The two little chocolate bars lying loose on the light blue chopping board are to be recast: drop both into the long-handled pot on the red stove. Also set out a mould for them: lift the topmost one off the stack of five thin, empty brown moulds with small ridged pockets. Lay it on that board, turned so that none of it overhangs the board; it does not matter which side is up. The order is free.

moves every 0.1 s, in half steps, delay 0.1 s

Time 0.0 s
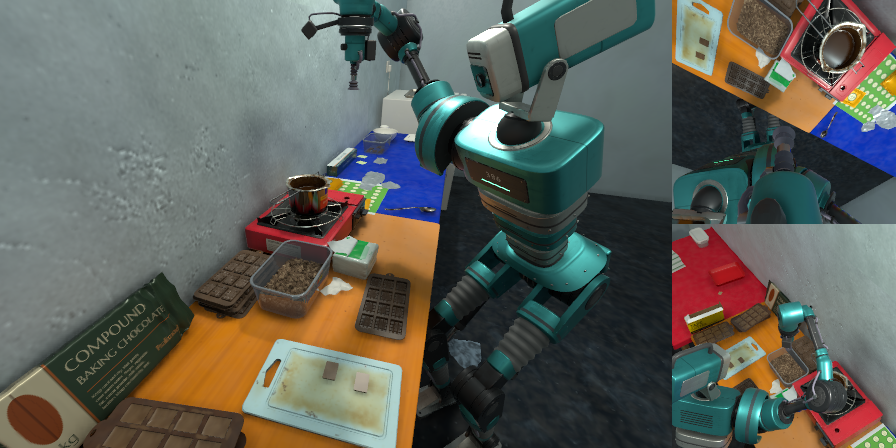C530 R510521430500600500456500590040e543496489

hold
R503506518496496495500
R507514545491490489500
R509526571486486485500
R512536587482482483500
R511542577483482488500
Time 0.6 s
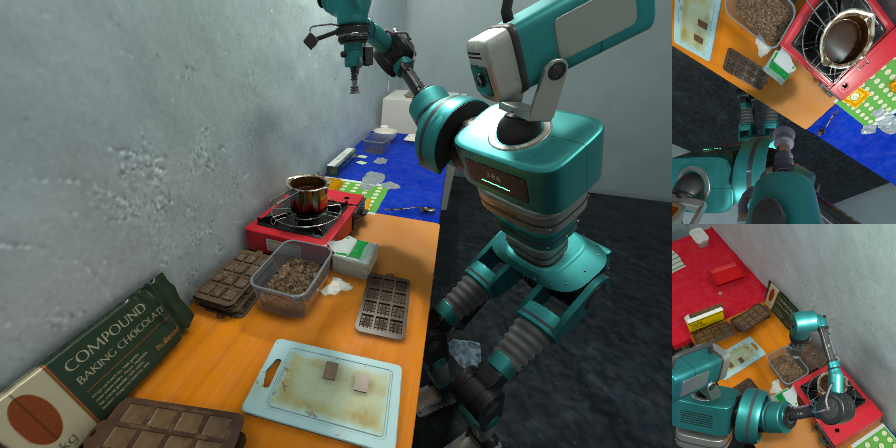C530 R512525442509599492450512586040e541506498

R507540552484486492500e493594540
R504536535486488495500e509564528
R505536529486488498500e518552524
R501544517482488499500e521550521
R497552500479488499500e525542519
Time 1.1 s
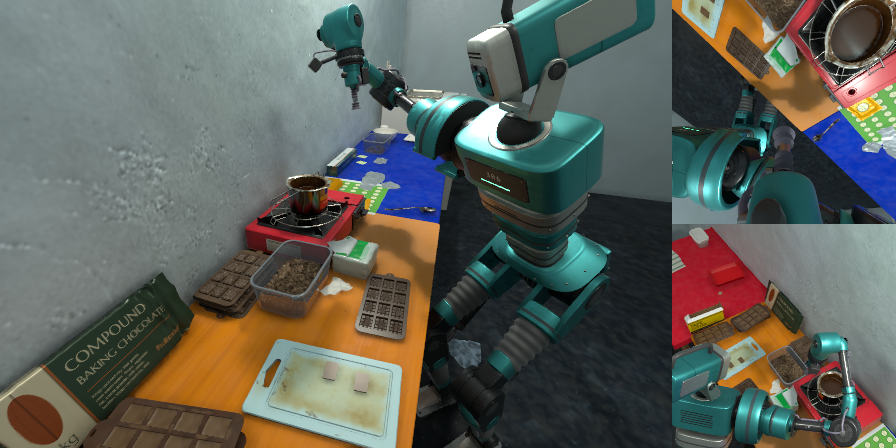C530 R514536454516596477440528575040e541531510

R495554486479488496500e513542513
R492548473482490496500e492540503
R489542463485492497500e478538497
R488540459486492495500e470536493
R487544444486494495500e465524487
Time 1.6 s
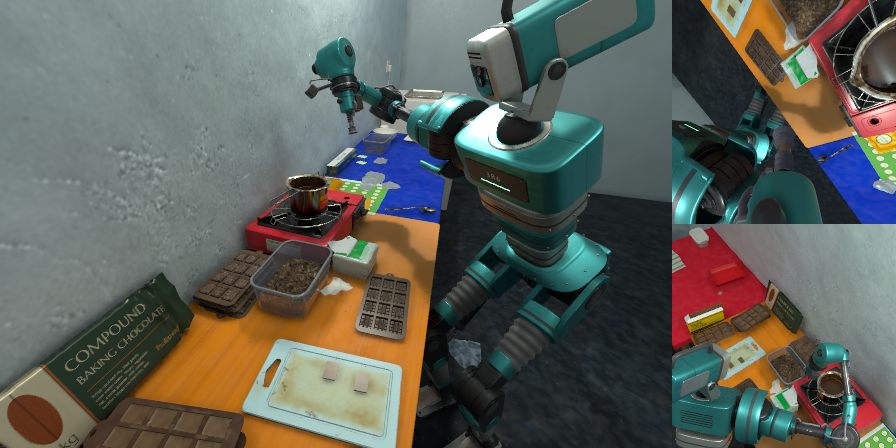C530 R512550447522590462434542562040e542542512

R484550424488494494500
R483550412491496495500
R482548408494498495500
R482546408496500495500
R484546407500502497500
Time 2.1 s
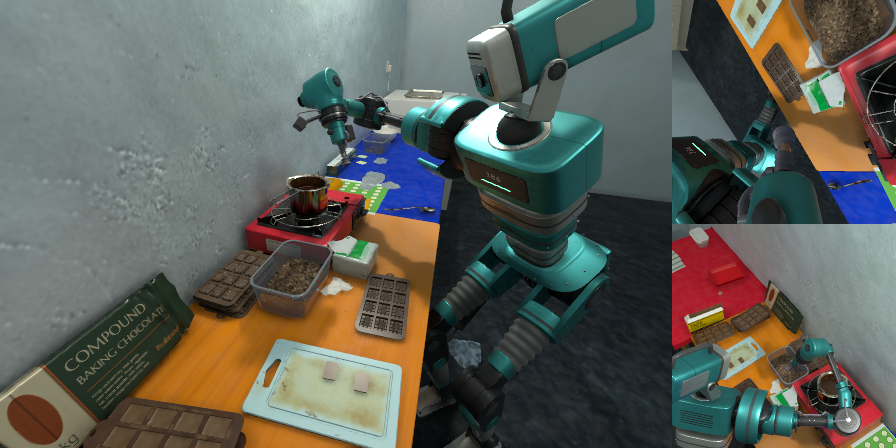C530 R507563425528585456433551555040e528547505

R485544405503506498500
R485544405504508499500
R487544404508508501500e435510422
R488544403510510503500
R490544405511512504500
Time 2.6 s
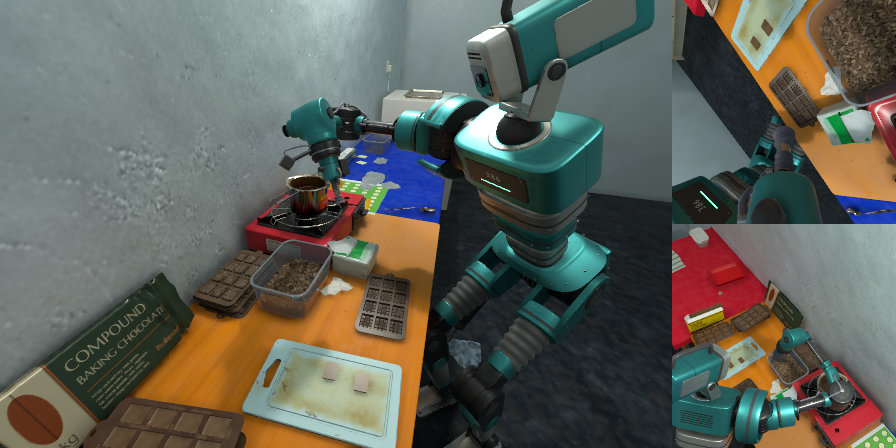C530 R503575398527587459437548561040e508551486

R491546406514512505500
R491548406516514508500
R491548406519514508500
R492550408520516510500e476496390
R495554408521518511500
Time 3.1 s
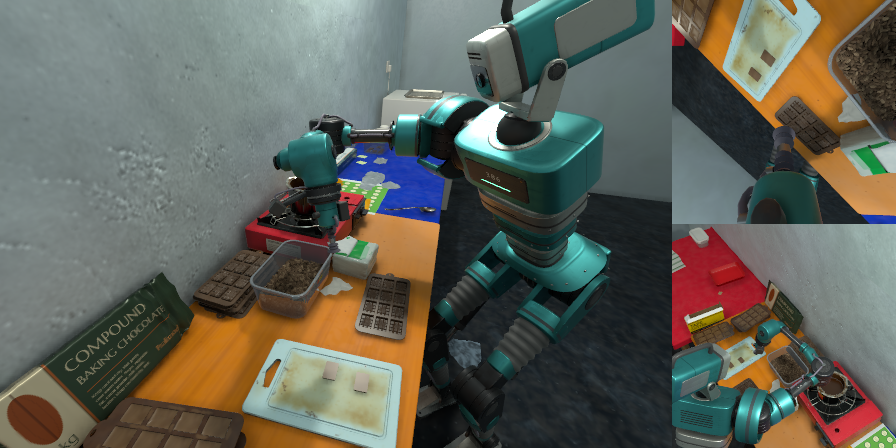C530 R501588372518594471442534574040e496553458

R496558412524518512500
R497564417526518510500
R499572423524518512500
R500578432524516512500
R502576450519512508500
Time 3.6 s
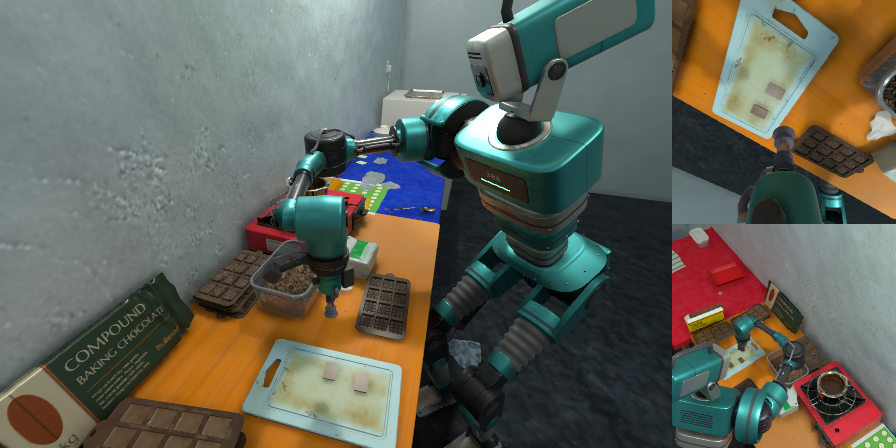C530 R500606349504600492452508587040e496554426

R502568470509508505500
R501546489505504504500
R500520497501502502500
hold
R501502502
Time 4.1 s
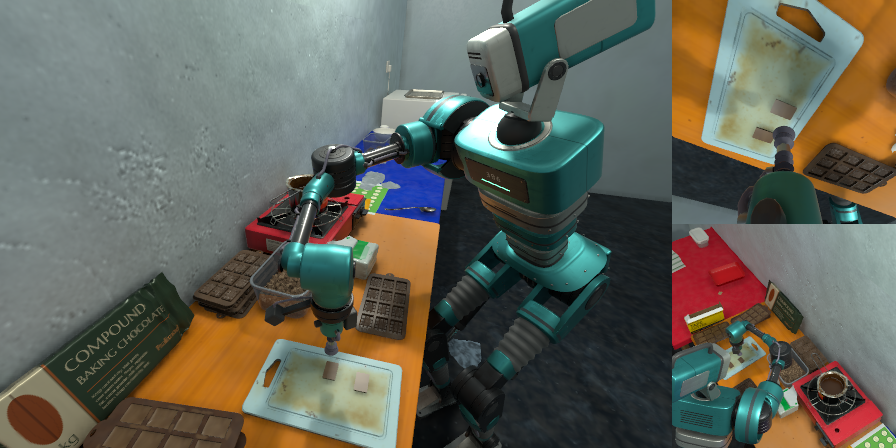C530 R500618344500600500456500590040e501560412

hold
hold
R499524498
R499546498
R500550500
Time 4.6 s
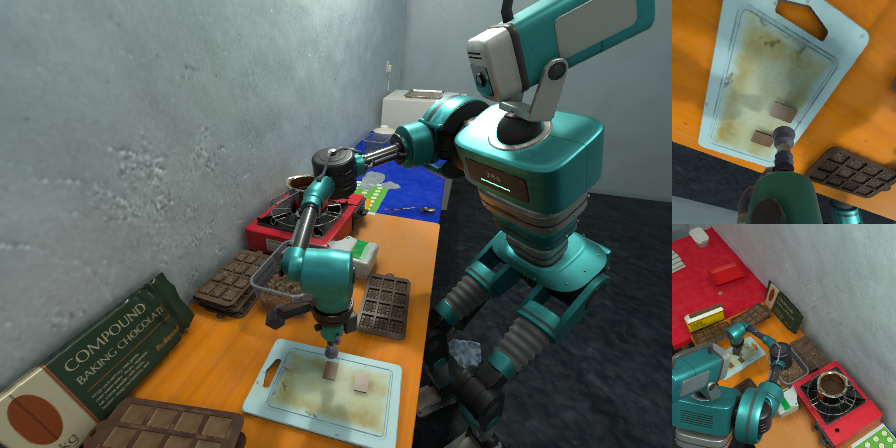C530 R500622344500600500456500590040e501561412

R500546500500500500460
R500534500
R500522500
R500516500
R500512500
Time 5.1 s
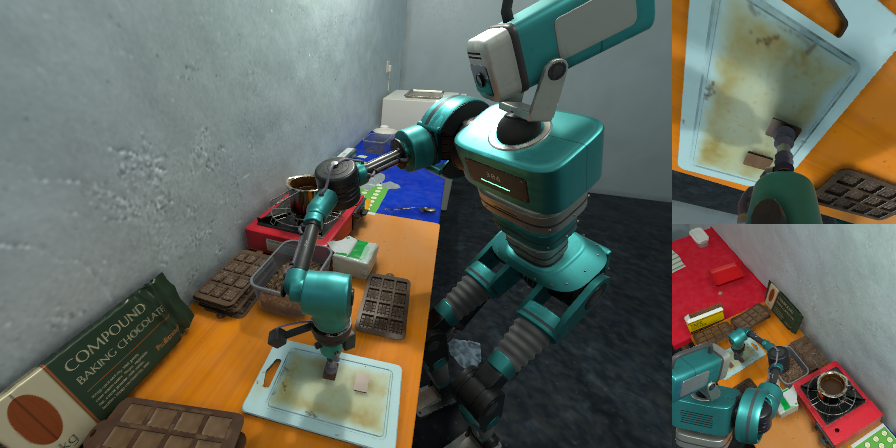C530 R500632344500600500457500590000e503567411

R500506500
R500506500
hold
hold
R501482502
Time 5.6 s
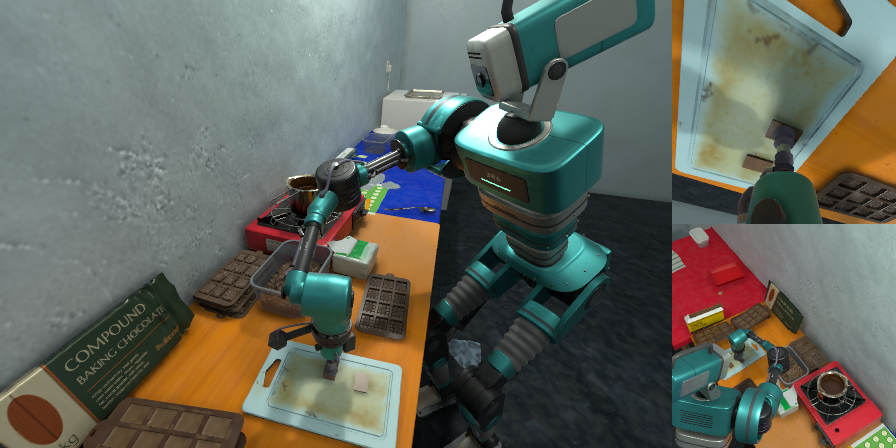C530 R500633344500600500457500590000e503568411

R501456504
R499434511
R498428517
R496438521
R497454520
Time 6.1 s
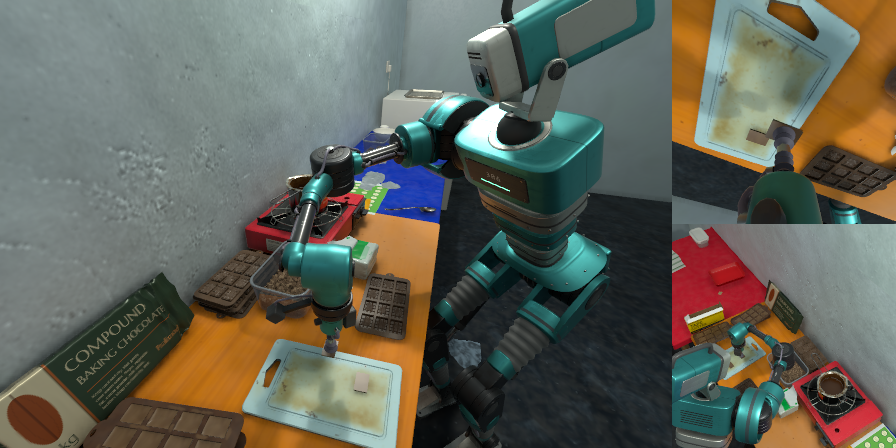C530 R500618347500600500456500590000e500561415

R499476511
hold
hold
hold
R495482526
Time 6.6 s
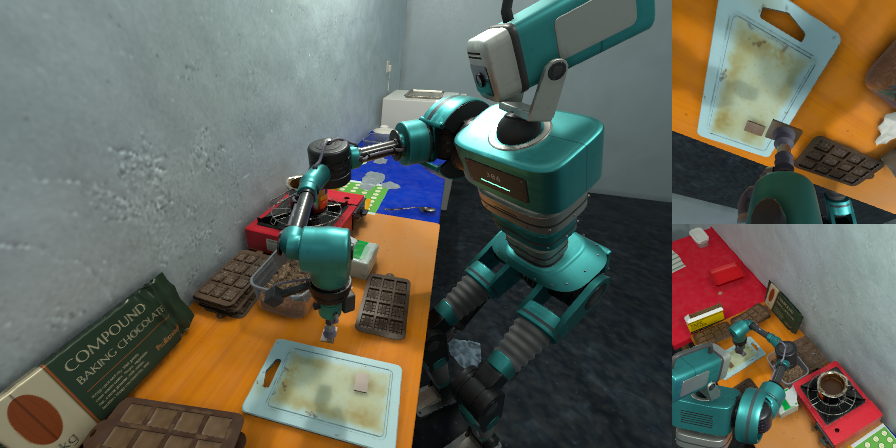C530 R500614349500600500457500590000e498558418

R492464555500504500500
R489452574500508500500
R489446584502510499500e483464583
R487444591502514499500e490462591
R487444591502516499500
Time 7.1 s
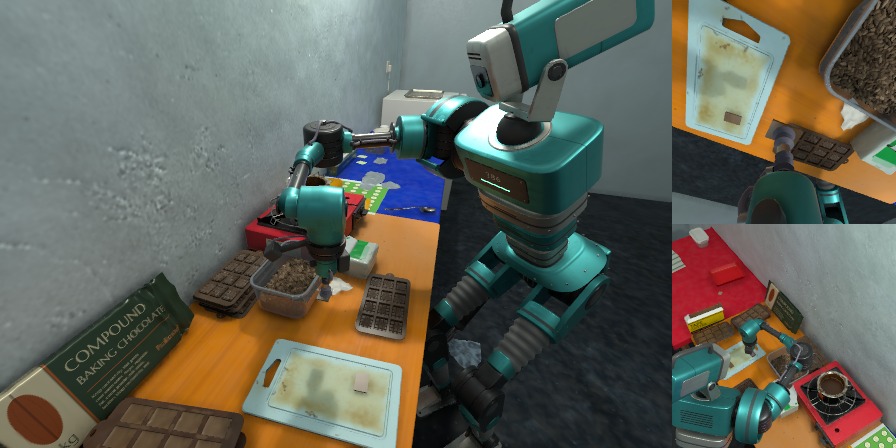C530 R497602366499600500462500593000e494551434

R487444591502516499500
R485446592502518499500
R484448593502518499500
R485452595502516499500
R485456595502516499500
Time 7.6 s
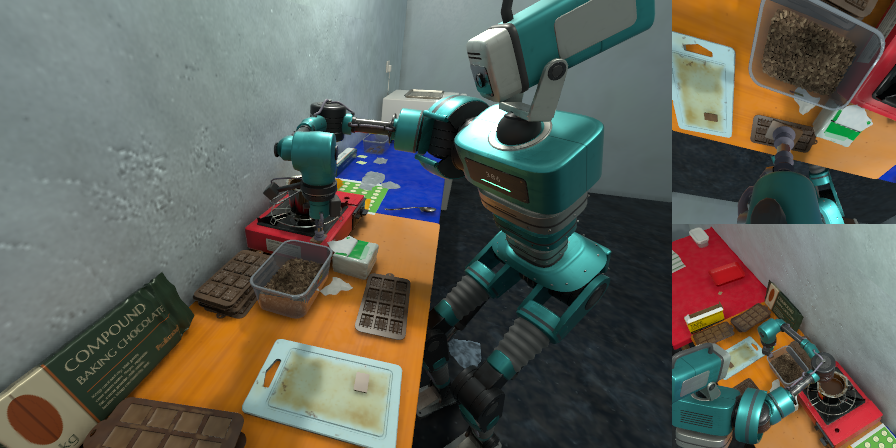C530 R493587392500600500478500597000e496544460

R484460598502518499500
R483466602500518500500e543490588
R484470603500516500500e550496585
R484476603502516499500e554502577
R481484603502516499500e557504570
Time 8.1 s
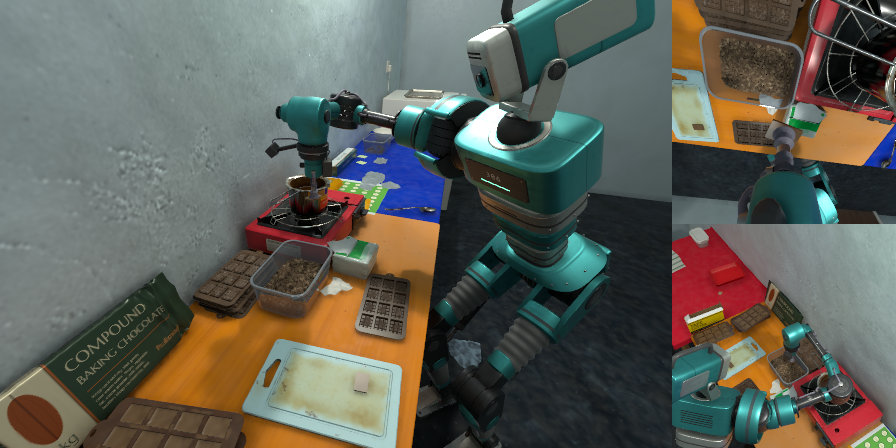C530 R488577420500600499494501600000e507542485

R481490603502518499500
R482496605502518499500
R481500606500514500500
R481502606501512502500
R483512602503510500500
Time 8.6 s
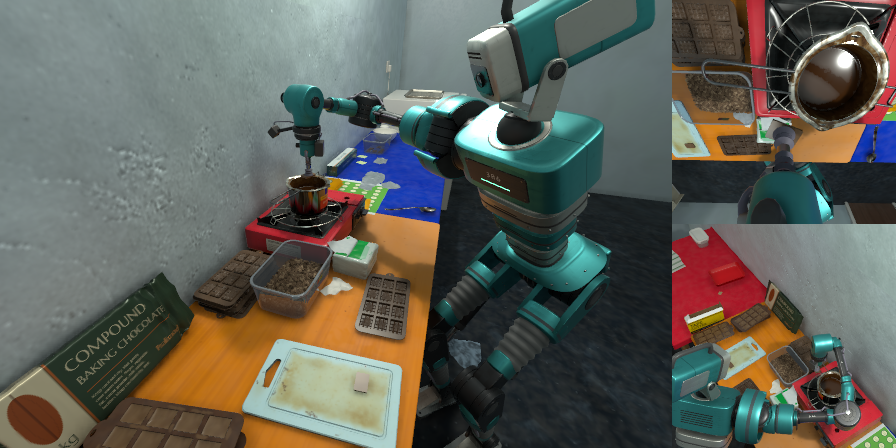C530 R483576449500600499509501600000e524545502

R484528591
R487548565
R492562536
R497562512
R500552503
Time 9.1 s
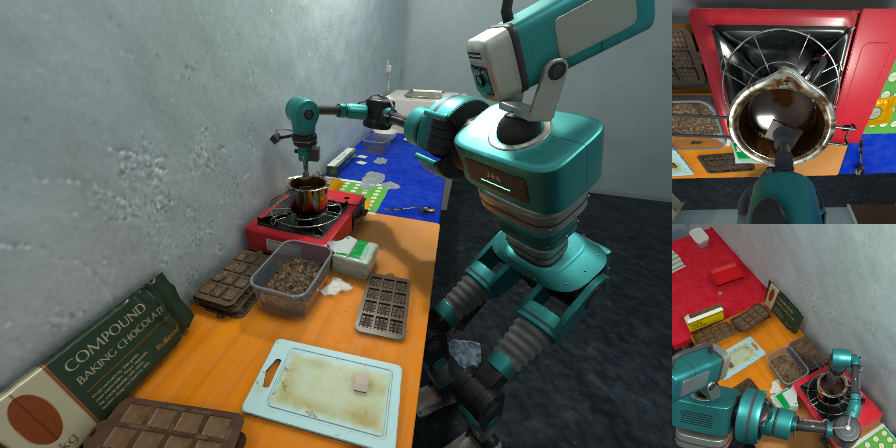C530 R480587468500600501512499599000e535548509

R500530500
hold
R502500499
hold
R500500500500500500530
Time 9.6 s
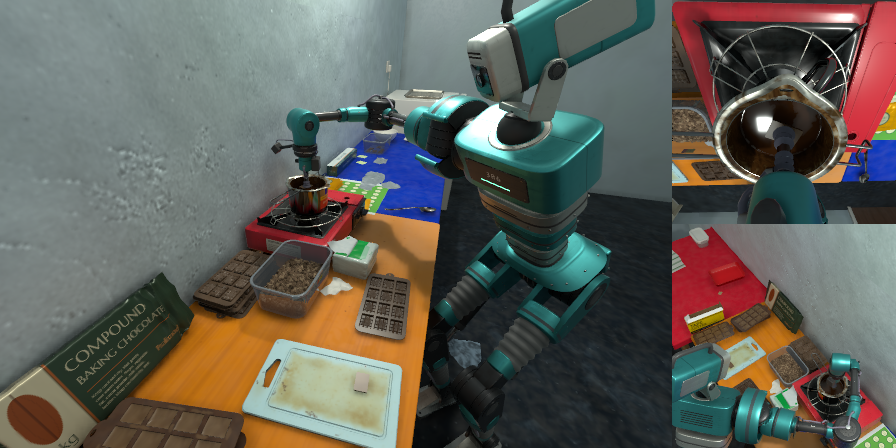C530 R480593468500600500512500599000e536548510

hold
hold
hold
hold
hold
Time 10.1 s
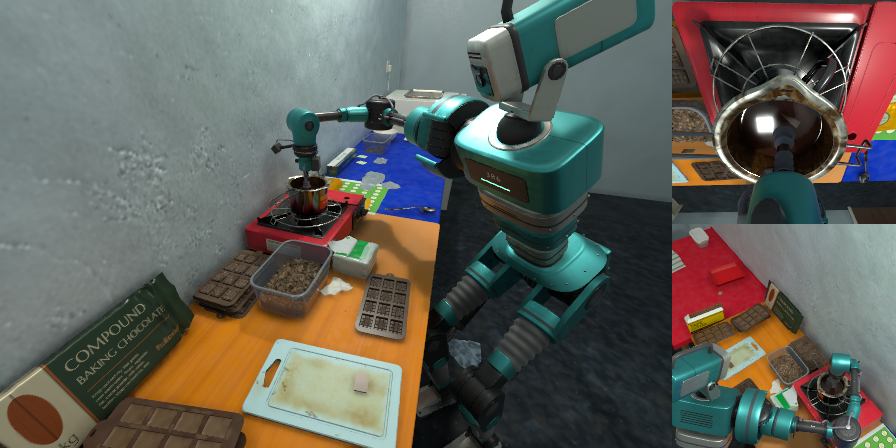C530 R480593468500600500512500599040e536548510

R500494500
R500468500
R502440493
R508428471
R514430443500498500500
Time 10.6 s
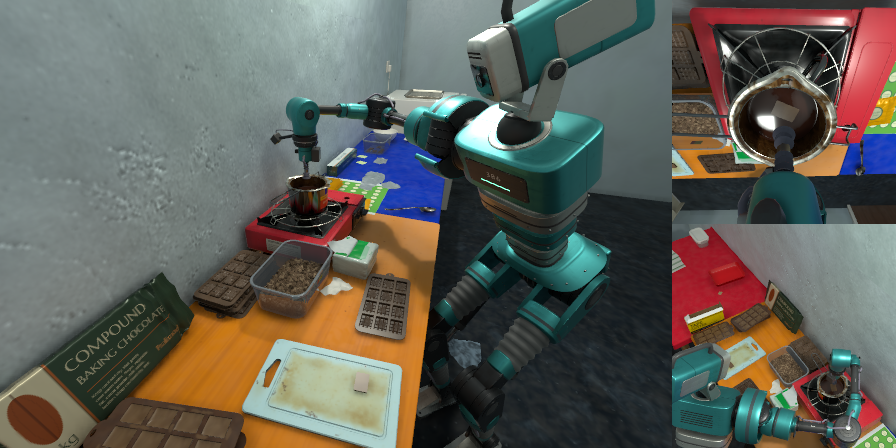C530 R480584466500600500512500599040e535548509

R522456420500494500500
R527482404500492500500
R527496398499488498500
R527500398499486498500
R527504398500484500500
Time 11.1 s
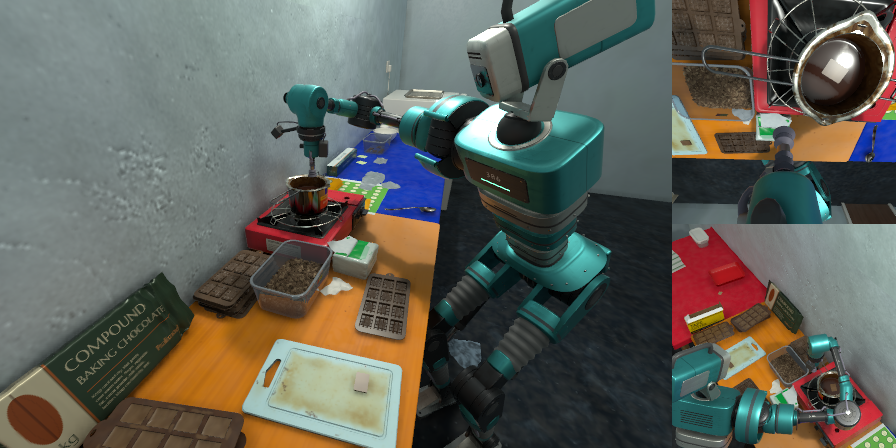C530 R487575442500600500504500600040e523546502

R529508397500484500500
R529510397499484498500
R527514398499484498500
R526520399498484501500
R527526401498486501500e457462422
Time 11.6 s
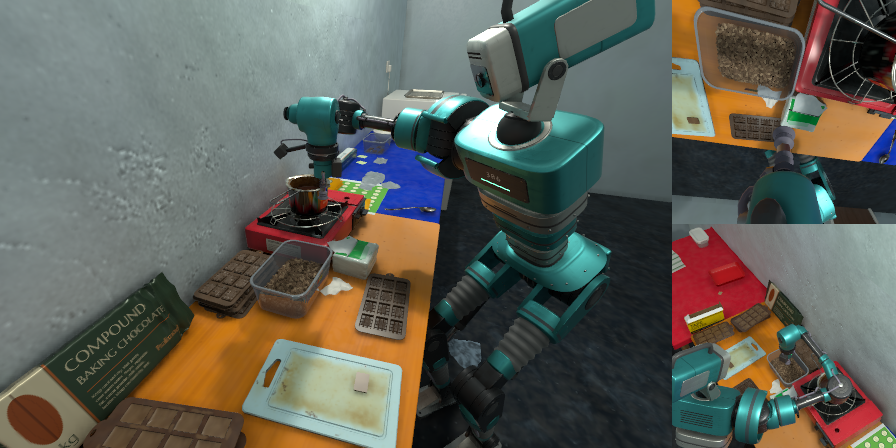C530 R495578413500600501489499599040e506546483

R526530402500486500500
R524530403500484500500
R524536403497484500500
R525536405497484500500
R524540406498484501500
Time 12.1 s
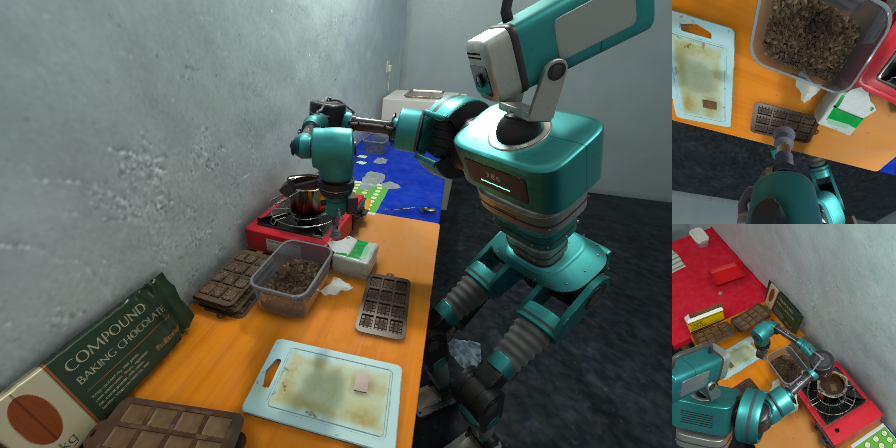C530 R502587386500600501474500597040e495543458

R524544406498486501500
R524544406498486501500e501516403
R522544407500484500500e508516405
R520546409500486500500e515522408
R520550409497490500500
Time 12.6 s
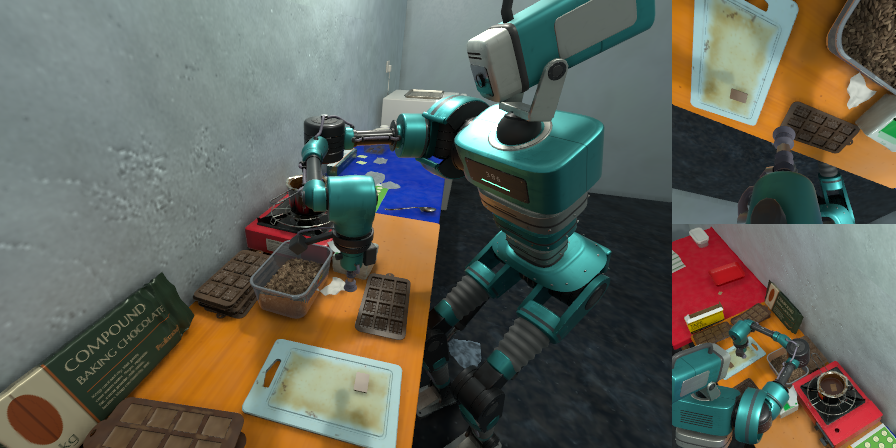C530 R509599359500600501460499592040e495548430

R520554414
R519562423498498501500
R512562443
R506556468
R500534487
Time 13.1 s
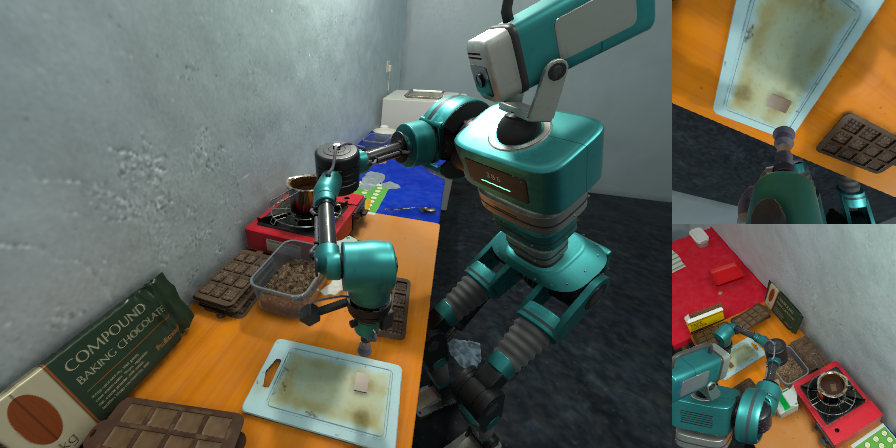C530 R515615339500600501457500590040e502557408

R498514497
hold
hold
hold
R497524500
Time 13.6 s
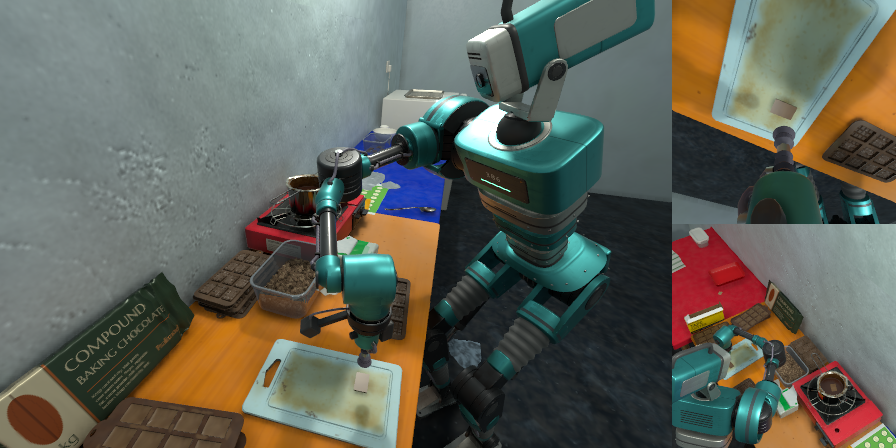C530 R515619338500600500457500590040e504560406

R497548500
R497552500
R500544500500498500460
R500532500
R500522500
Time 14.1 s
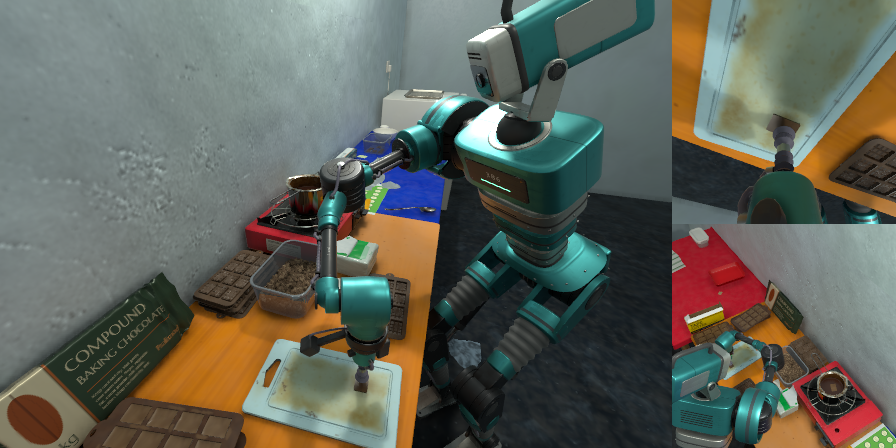C530 R514630338500600500456500590040e505565405

R500516500
R500514500
hold
hold
R498482501
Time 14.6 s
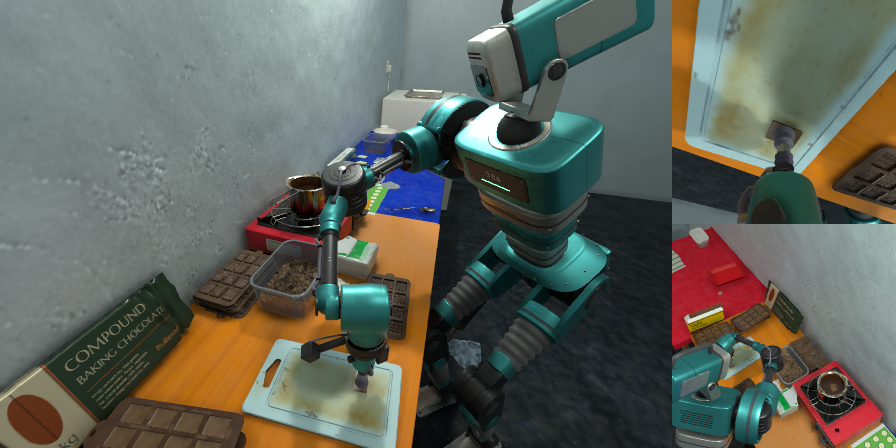C530 R514633338500600500456500590000e506567405

R498456504
R497436510
R498428517
R496438521
R495454519
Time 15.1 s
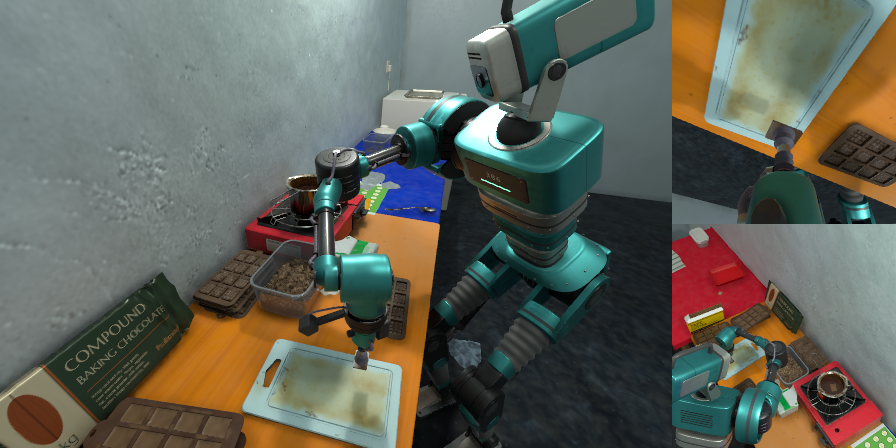C530 R514618341500600500456500590000e503560408

R496476511
hold
hold
hold
R494484528500502500500
R487466558500504500500
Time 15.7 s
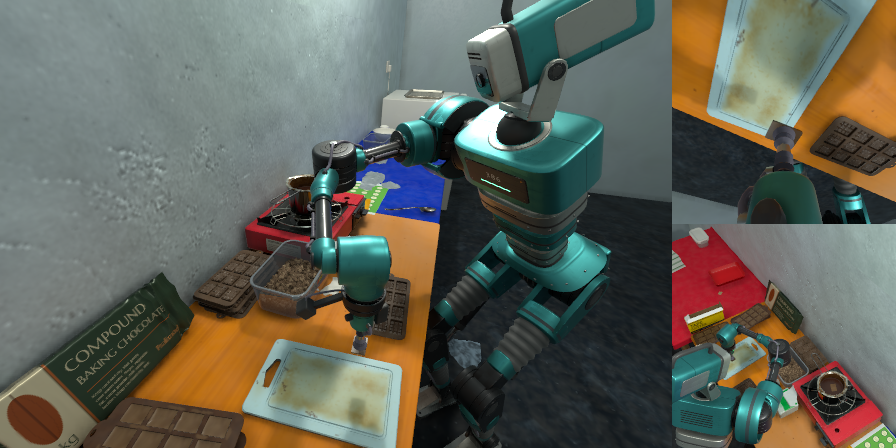C530 R513614343500600500456500590000e501557411

R480456579500508500500
R479452587502512499500
R477448591502514499500
R476446594502516499500e489464594
R476446594502516499500
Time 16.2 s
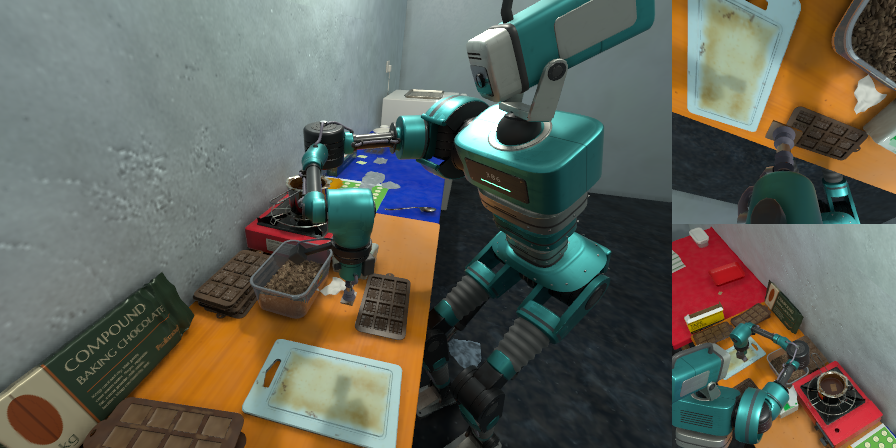C530 R508602364500600500464500593000e494550433

R476448594502516499500
R476450594502516499500
R478452596502516499500
R476456597501518502500
R476460600502518499500
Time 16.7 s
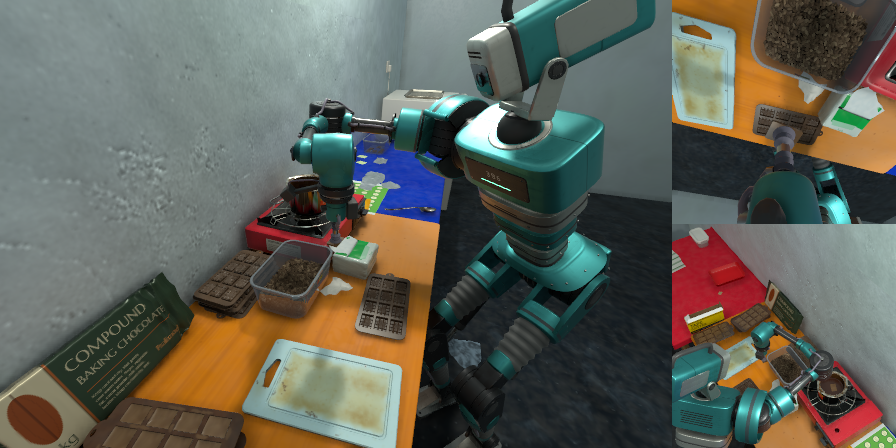C530 R501587390500600499479501598000e496543460

R474462601502516499500
R475468602502516499500
R475472602502518499500
R477478604503518500500
R478486605501516502500
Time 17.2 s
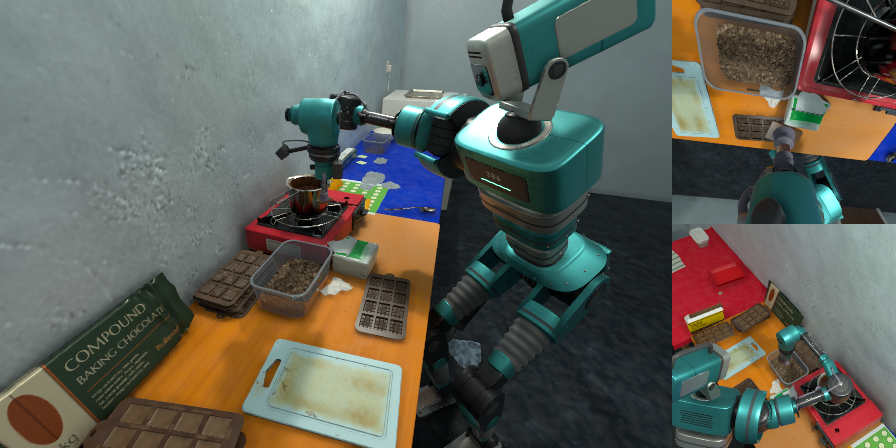C530 R494578418500600499496501600000e508542486

R476492607500516500500
R476496607502516499500
R477502604502514499500
R478514603
R479526597501504502500
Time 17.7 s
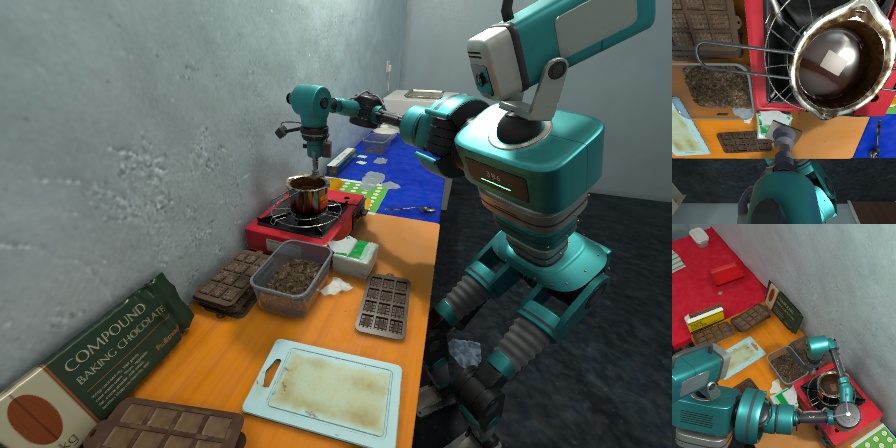C530 R488576448501600499511500599000e526546504

R484546568
R491562535e524512512
R497562515
R499552506
R500530500
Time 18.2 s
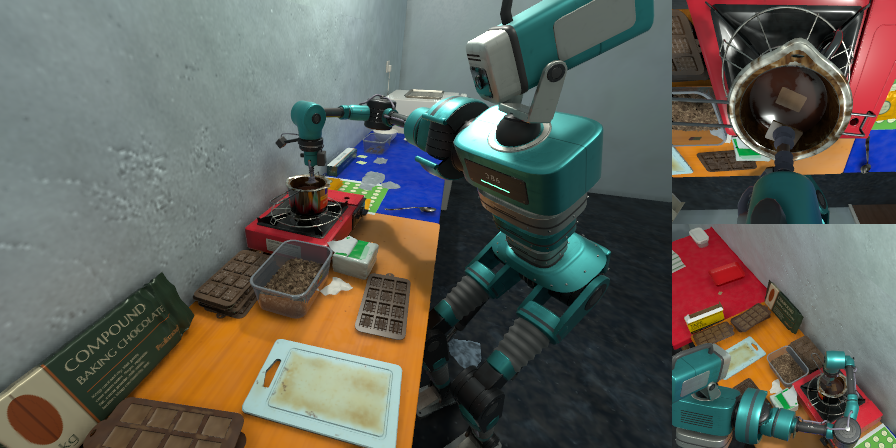C530 R484589464500600500512500599000e536549510

hold
hold
hold
R500500500500500500530
hold
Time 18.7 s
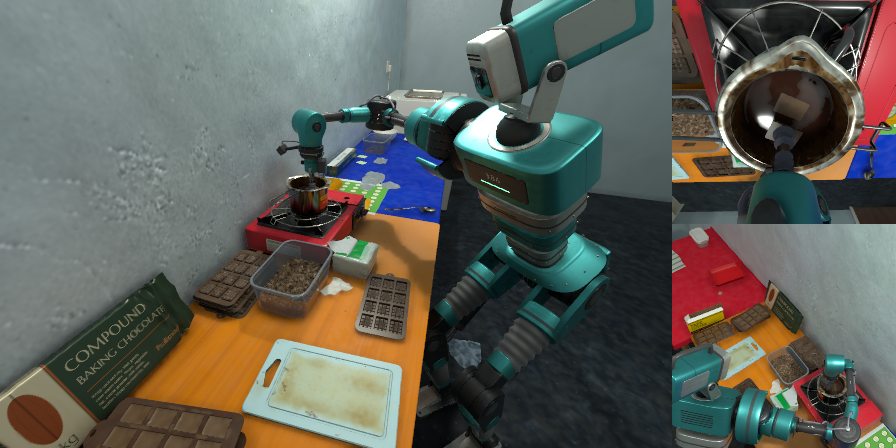C530 R484593464500600500512500599000e537549510

hold
hold
hold
hold
R499484498
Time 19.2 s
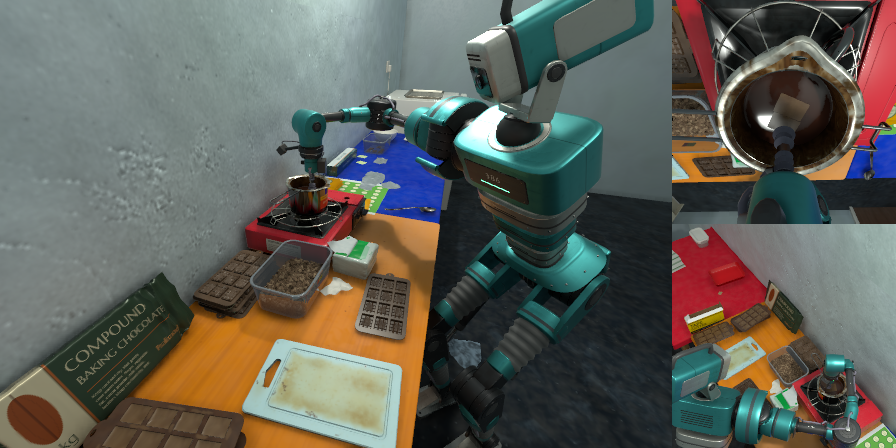C530 R484593464500600500512500599040e537549510

R499458498
R493436488
R481426469500502500500
R467440447502504499500
R457468427500506500500
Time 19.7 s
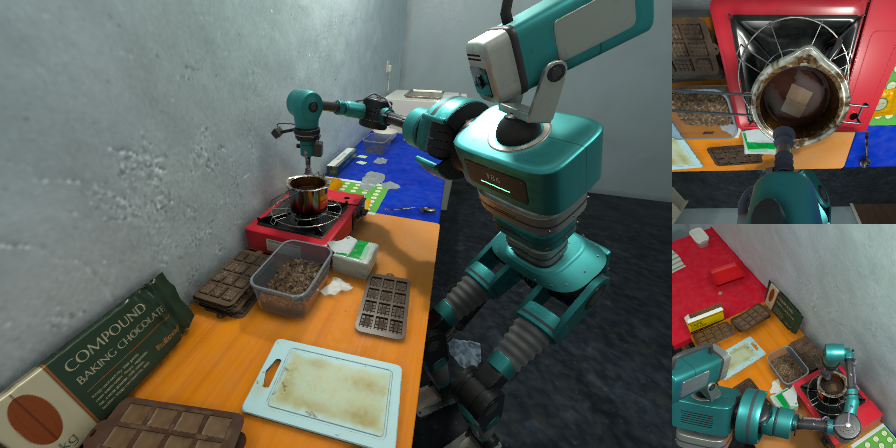C530 R481578459500600500513500599040e532548508

R451488417500508500500
R450496415500508500500
R450500415500508500500e433488433
R448502416500508500500
R447500415500508503500
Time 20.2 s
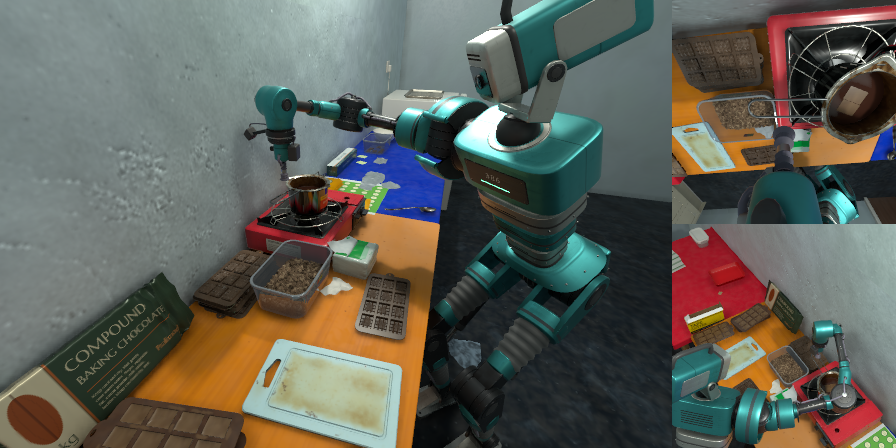C530 R467575436501600500521500598040e512545491

R448502413500508503500
R450504415498508501500
R448512416498508501500
R452528421501508502500
R457546427501508502500
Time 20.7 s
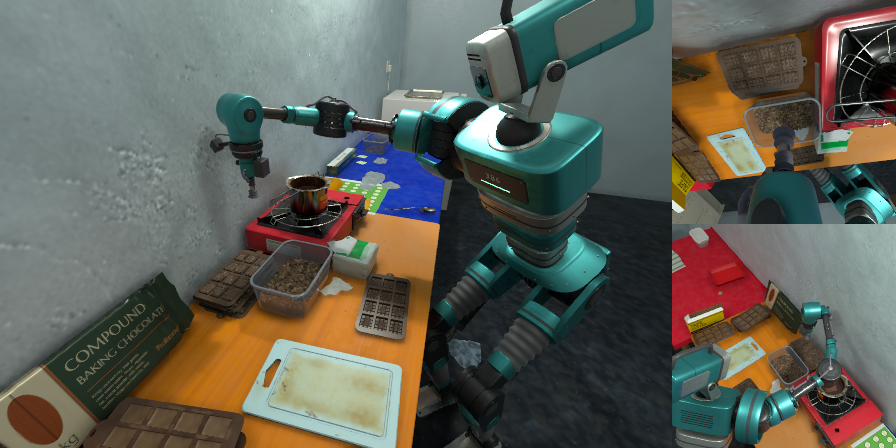C530 R453577412501600500528500596040e498544467

R462564441500508503500
R471584459500506503500
R484594477498504501500
R493598490498504501500
R496590498
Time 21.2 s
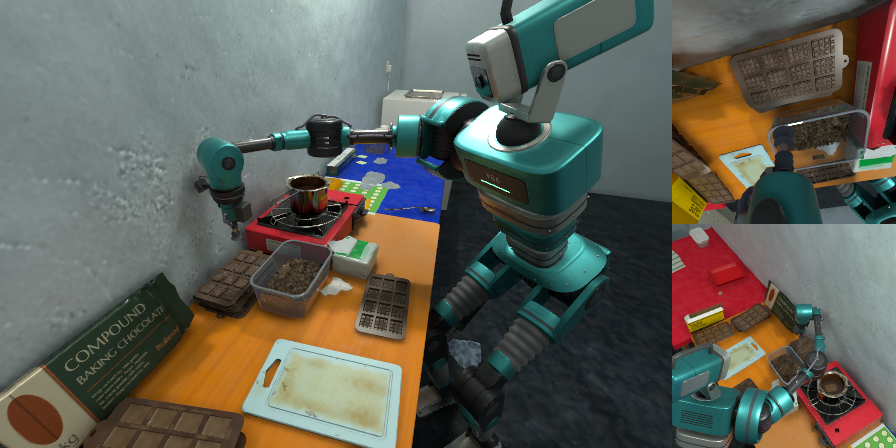C530 R446598399501600500534499594040e494552450

R498574501
R500550503
R500524500
hold
hold
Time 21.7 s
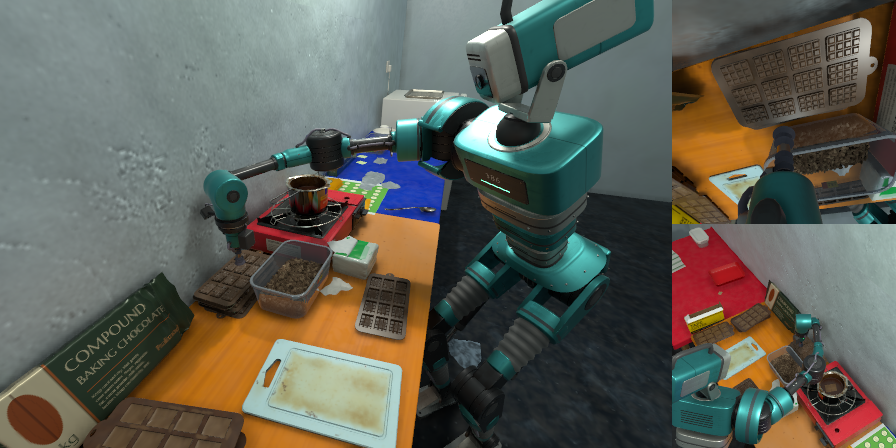C530 R446613399500600500535500594040e495559449

hold
R499524498
R499548496
R500554497
R500546500500500500460
R500532500
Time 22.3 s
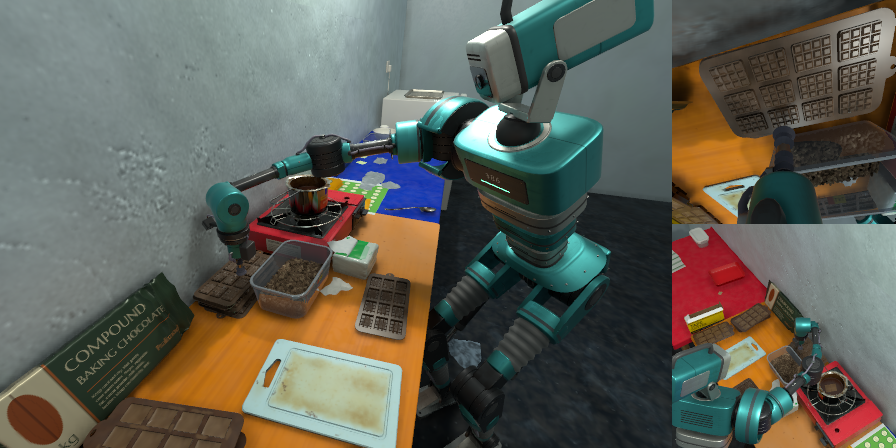C530 R446621399501600500535500594040e495563447

R500520500
R500516500
R500514500
R500508500
hold
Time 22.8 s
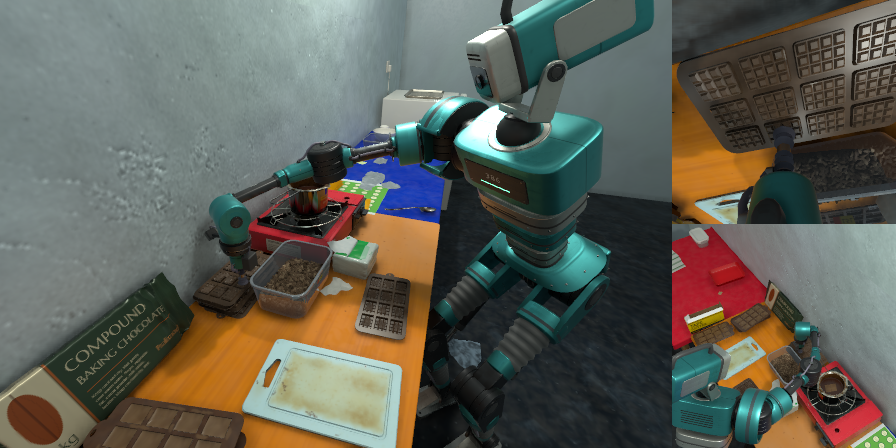C530 R446627399500600500535500594000e496566445

hold
R500488500
R500468500
R500444500
R500428500
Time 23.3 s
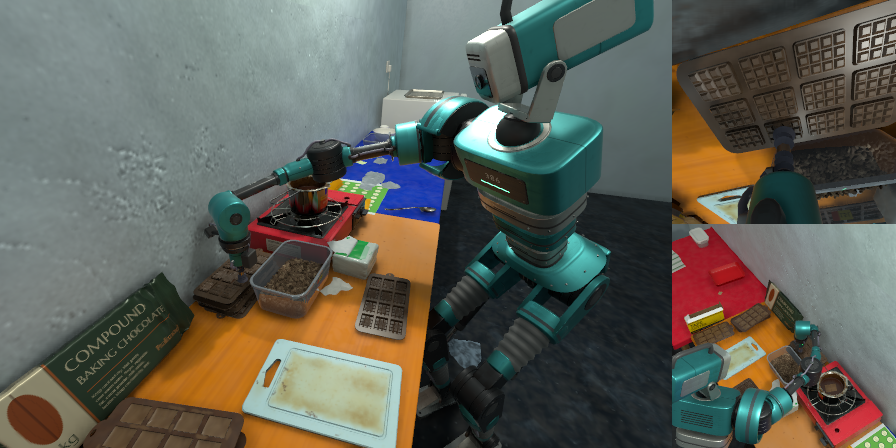C530 R446624399501600500535500594000e495565446

R500430500
R500442500
R500466500
hold
hold
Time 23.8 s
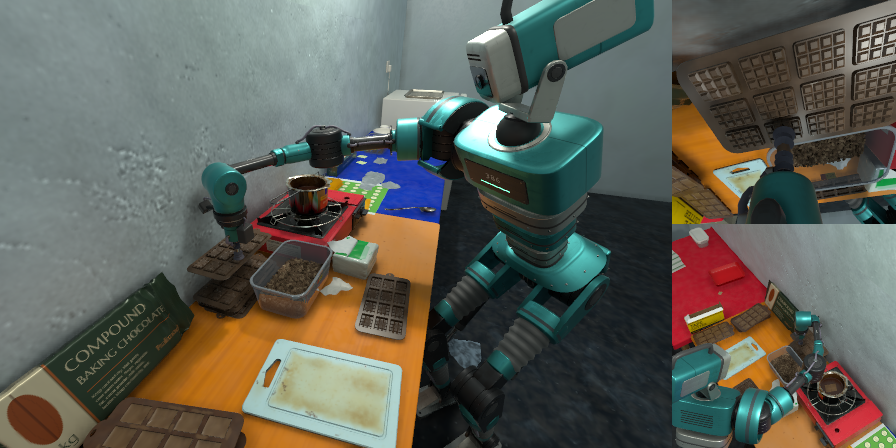C530 R446608399500600500535500594000e494558449

R500500500501500502500
hold
hold
R516488475
R534476449
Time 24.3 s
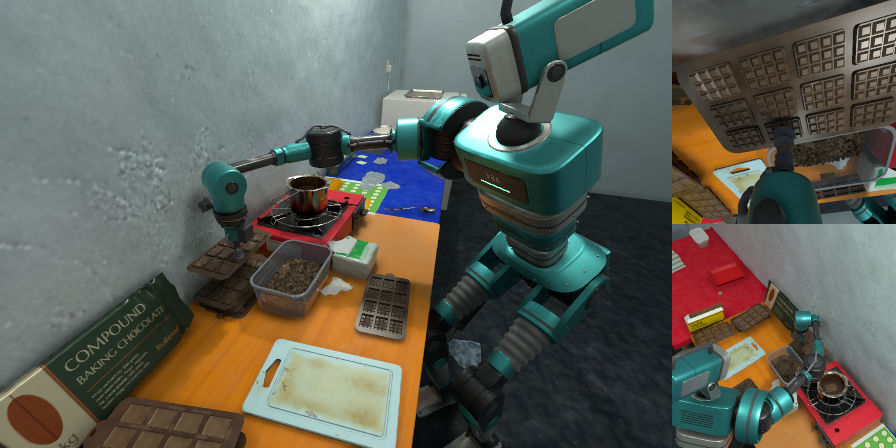C530 R446608399500600500535500594000e494557449

R546472432500508500500
R548476428500518500500
R544484433500526500500e499488466
R537494444500534500500
R532498450500536500500
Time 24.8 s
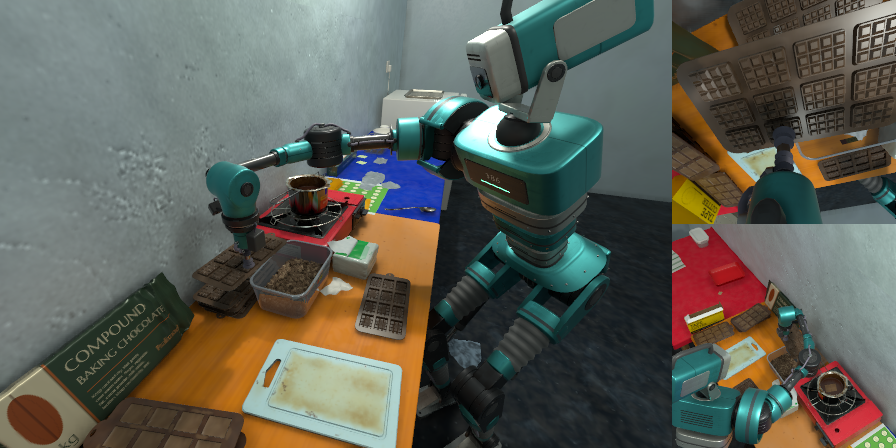C530 R457602381500600500546500589000e494555441

R532500453500536500500
R532502453500536500500
R532502453498536501500
R532502453498536501500
R532502453500536500500
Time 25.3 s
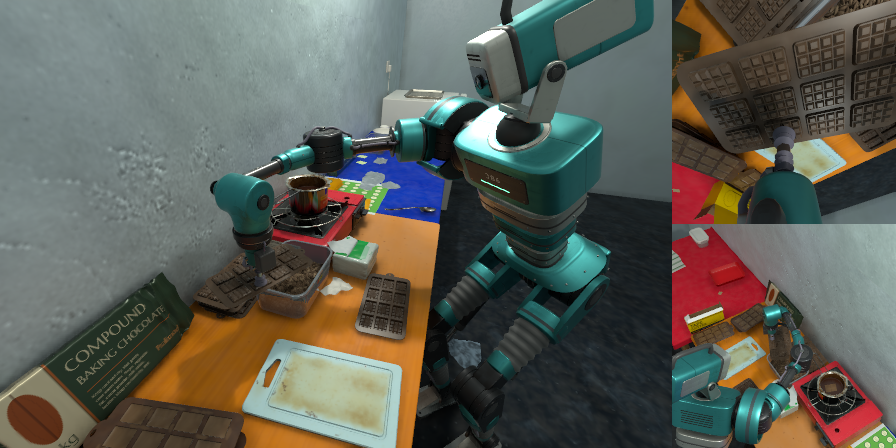C530 R466602368500600500574500567000e494555432

R532502453500538500500
R532502453500538500500
R530502454500536500500
R532502453501536502500
R532502453501536502500
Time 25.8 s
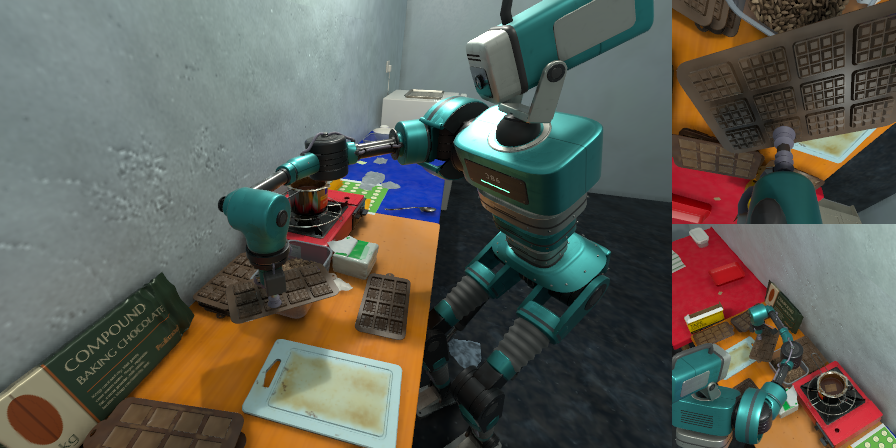C530 R475603355500600500593500536000e497556421

R532502453500536500500
R532502453500536500500
R532506453500536500500
R530514454498538501500
R530524457498536501500
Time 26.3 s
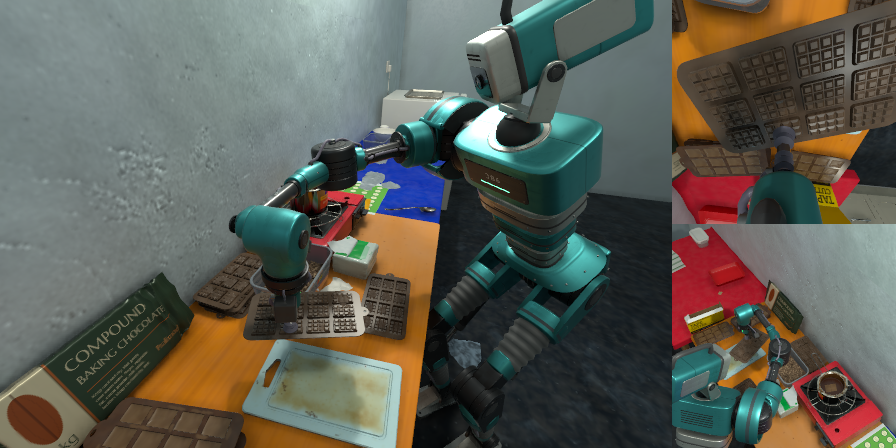C530 R484604341500600500600500502000e501556409

R528542458500532500500
R527562459500526500500
R518582471500516500500
R509588485
R504574495
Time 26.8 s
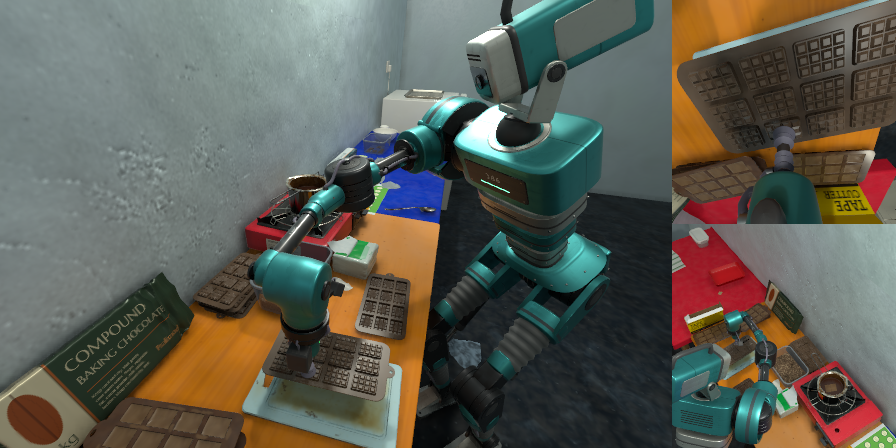C530 R491618330500600500597500475000e510563398

R502552499
R500534500
R500524503
hold
R500502500
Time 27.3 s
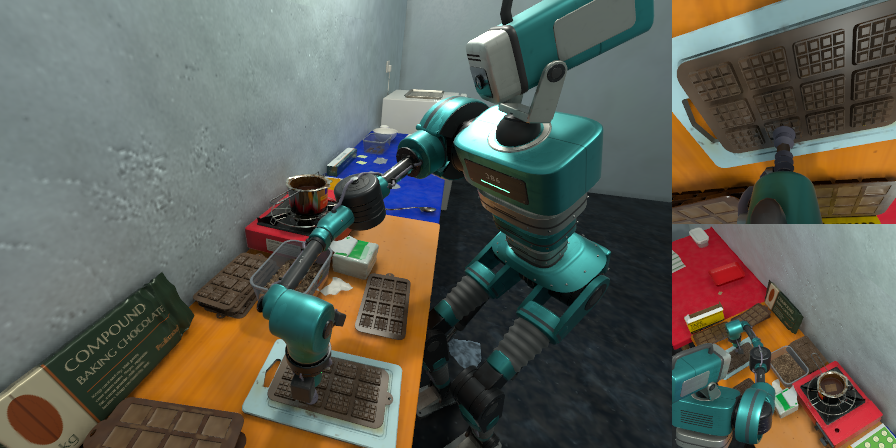C530 R492632330500600500597500474000e514570394

hold
hold
R500502500500500500530
hold
hold
hold
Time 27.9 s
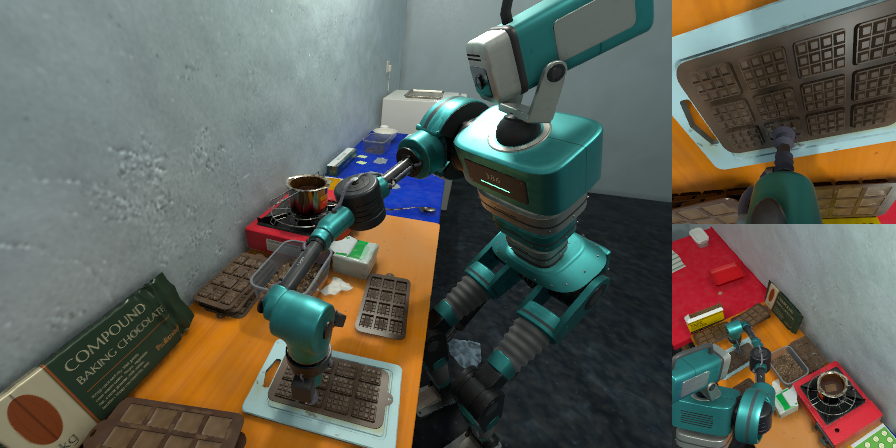C530 R492632330500600500597500474040e514570395

hold
hold
R500484500
R501456502
R505430506
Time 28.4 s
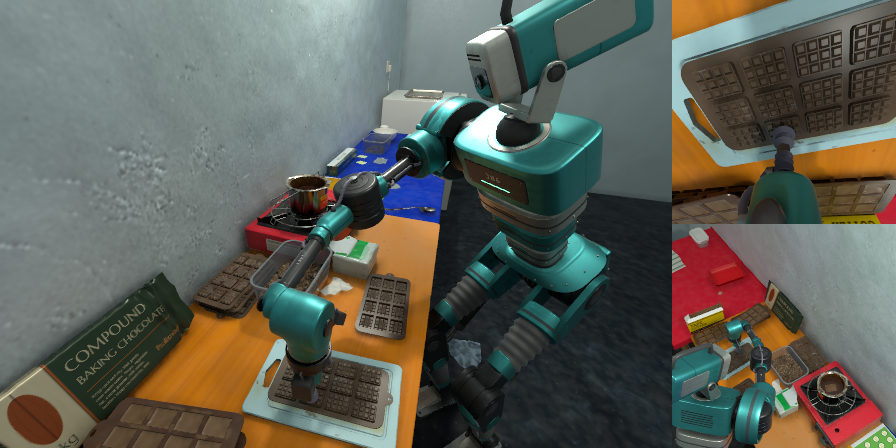C530 R492630330500600500597500475040e513569395

R510414513
R513406520
R518406527
R519416528
R517432525
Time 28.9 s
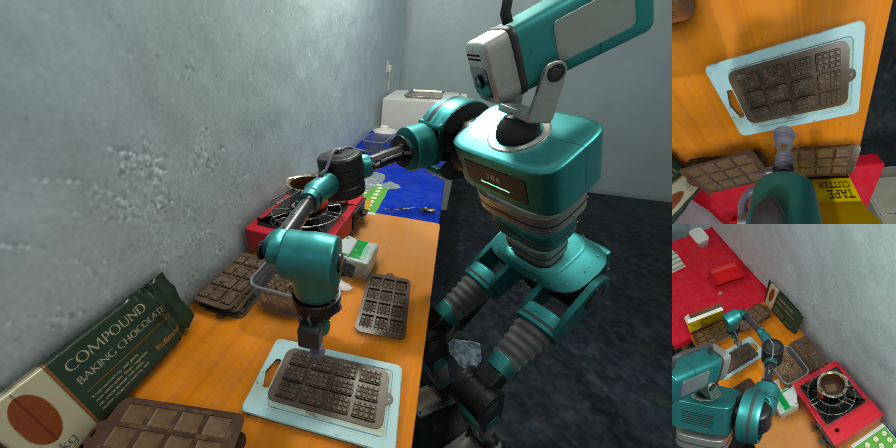C530 R496605335499600499597500475040e504559404

R511456517
R505480506
hold
hold
hold
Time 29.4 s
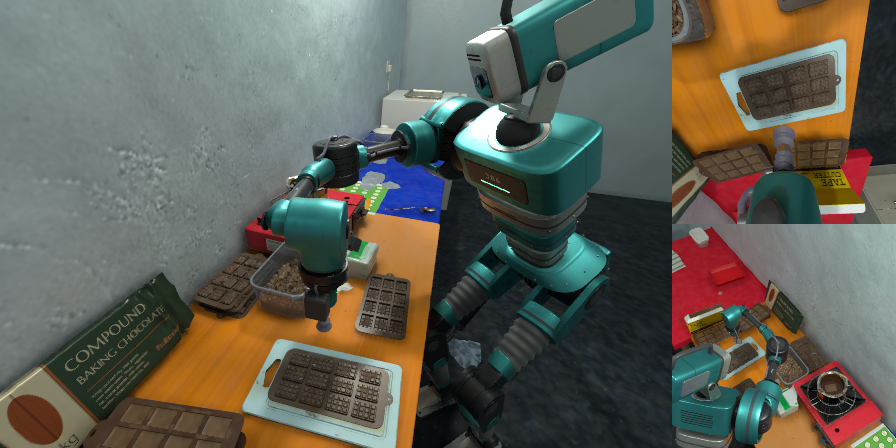C530 R497597338500600500597500475040e502554408

hold
hold
hold
hold
hold
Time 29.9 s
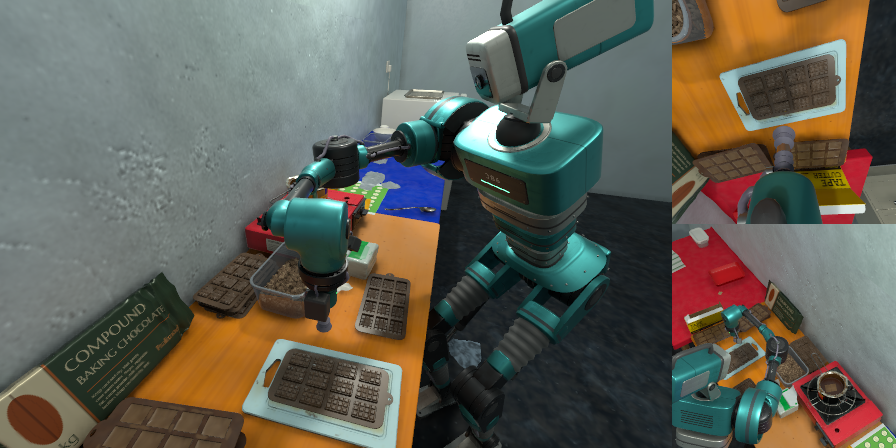C530 R497597338500600500597500475040e502554408

hold
hold
hold
hold
hold
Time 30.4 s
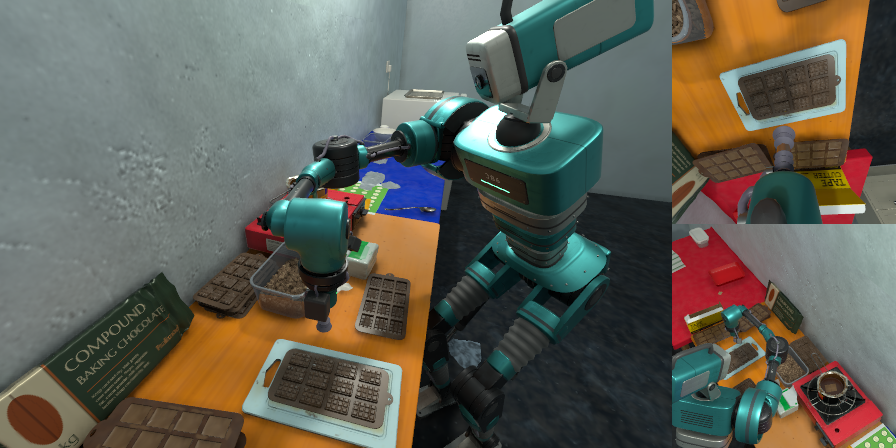C530 R497597338500600500597500475040e502554408

done
